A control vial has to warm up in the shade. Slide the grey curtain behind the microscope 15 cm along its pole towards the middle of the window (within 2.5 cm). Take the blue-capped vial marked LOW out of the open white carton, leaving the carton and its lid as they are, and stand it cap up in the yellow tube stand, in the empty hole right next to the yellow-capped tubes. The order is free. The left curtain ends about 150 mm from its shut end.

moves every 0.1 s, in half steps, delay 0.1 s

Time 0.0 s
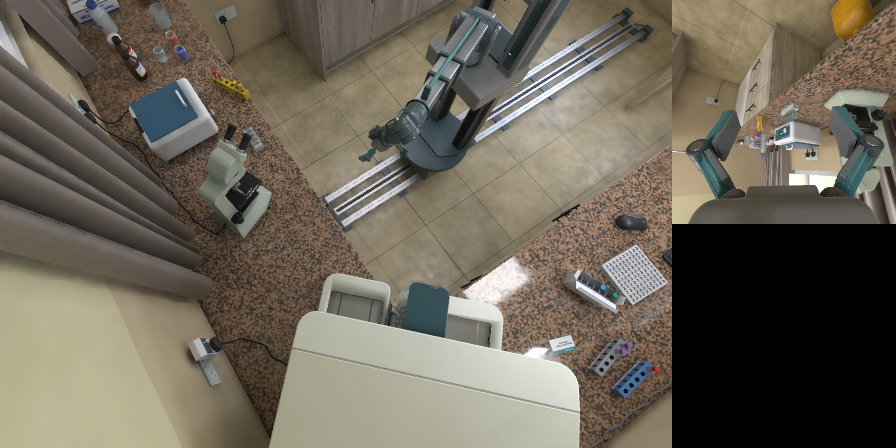C573 R518798417453585522463504407096e557757425

hold
B502500503
B507500511
B515500523
B523500535
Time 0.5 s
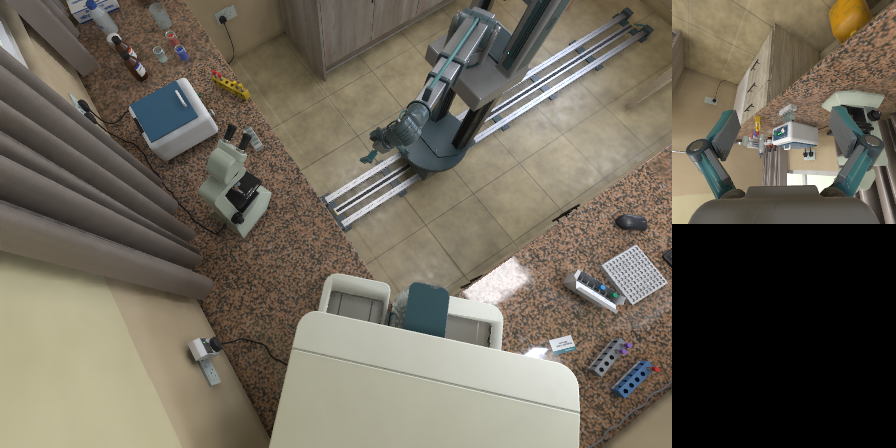C573 R519798415452585522464504407096e558757423

B531499546
B537498556
B543496564
B547493571
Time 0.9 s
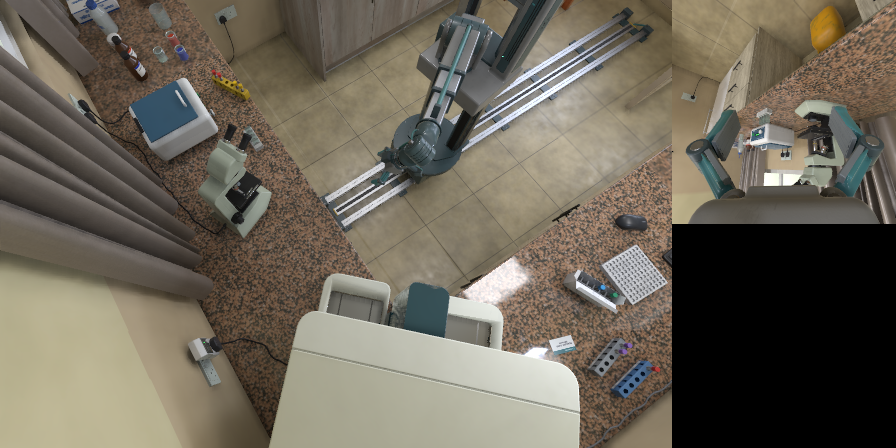C573 R529798390450585514479504402096e565757407

B551490576
B553487579
B553484581
B552481581
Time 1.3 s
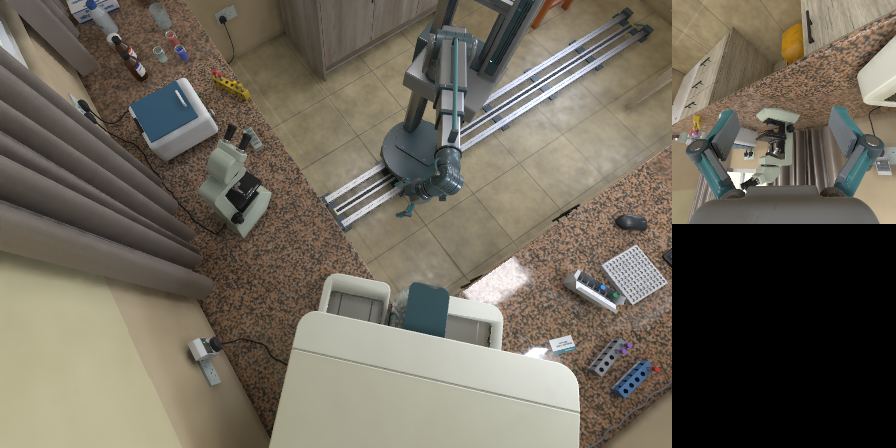C573 R547798360448585503501504400096e578757385

B550478579
B546476575
B540476570
B534477563
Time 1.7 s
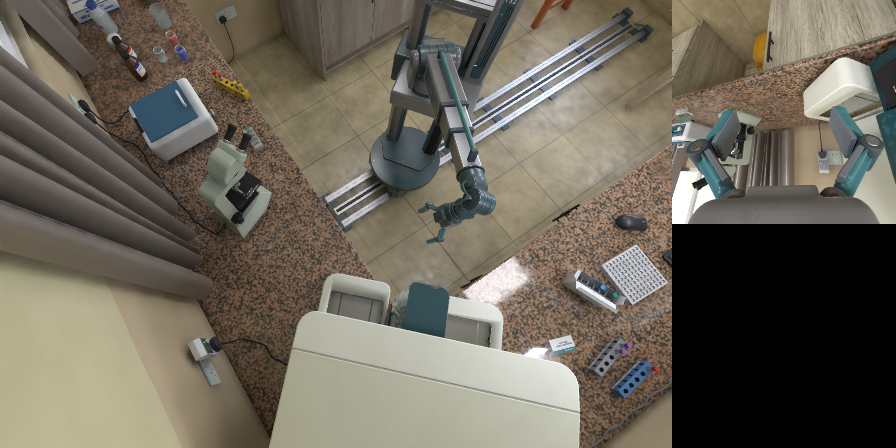C573 R568798338448585491523504403096e594757369

B529479554
B523482544
B516486534
B510490523
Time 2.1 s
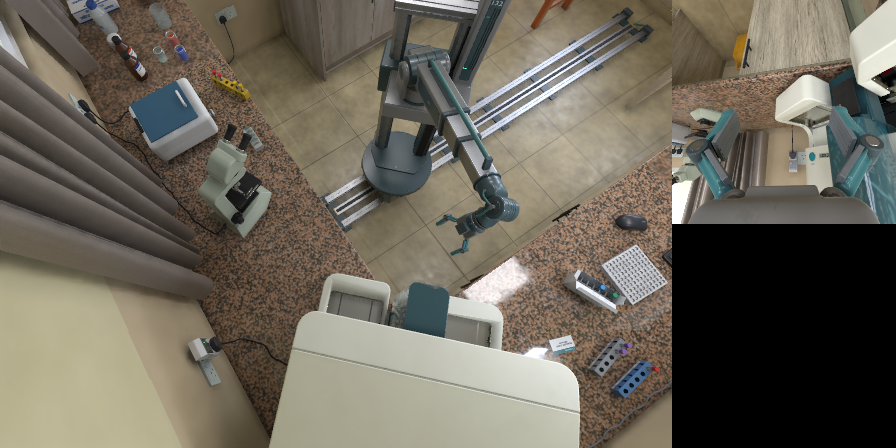C573 R583798329450585483538504407096e605757362

B505495511
hold
hold
hold
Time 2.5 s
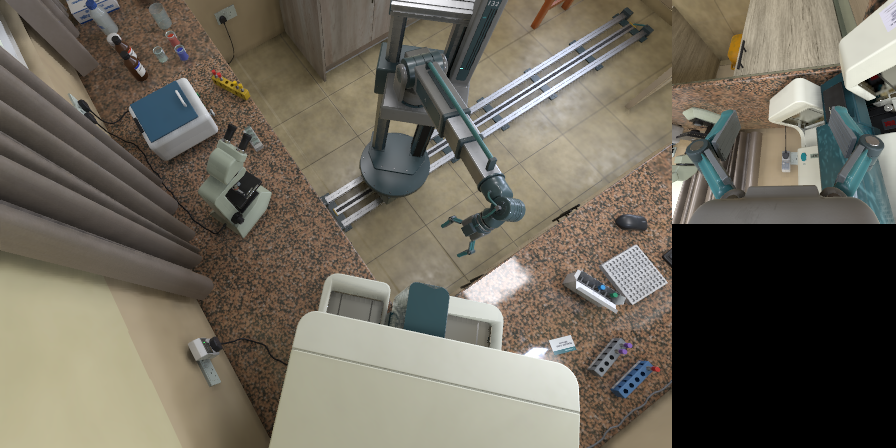C573 R587798328451585482541504409096e608757362

hold
hold
hold
hold
R525504493491508495500
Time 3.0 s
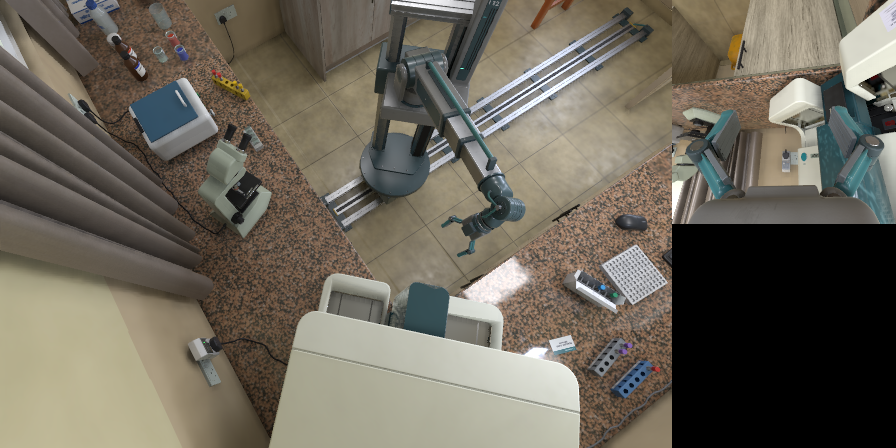C573 R587798328451585482541504409096e608757362

R551510487481516491500
R574514482472522486500
R586516478467526482500
R588516478465526477500
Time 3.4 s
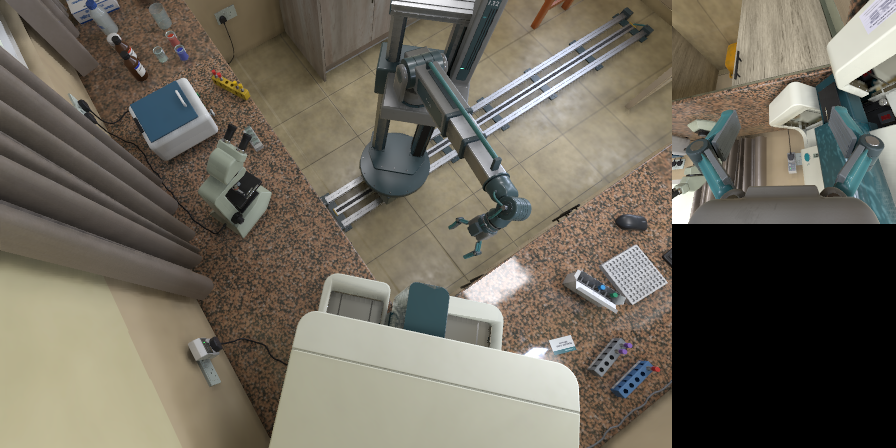C573 R594800326454586477533493406096e612758362

R588516478464524473500
R586516478464522471500
R584516479465520468500
R582516479467518466500
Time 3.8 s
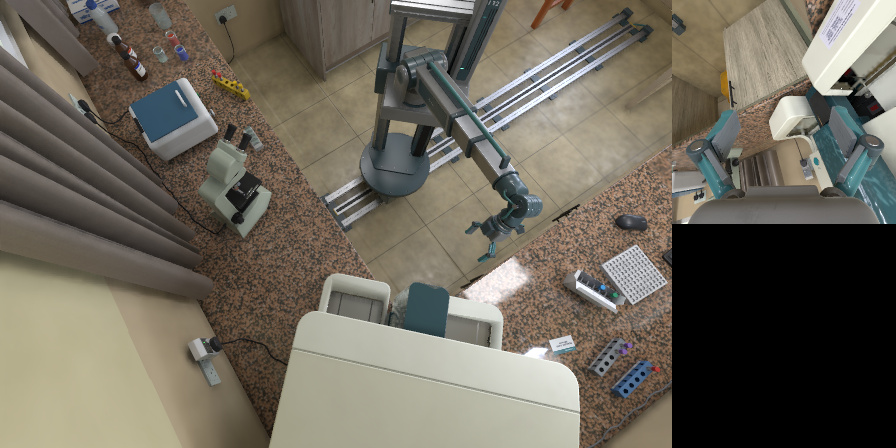C573 R608802323462586466518471406096e620759364

R580514479467516464500
R578514479469514462500
R578514481471514462500
R576514480472514459500
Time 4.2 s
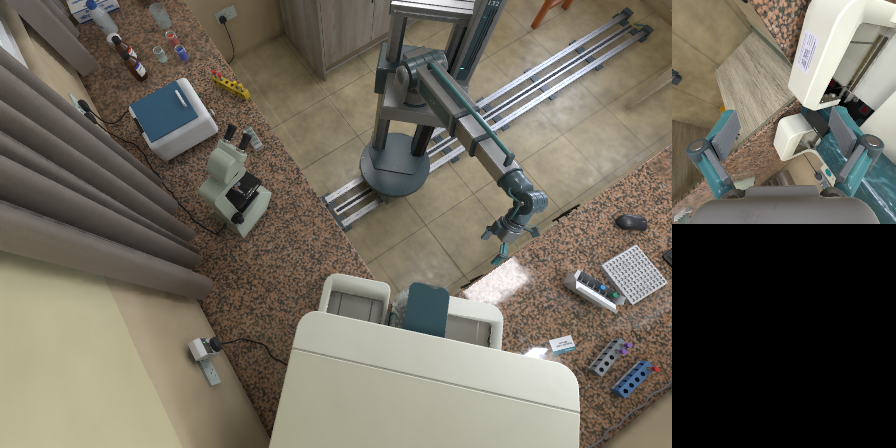C573 R620805320475585454502453412096e625762368

R578512481474514459500
R578512481476514457500
R578512481478514457500
R576514480480514454500
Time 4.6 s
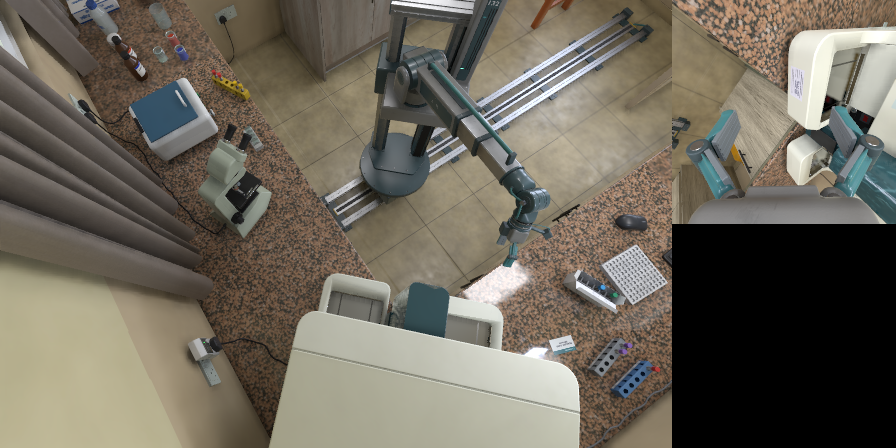C573 R632807317489582444484443419096e628765371

R578514479484514454500
R580512481486516454500
R584510481490518455460
R588508480492522457460
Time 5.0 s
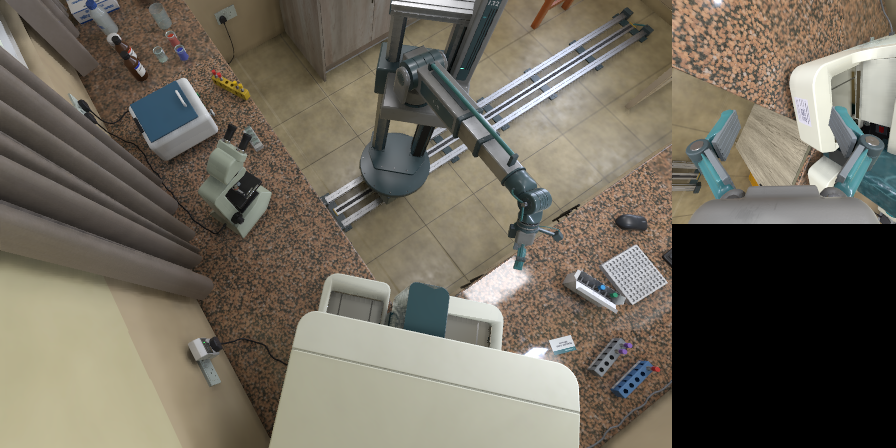C573 R645809314504578437463443427096e631769372

R590506478496524456460
R592504478501530460460
R592502478505534465460
R592500478508538471460
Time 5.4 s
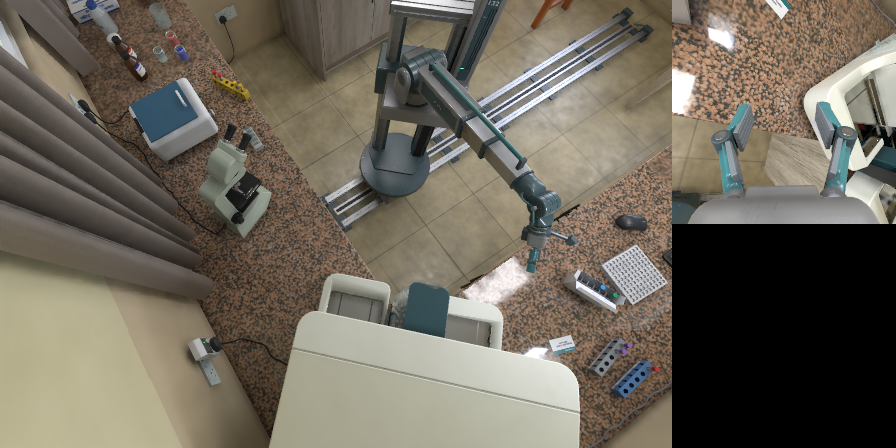C573 R659810310512575435441453435063e639772370

R592500480511542474472
R588500480511544478500
R586502480512546482500
R584504481510546487500
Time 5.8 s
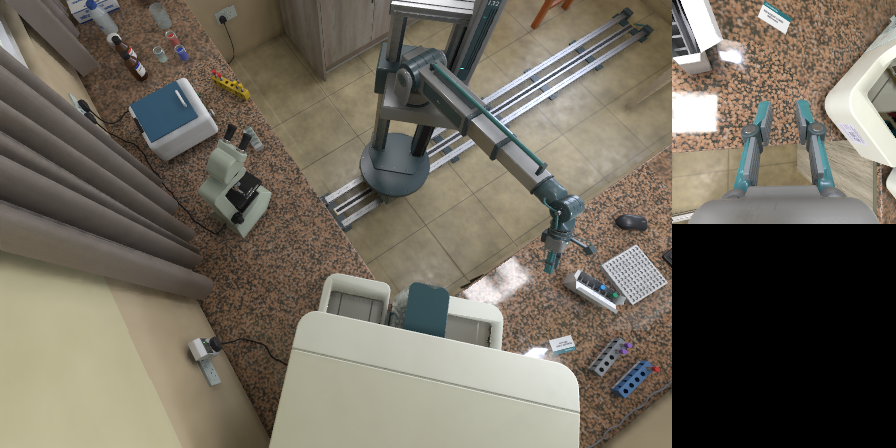C573 R673810307508577437422465448028e653770365

R582504481511548488500
R582506481509548489500
R580506481509548489500
R580508481507548491500
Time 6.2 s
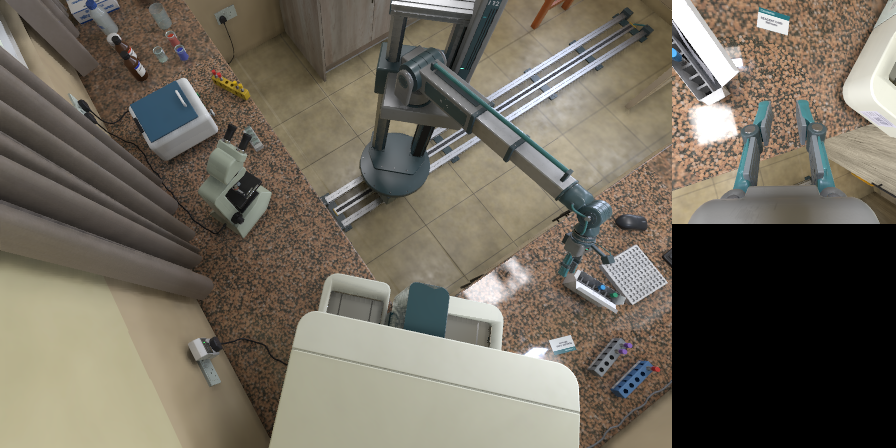C573 R686811304498580440409473468028e670769359

R580510481505550491500
R580514481503550492500
R580518481501550492500
R580520481499550492500
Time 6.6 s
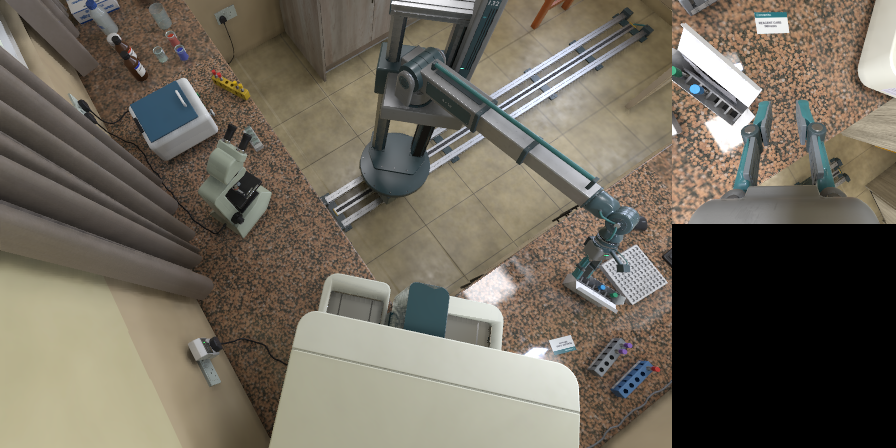C573 R698812301486582445403479493028e688769353

R580522481499550492500
R580524481497550490500
R582528481495550491500
R584532481492548489500
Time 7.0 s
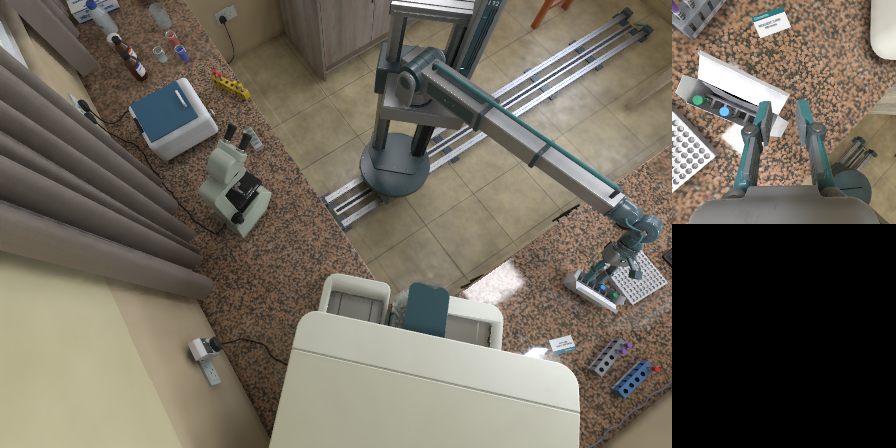C573 R711816299476583449403483519028e706771347

R584536481490548487500
R586538480488546485500
R582540479488544483500
R572536482488536485500
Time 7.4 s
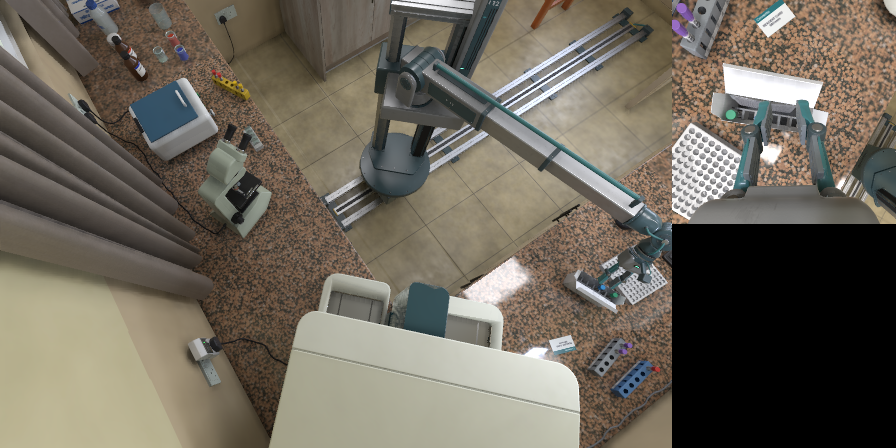C573 R724821295468582452411491544028e722776341

R557530486490528487500
R535518493
hold
hold
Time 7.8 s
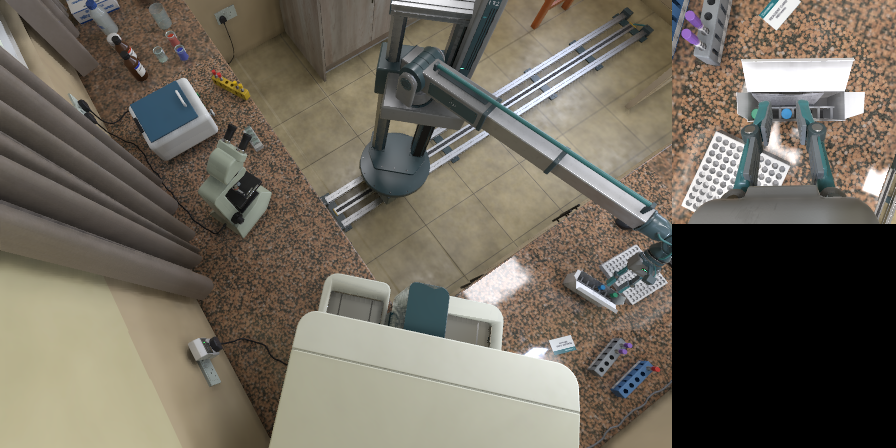C573 R732826294466582453418499557028e733781338

R502502500500502498500
hold
hold
R500500498500500500500
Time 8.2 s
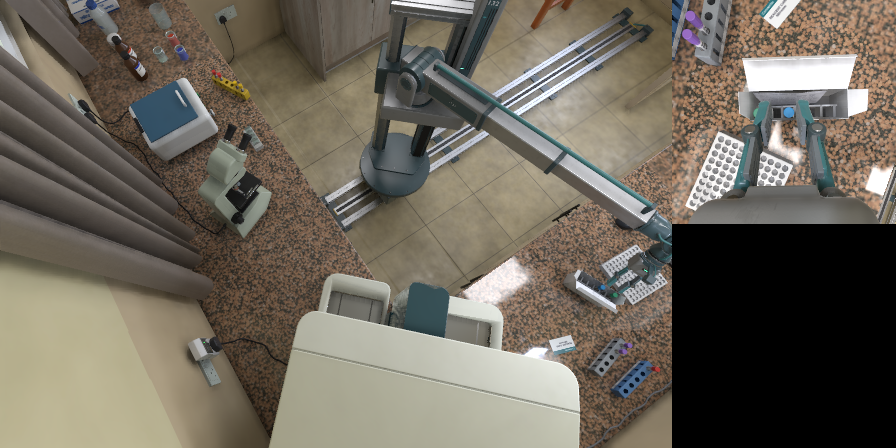C573 R733826293467582453419500558028e734781338

hold
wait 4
R492522497
R483544496500502500500
R481558496
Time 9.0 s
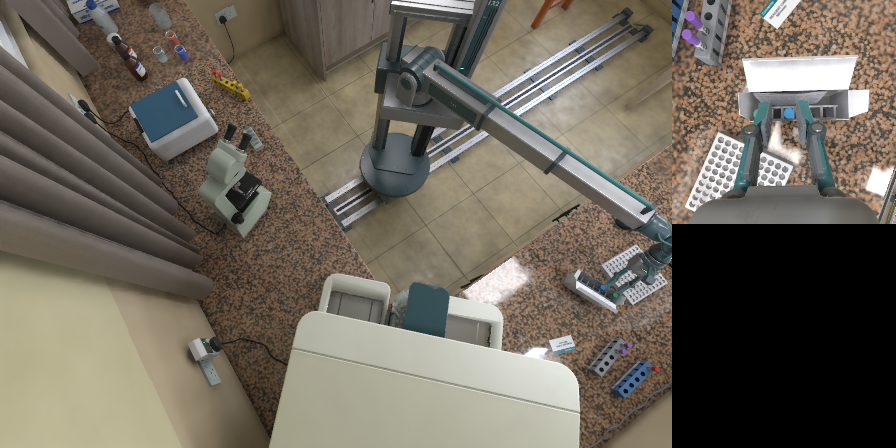C573 R732827293467582453419500558028e734781337

R487560496
R494554499
R498546498
R498534500
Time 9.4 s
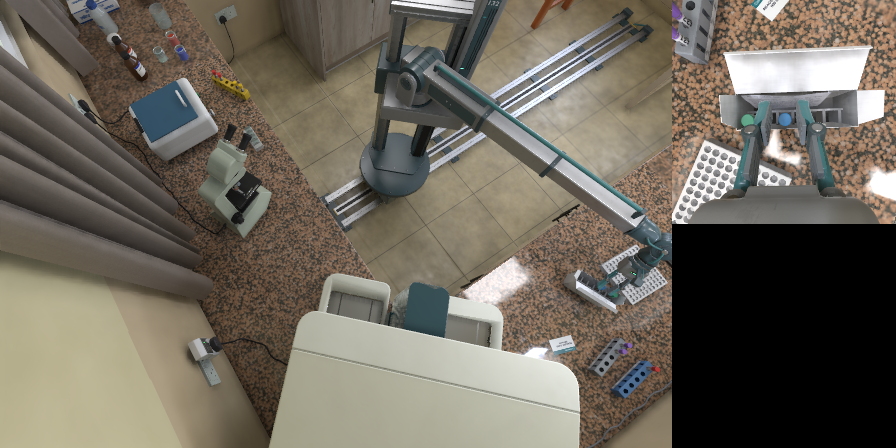C573 R730836293466582454419500559028e732789337

hold
hold
hold
R500500500500500500481
hold
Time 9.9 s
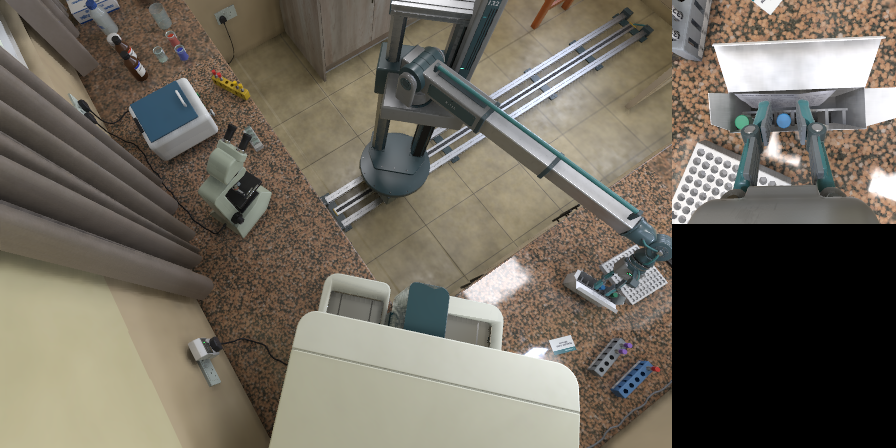C573 R730839293466582454419500559028e732793337

hold
hold
hold
hold
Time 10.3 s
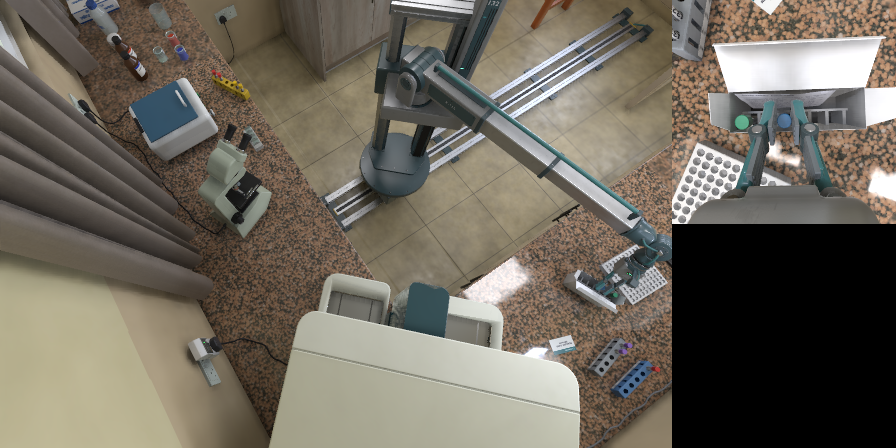C573 R730839293466582454419500559016e732793337

hold
hold
R500476500
R500450500
R500418500
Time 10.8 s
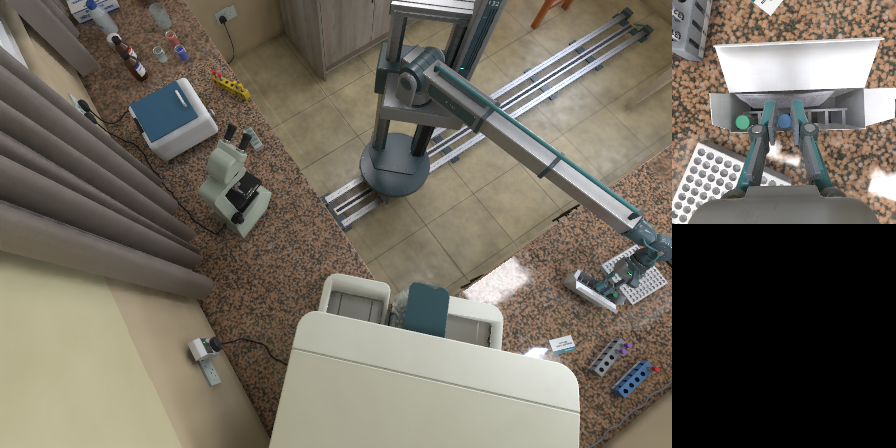C573 R730838292466582453419500559016e732793337

R500402500
R500392500
R498390500
R481396507500502500500
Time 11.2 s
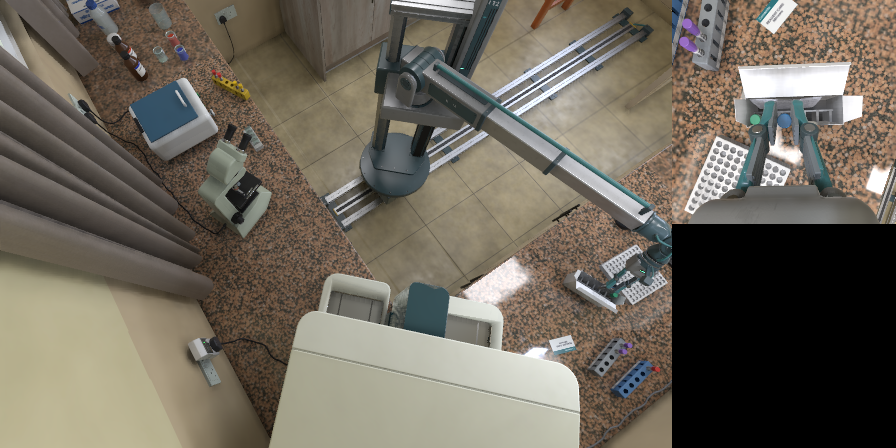C573 R730823293466582454419500559016e732781337

R457410514
R425440524500506500500
R395468532500506500500
R378488539500508500500
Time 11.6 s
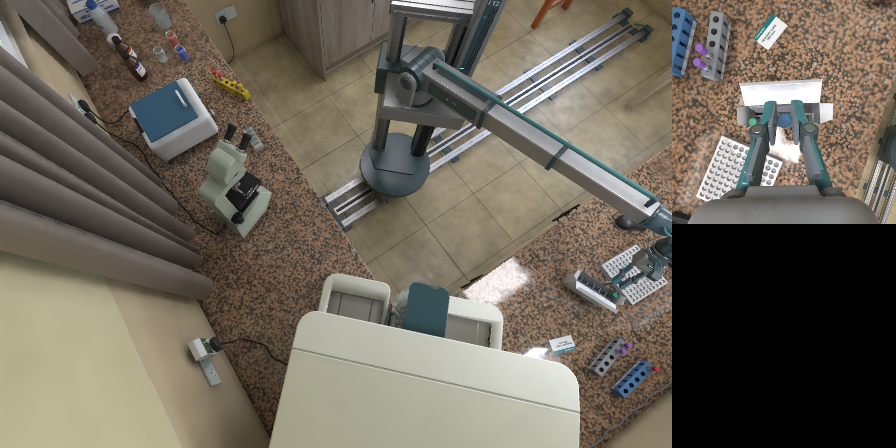C573 R723810295466582454420500560016e727767338

R368496540
R366500540500508502500
R372502539
R388502535500508502500
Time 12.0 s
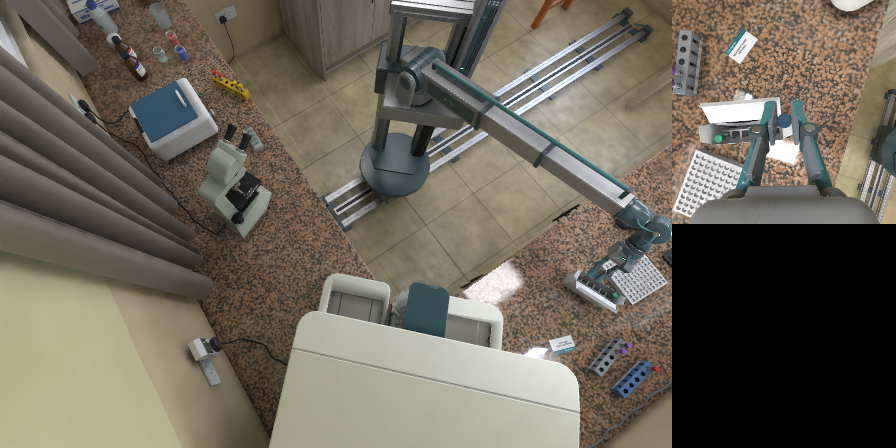C573 R705809300465582455422500563016e709766344

R407502529
R438500518500504500500
hold
hold
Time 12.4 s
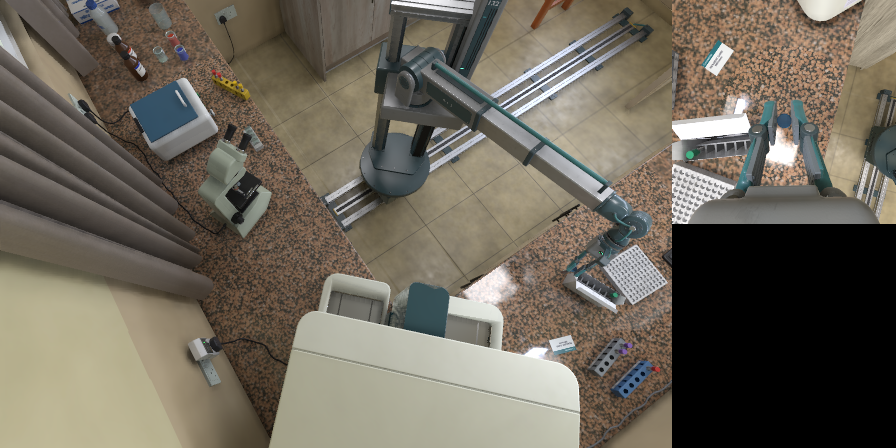C573 R689809305463582456424500565016e695767349

hold
hold
hold
hold
R500502502
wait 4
R473500510500502500500
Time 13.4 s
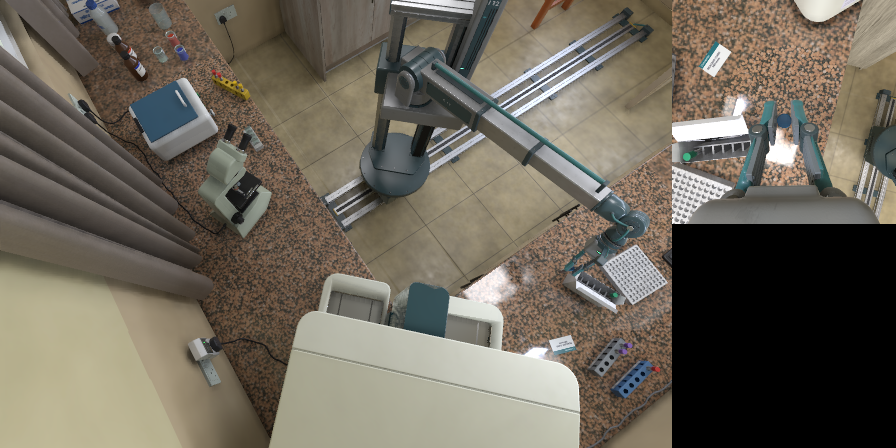C573 R688810305462582456424500565016e694767349

R444500518500504500500
R405502529500506500500
R382502538500506500500
R364502543500506500500
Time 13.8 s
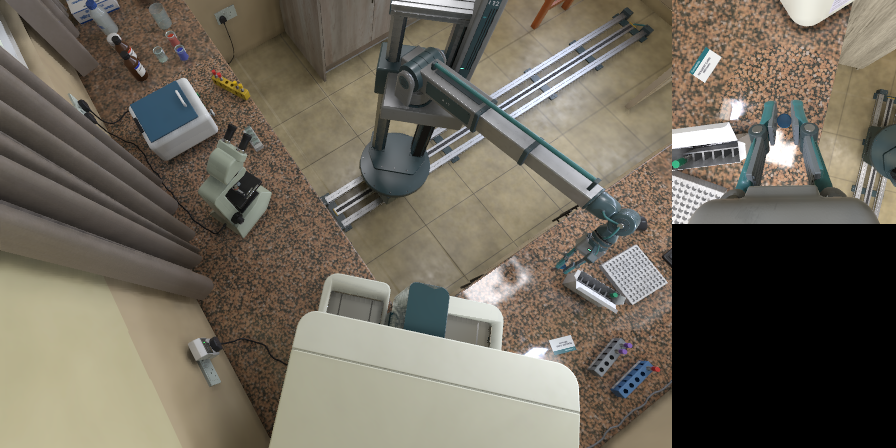C573 R679810308462582457426500567016e688767351

R357500546500508500500
R353500546500508500500
R353500546500510500500
R353498546
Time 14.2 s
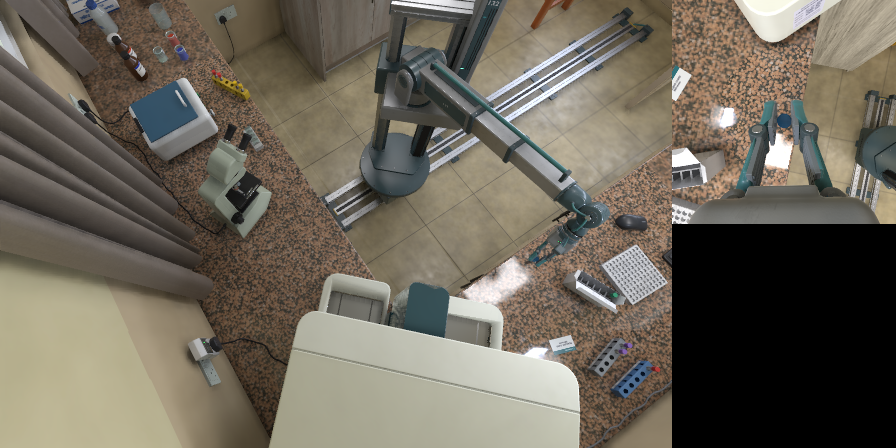C573 R657810315460582459428500569016e668768358

R353498546500508502500
R353498546500508502500
R353498546500510502500
R353498546500508500500
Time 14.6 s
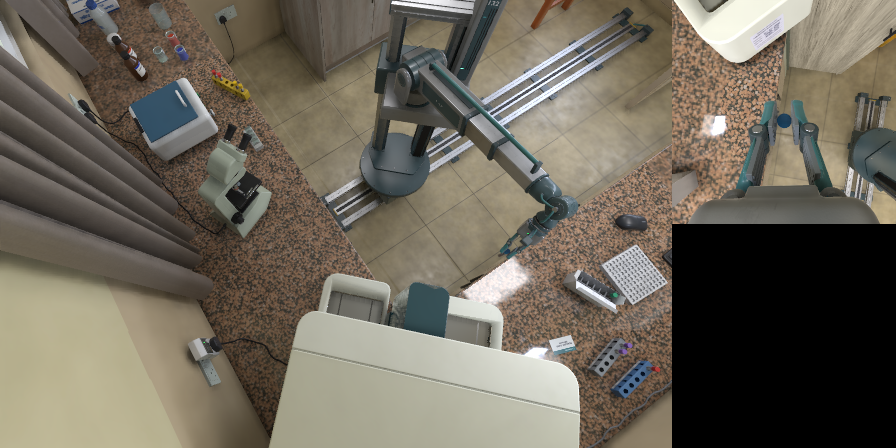C573 R634810322459582460431500572016e648768365

R353498546500508500500
R353500546500508500500
R353500546500508502500
R353500546500508502500
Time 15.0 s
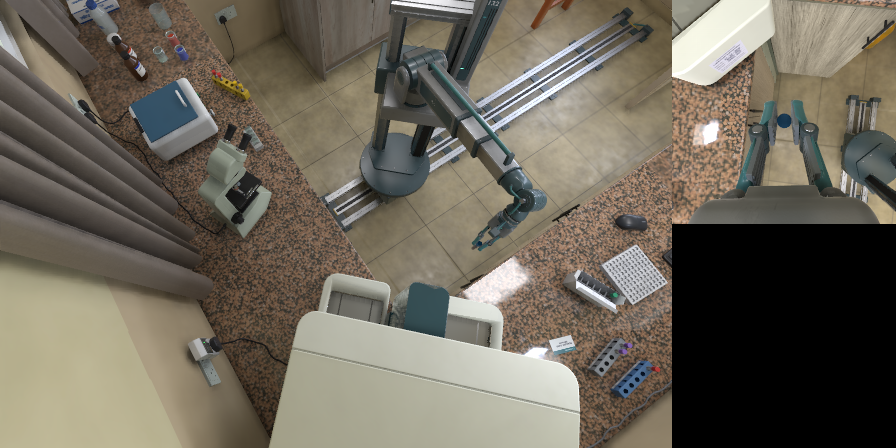C573 R611809328457582462434500575016e628768372

R353500546500510502500
R353500546500510500500
R353500546500510500500
R353500546500508500500
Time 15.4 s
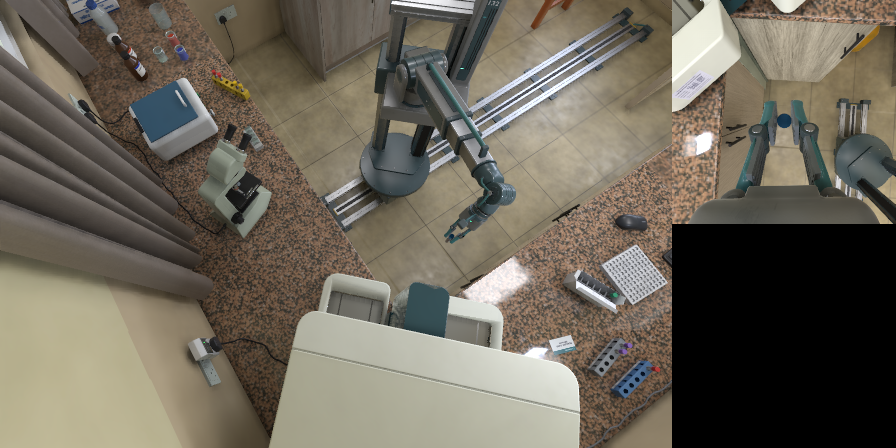C573 R588810335455582464438500578016e609769378

R353500546500508502500
R353500546500508502500
R355500546500508502500
R353500546500508500500
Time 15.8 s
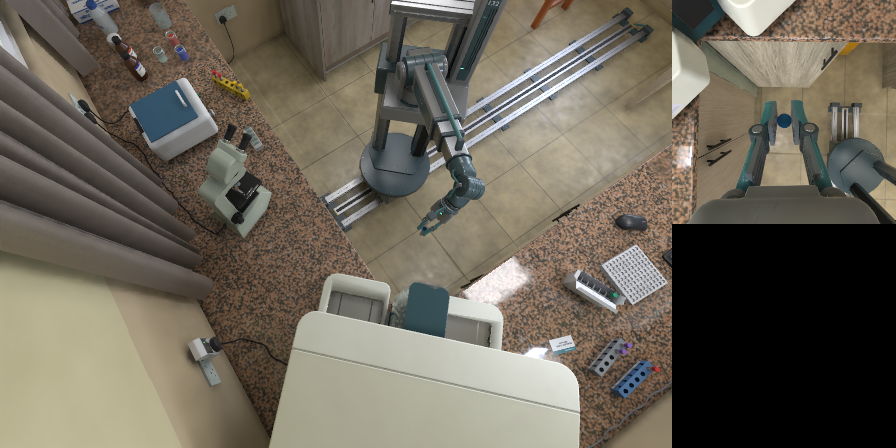C573 R564810342454582466441500581016e590769385

R353500546500508500500
R353500546500508500500
R355500546500508502500
R355498548500508502500
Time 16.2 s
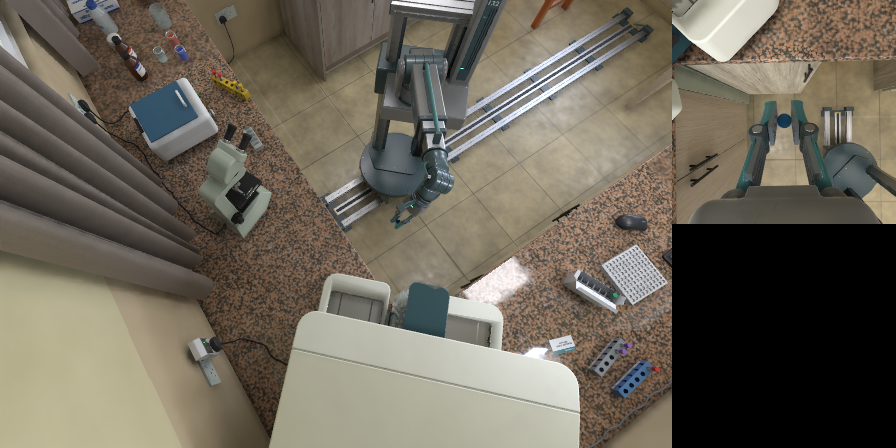C573 R544810348453582468444500583016e571769391

R355498550500508502500
R356498554500510502500
R356500558500510502500
R359500563500510500500
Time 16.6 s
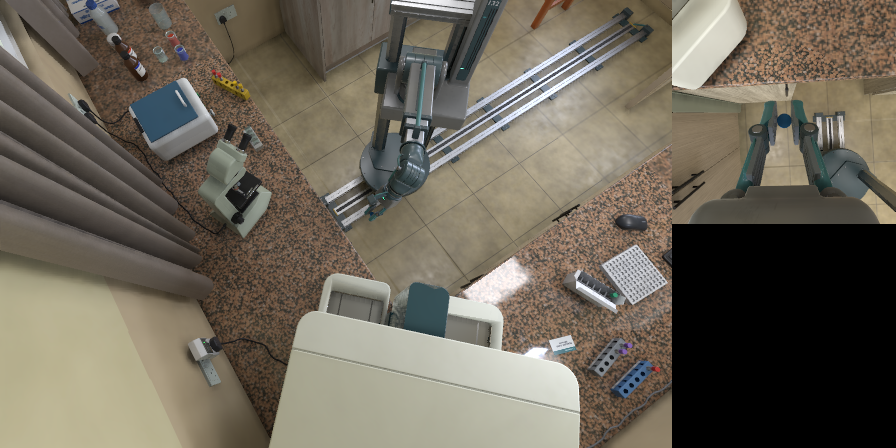C573 R519809357451582471448500586016e554769396

R362500569500508500500
R365498575500508500500
R367498578500508502500
R372500584500508502500
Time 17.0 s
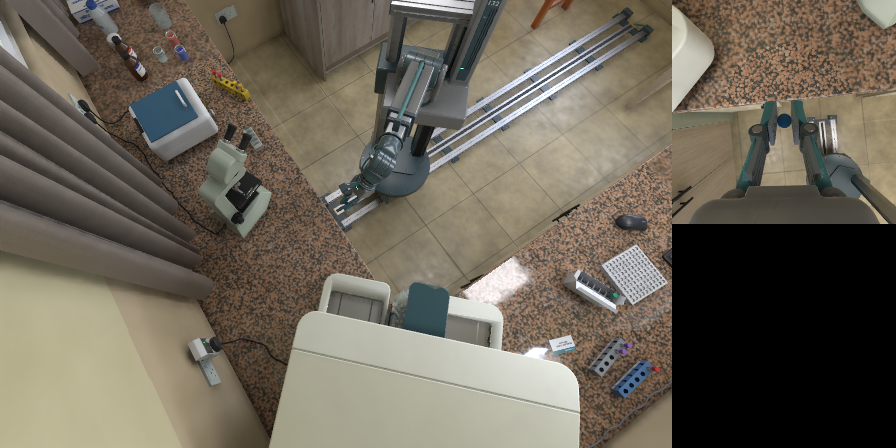C573 R500810366450582472452500588016e537769404

R375500590500508502500
R380500595500510502500
R382500599500510502500
R387500602500510502500
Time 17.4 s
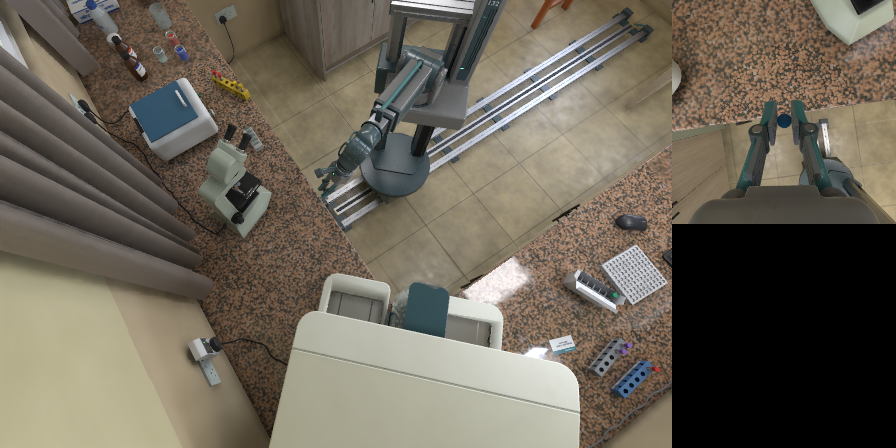C573 R477809381449582475456500590016e521770414

R389500608500508500500
R394500613500508500500
R399498619500508500500
R405500622500508502500
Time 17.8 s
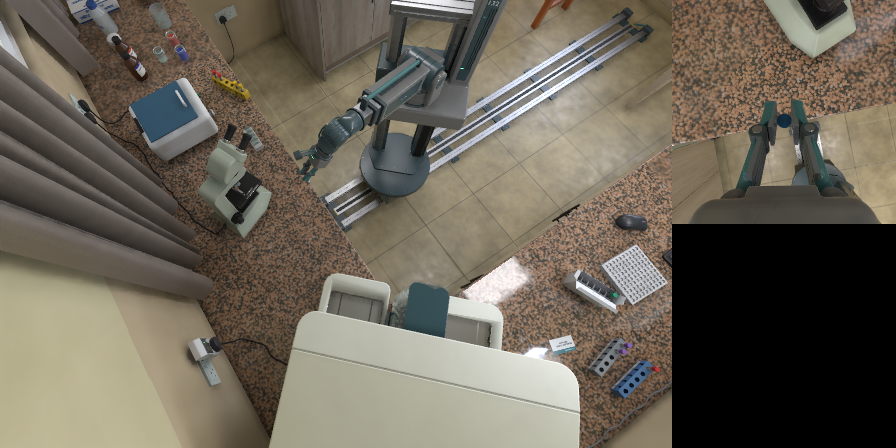C573 R462810395448582476459500591016e508770426

R410500625500508502500
R414500627500510502500
R417500630502510500500
R419500630502510500500
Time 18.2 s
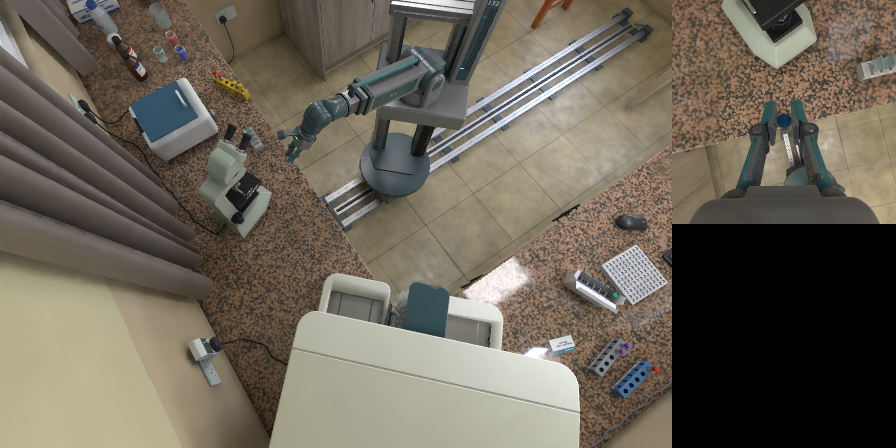C573 R445809417446582479464501593016e497770441

R419500632502508500500
R421500632500508500500
R421500632500508500500
R421500632500510502500
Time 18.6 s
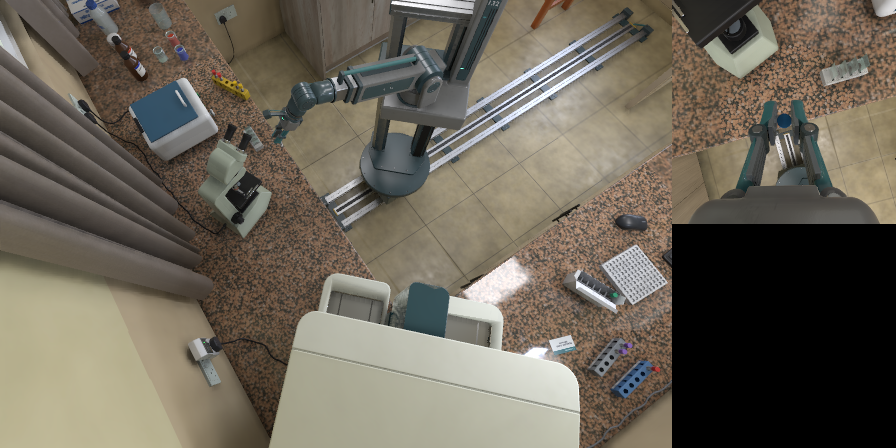C573 R433810437446582481468501595016e487770456

R421500632502510502500
R421500632502510502500
R421500632502508500500
R419502634500508500500
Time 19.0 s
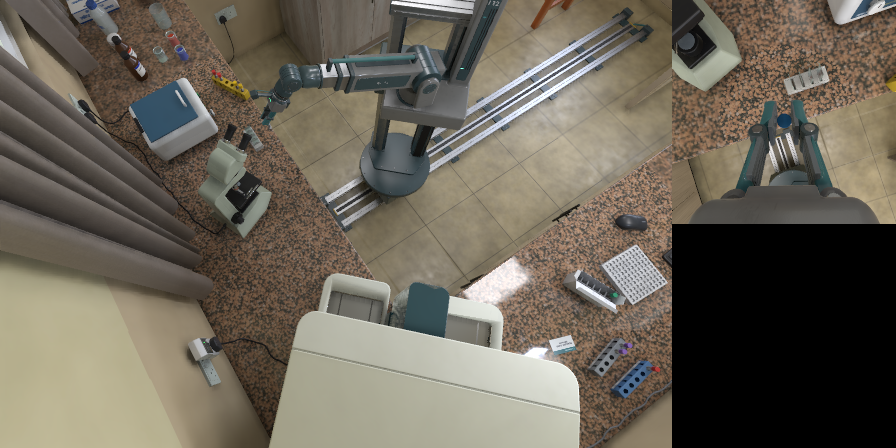C573 R420810458445582484472500596016e476770471

R419504634500508500500
R419508634500508500500
R421512632502510500500
R421516632
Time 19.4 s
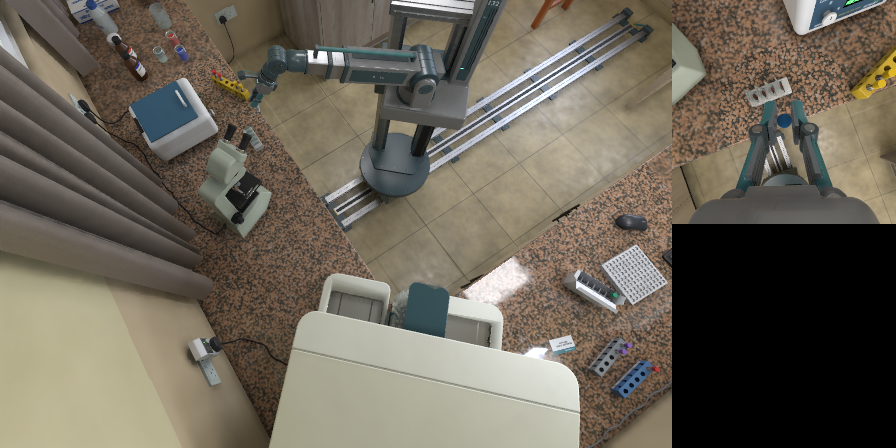C573 R407810478444582486476501597016e465770486

R421520632502510502500
R421524632500508502500
R423528630500508500500
R428528621500508500500
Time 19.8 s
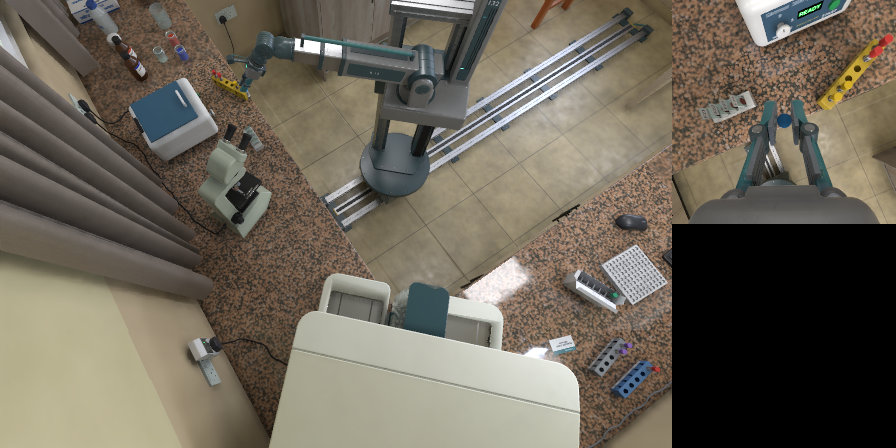C573 R395814499444582489480500598016e453772502

R434526610500508500500
R447522588
R462516566
R477510539
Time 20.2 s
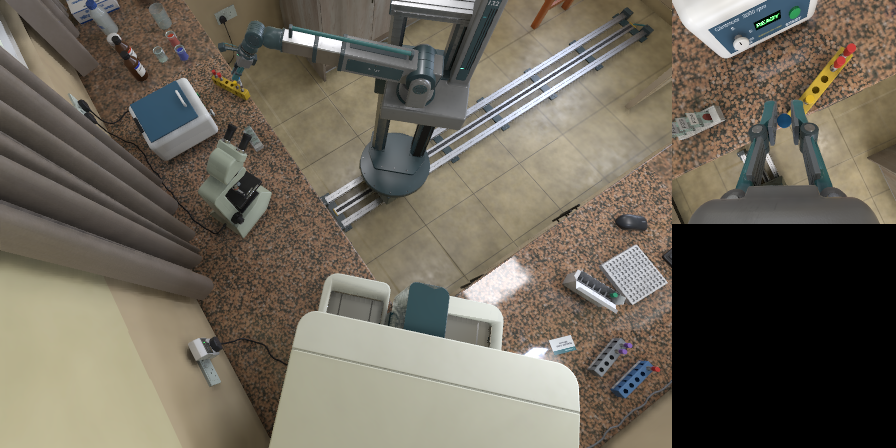C573 R384818515443582490484500599016e442775516

R491506519502502500500
hold
hold
hold
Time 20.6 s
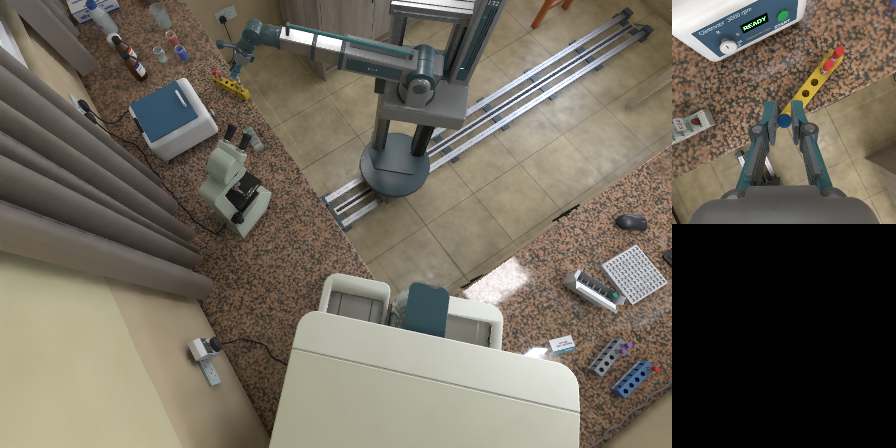C573 R382819519443582491485500599016e439776520

R478500515
R456500530
R431504546
R424510551
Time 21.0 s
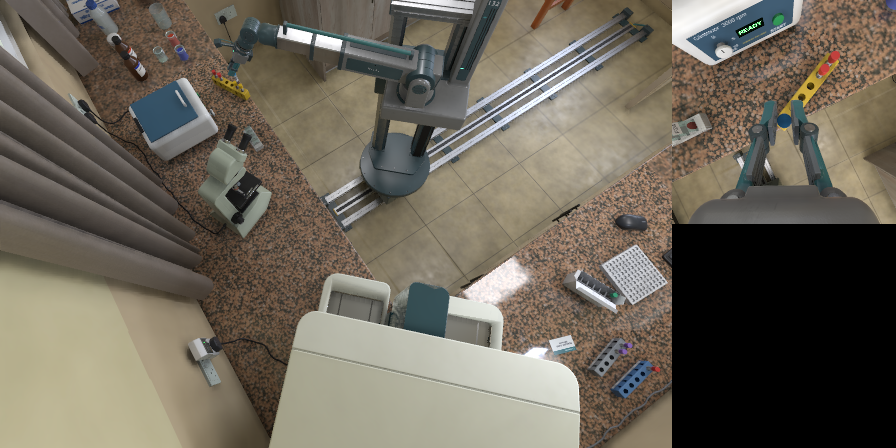C573 R379819521443582492485500599016e437776521

R437530543
R458550530
R478562517
R491564507
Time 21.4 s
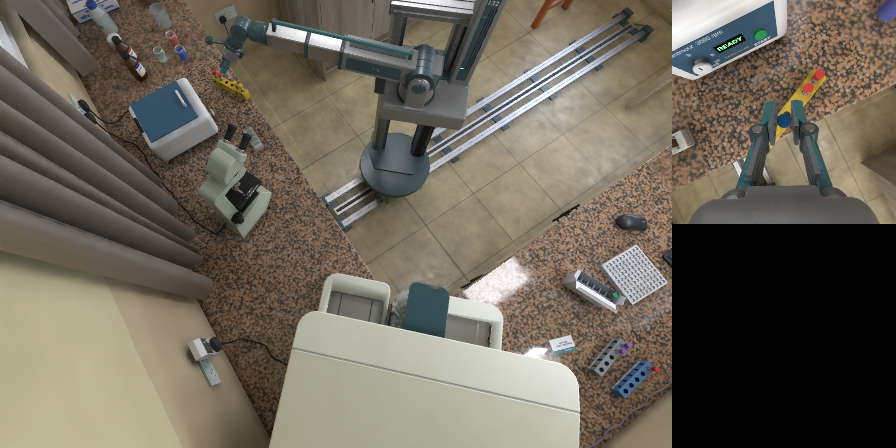C573 R369823528443582491485500599016e426779527

R498558502
R500554500
R500552500
R500548498
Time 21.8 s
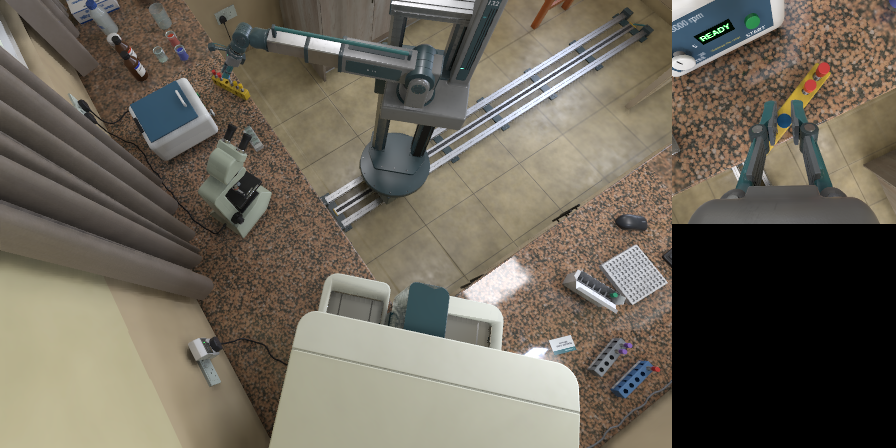C573 R369833528443582492485500599016e426787528

R500546498
R500540500
R500530500
hold
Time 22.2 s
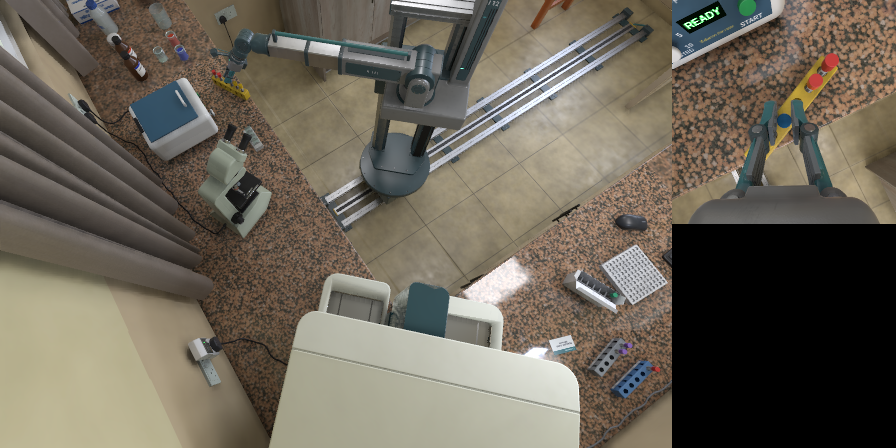C573 R369840528443582492485500599016e426793528

hold
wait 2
R500504500500500500513
hold
hold
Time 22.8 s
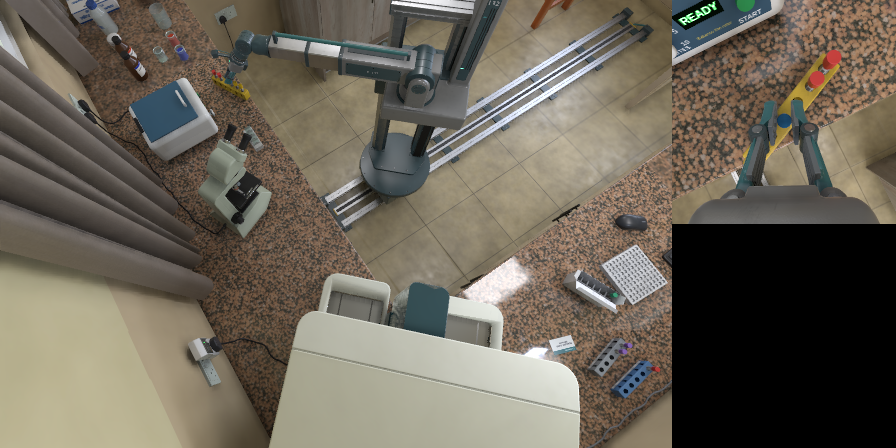C573 R369841528443582492485500599016e426795528

hold
hold
hold
R500488500
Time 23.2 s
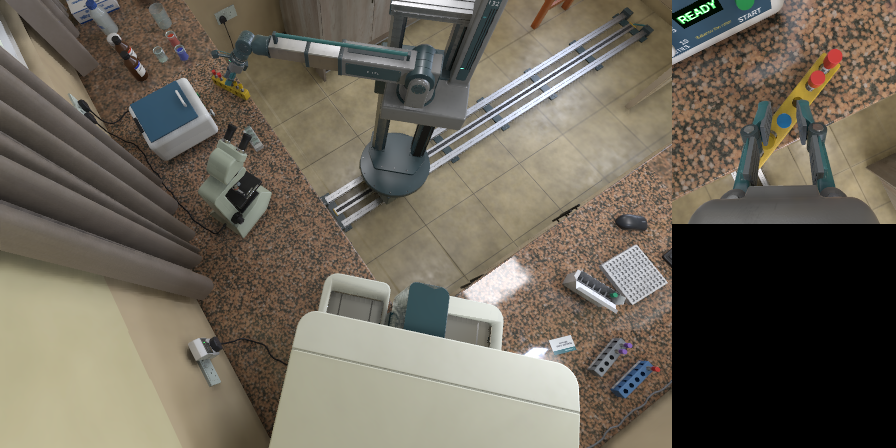C573 R369841528443582492485500599029e426795528

R500464500
R498434498
R494410489498496500500
R488396473496490503500
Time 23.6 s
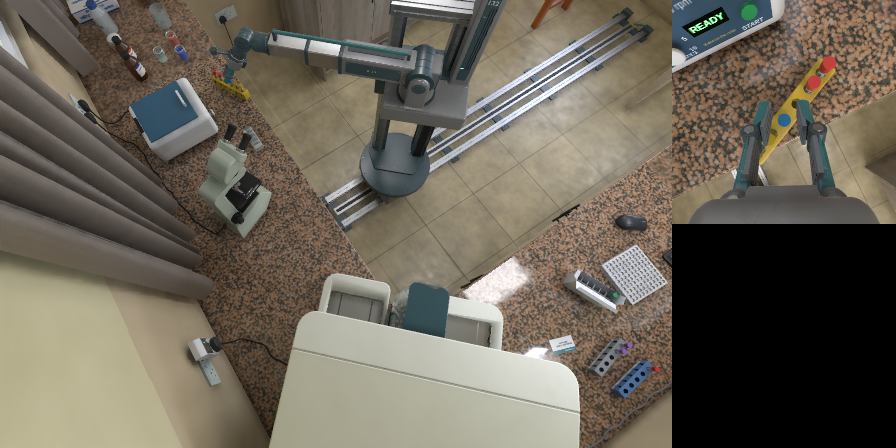C573 R369837528443582492485500599029e426791528

R477390449495482507500
R466392426496476513500
R457396407494470515500
R452404396494468515510
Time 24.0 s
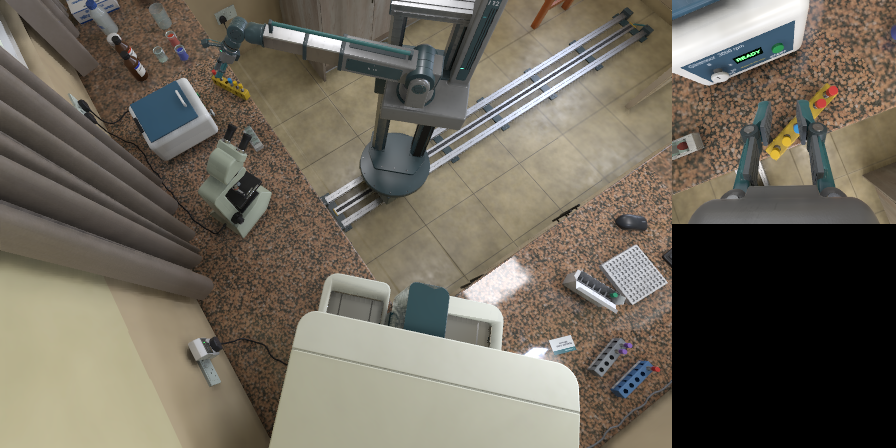C573 R365819520441579485476501597029e424778525

R447414388492470515500
R444426380494472513500
R441440375493476511500
R440454369495478511500
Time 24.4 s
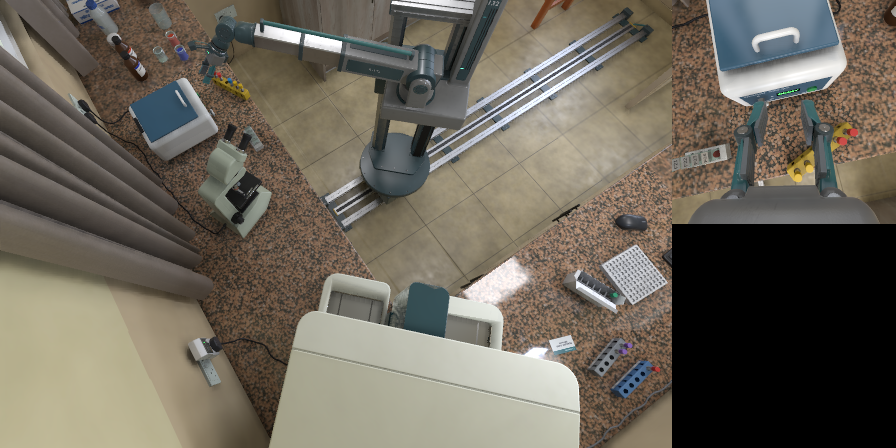C573 R357805502439574472461502592039e417769517

R438466367495480509500
R437474365495482509500
R437476365495484509500
R437478363495484509500
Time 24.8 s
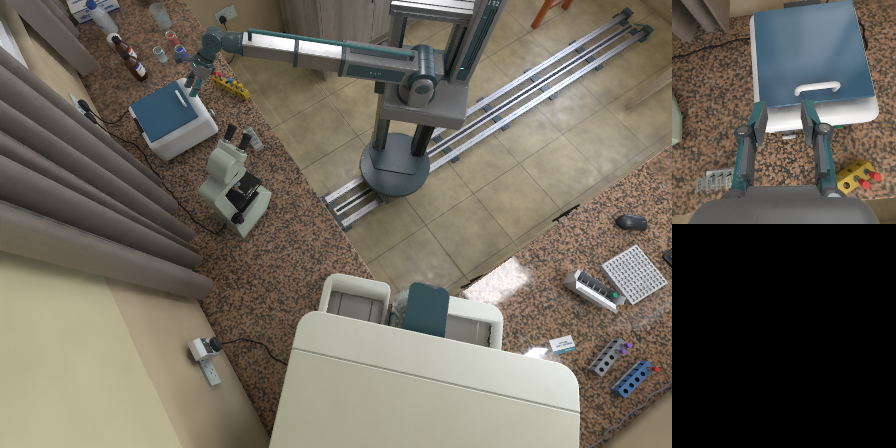C573 R347800482439571464451502587039e408765503

R437478363495484507500
R437480363497484506500
R435480363497484506500
R437480363497484506500
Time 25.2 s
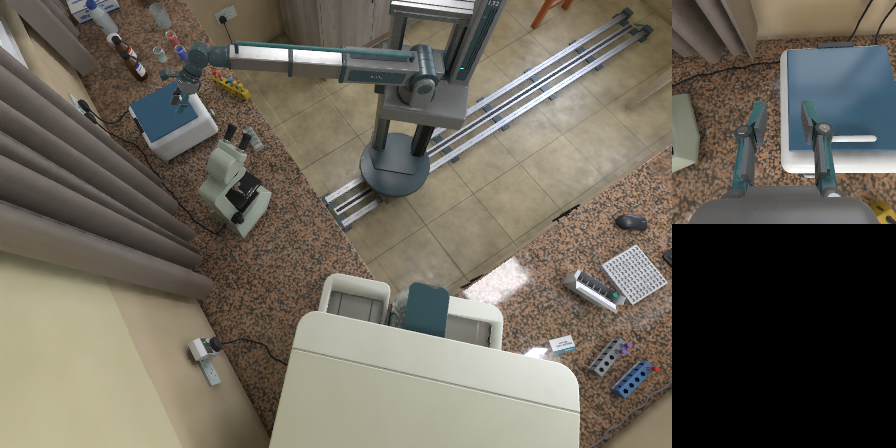C573 R338796460440567457444502583039e398763488

R437480363495486509500
R437478365495486509500
R440480369495486509500
R445480380497486506500
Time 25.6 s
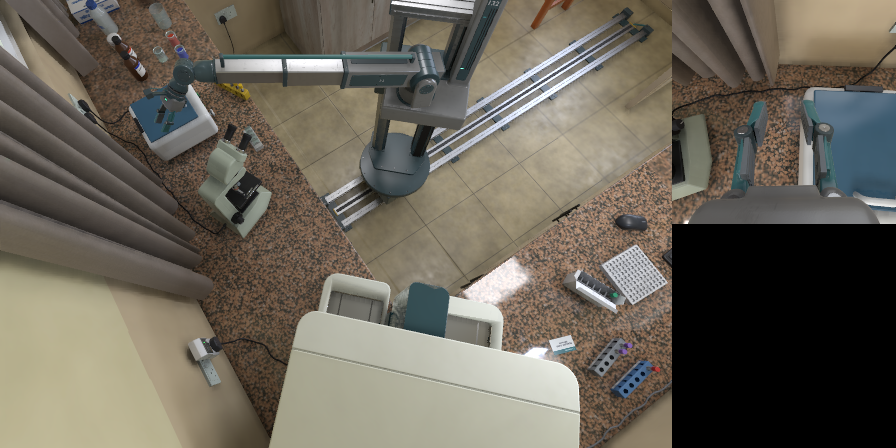C573 R328793439441564451437501578039e387761472

R454484399497488504500
R466488424499490504500
R480492454
hold
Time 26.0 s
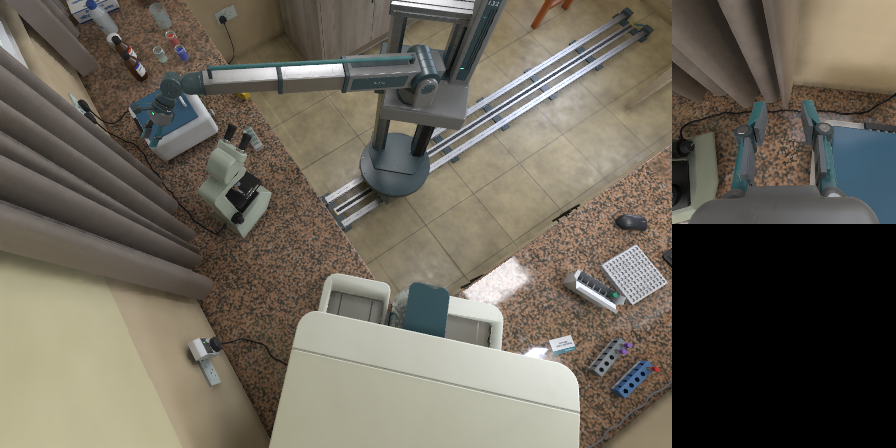C573 R321791423442562447432500574039e379760459

R497498492
hold
hold
hold
R484500484
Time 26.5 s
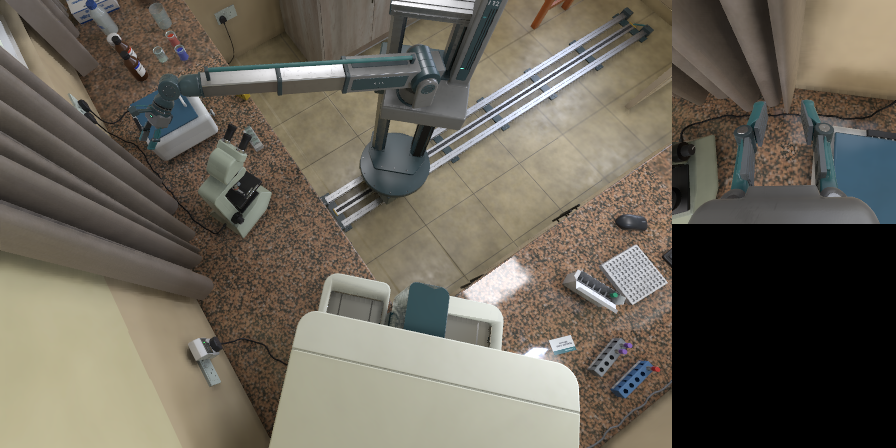C573 R320790422442562446432500573039e377760457

R466498470
R454498458
R450500456
R452500458
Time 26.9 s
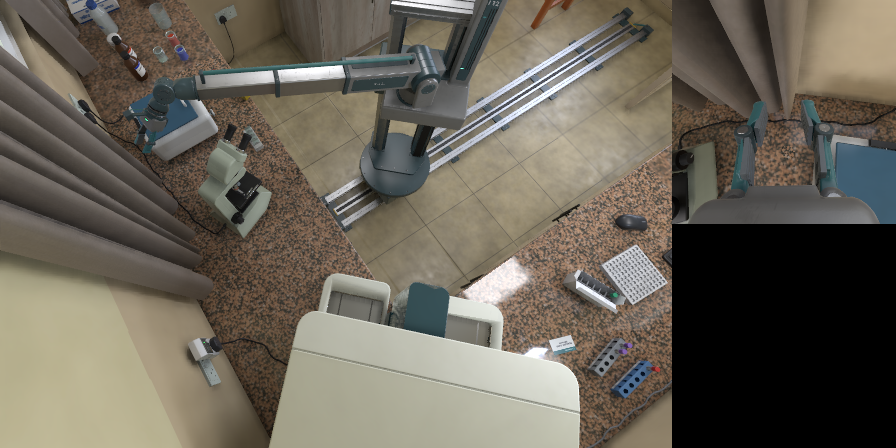C573 R315790417442562446432500573039e373760454

R454500460
R461498465
R468498470
R479498481
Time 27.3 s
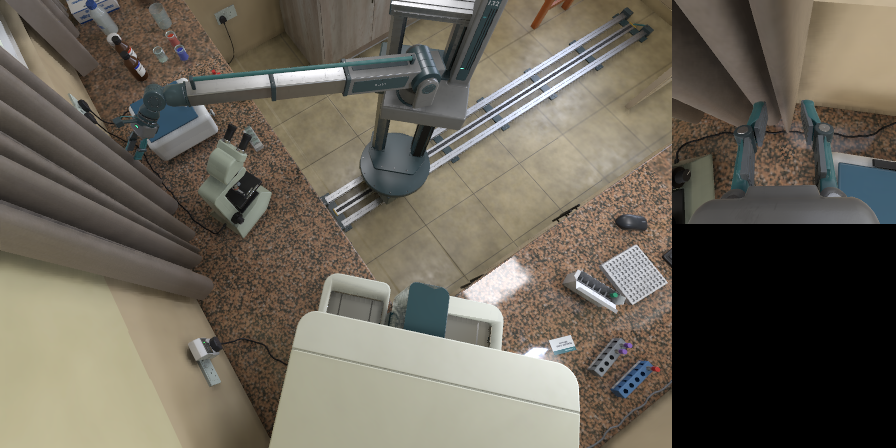C573 R309790411442562446432500573039e366760448

R488500489
hold
hold
R500500500500500500469
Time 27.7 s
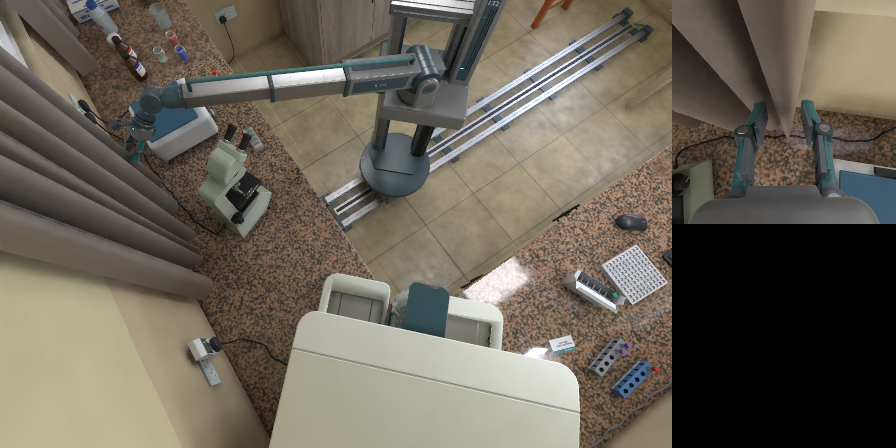C573 R307790409442562446432500573039e363759446

hold
hold
hold
hold
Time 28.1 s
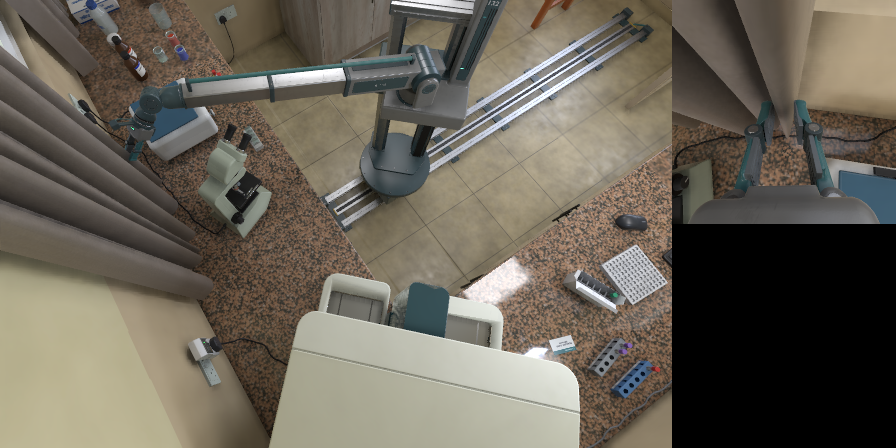C573 R306790410442562447432500573022e363759446

hold
R493500511
R480500531
R463500557
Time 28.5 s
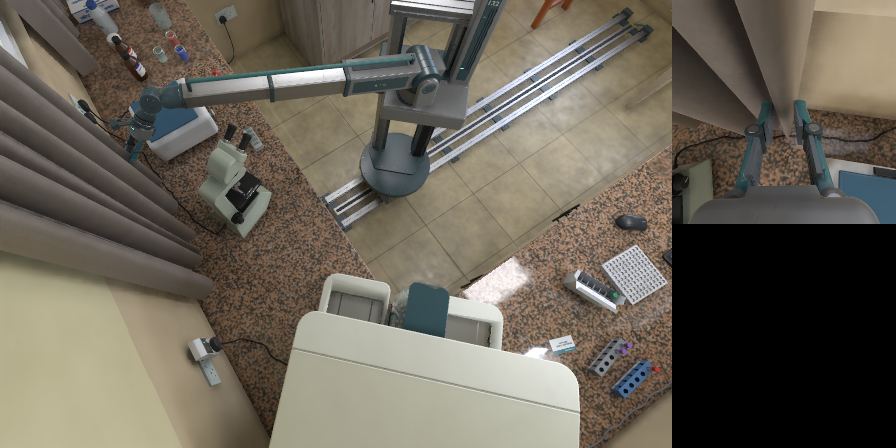C573 R306790410442562446432500573022e363759446

R448500582
R440500595
R437500599
R437500599
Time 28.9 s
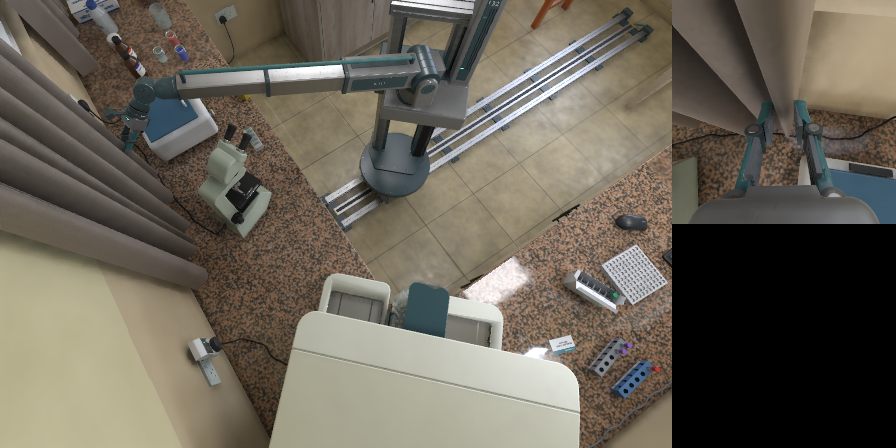C573 R299790421442562446432500573022e357759455

R437500599
R443500588
R454500575
R467500553
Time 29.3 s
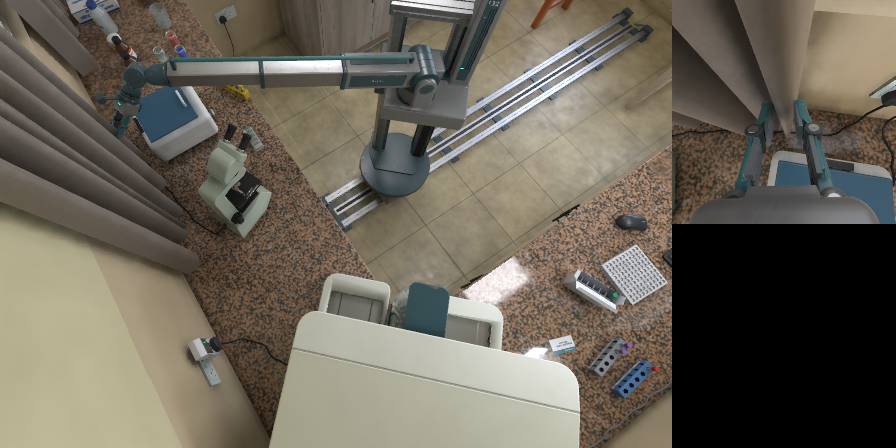C573 R290790435442562446432500573022e348759468

hold
hold
hold
hold
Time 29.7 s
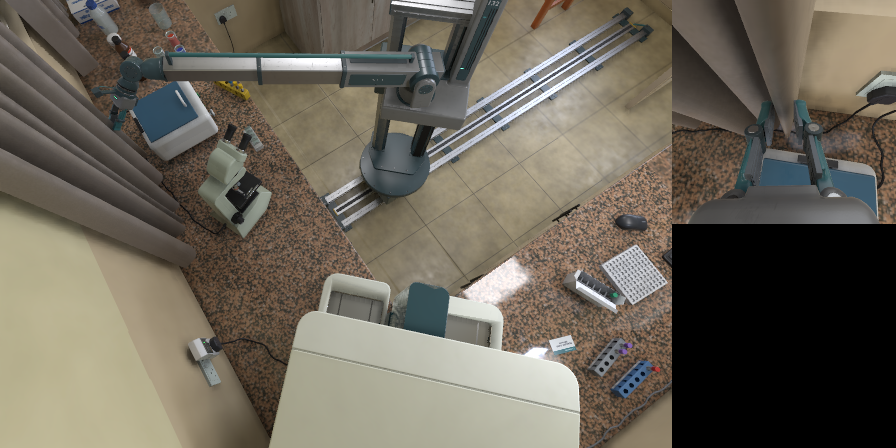C573 R286790441442562446432500573022e344759474

R498500502500500500518
hold
hold
hold
hold
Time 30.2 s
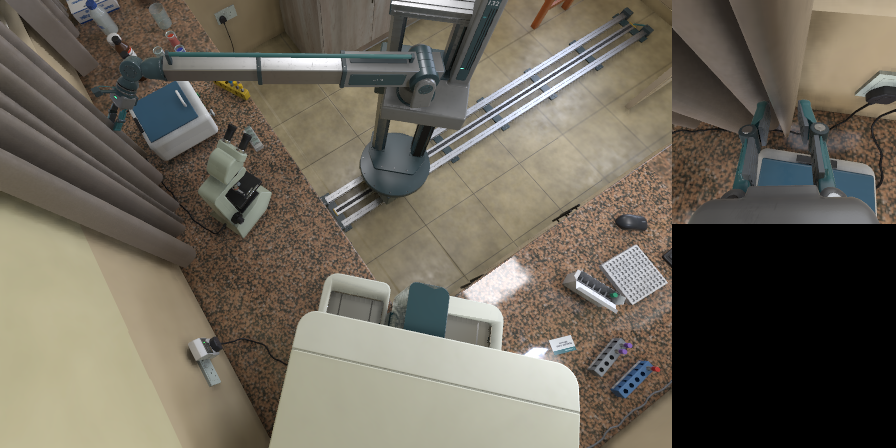C573 R286790441442562446432500573038e343759474

hold
R504500501
R516498512
R532496528
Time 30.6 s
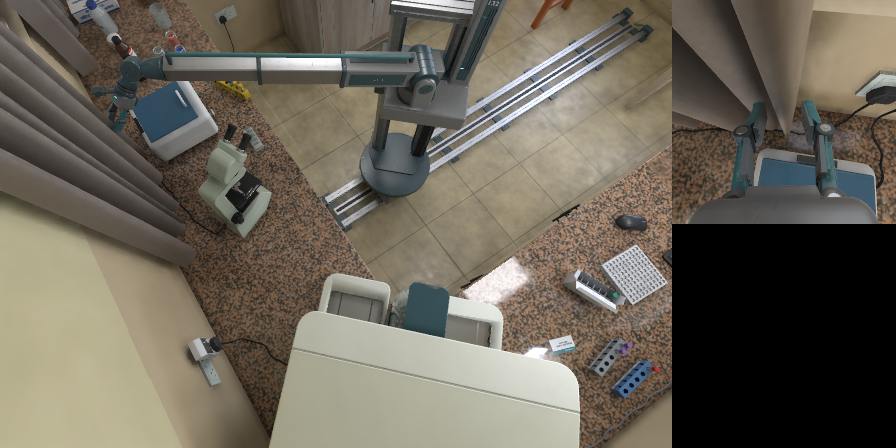C573 R286790441442562446432500573040e343759474

R551492548
R567490562
R576490568
R578490570
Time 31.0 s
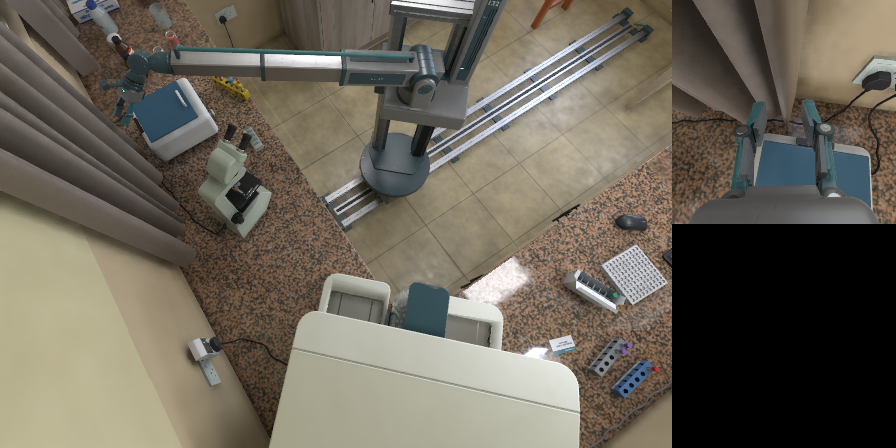C573 R294789449442562446432500573040e350759480

R571492563
R558494555
R539496535
hold
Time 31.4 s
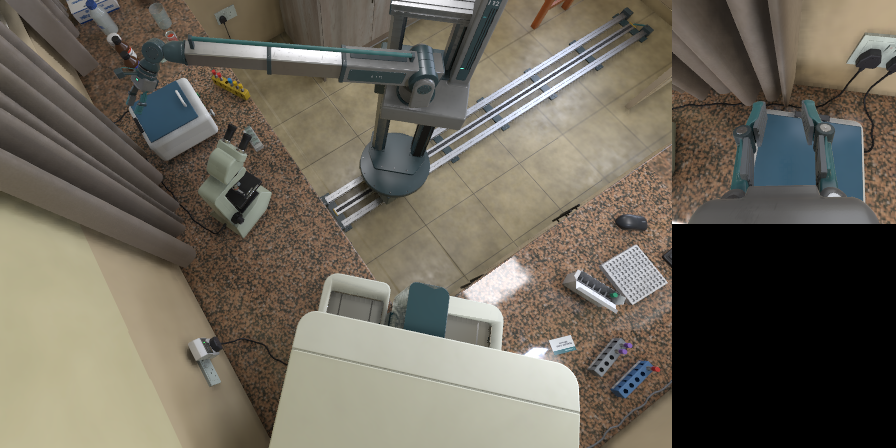C573 R304788458442561446432499573040e361757489

hold
hold
R500500502
hold
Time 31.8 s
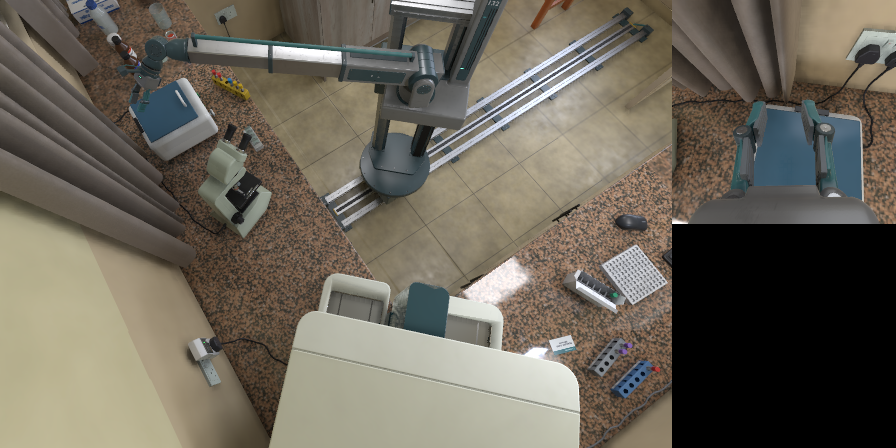C573 R306788460442562446432500573040e364757491

hold
hold
hold
hold
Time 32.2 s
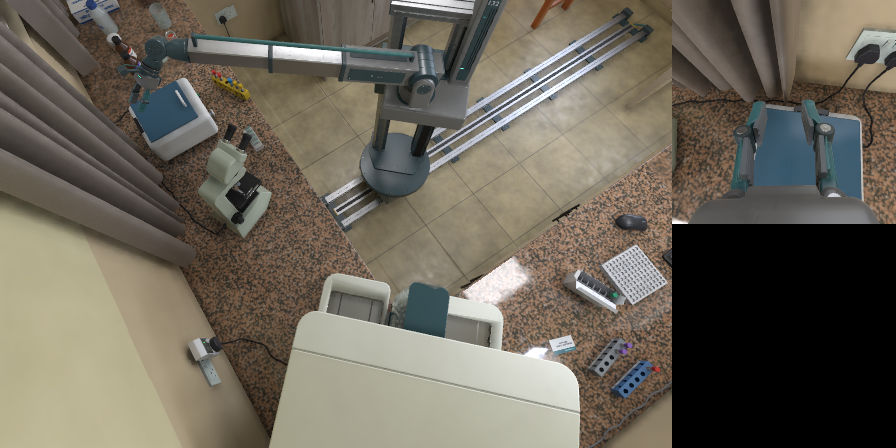C573 R306788460442562446432500573040e364757491

hold
hold
hold
hold
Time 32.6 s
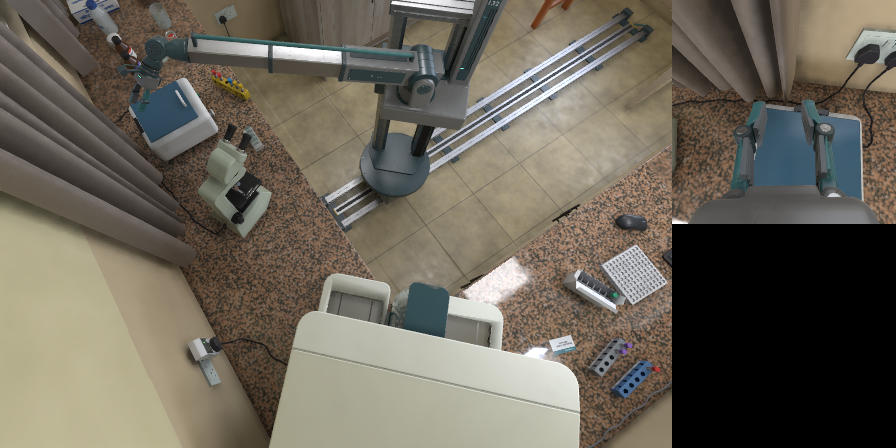C573 R306788460442562446432500573040e364757491

done
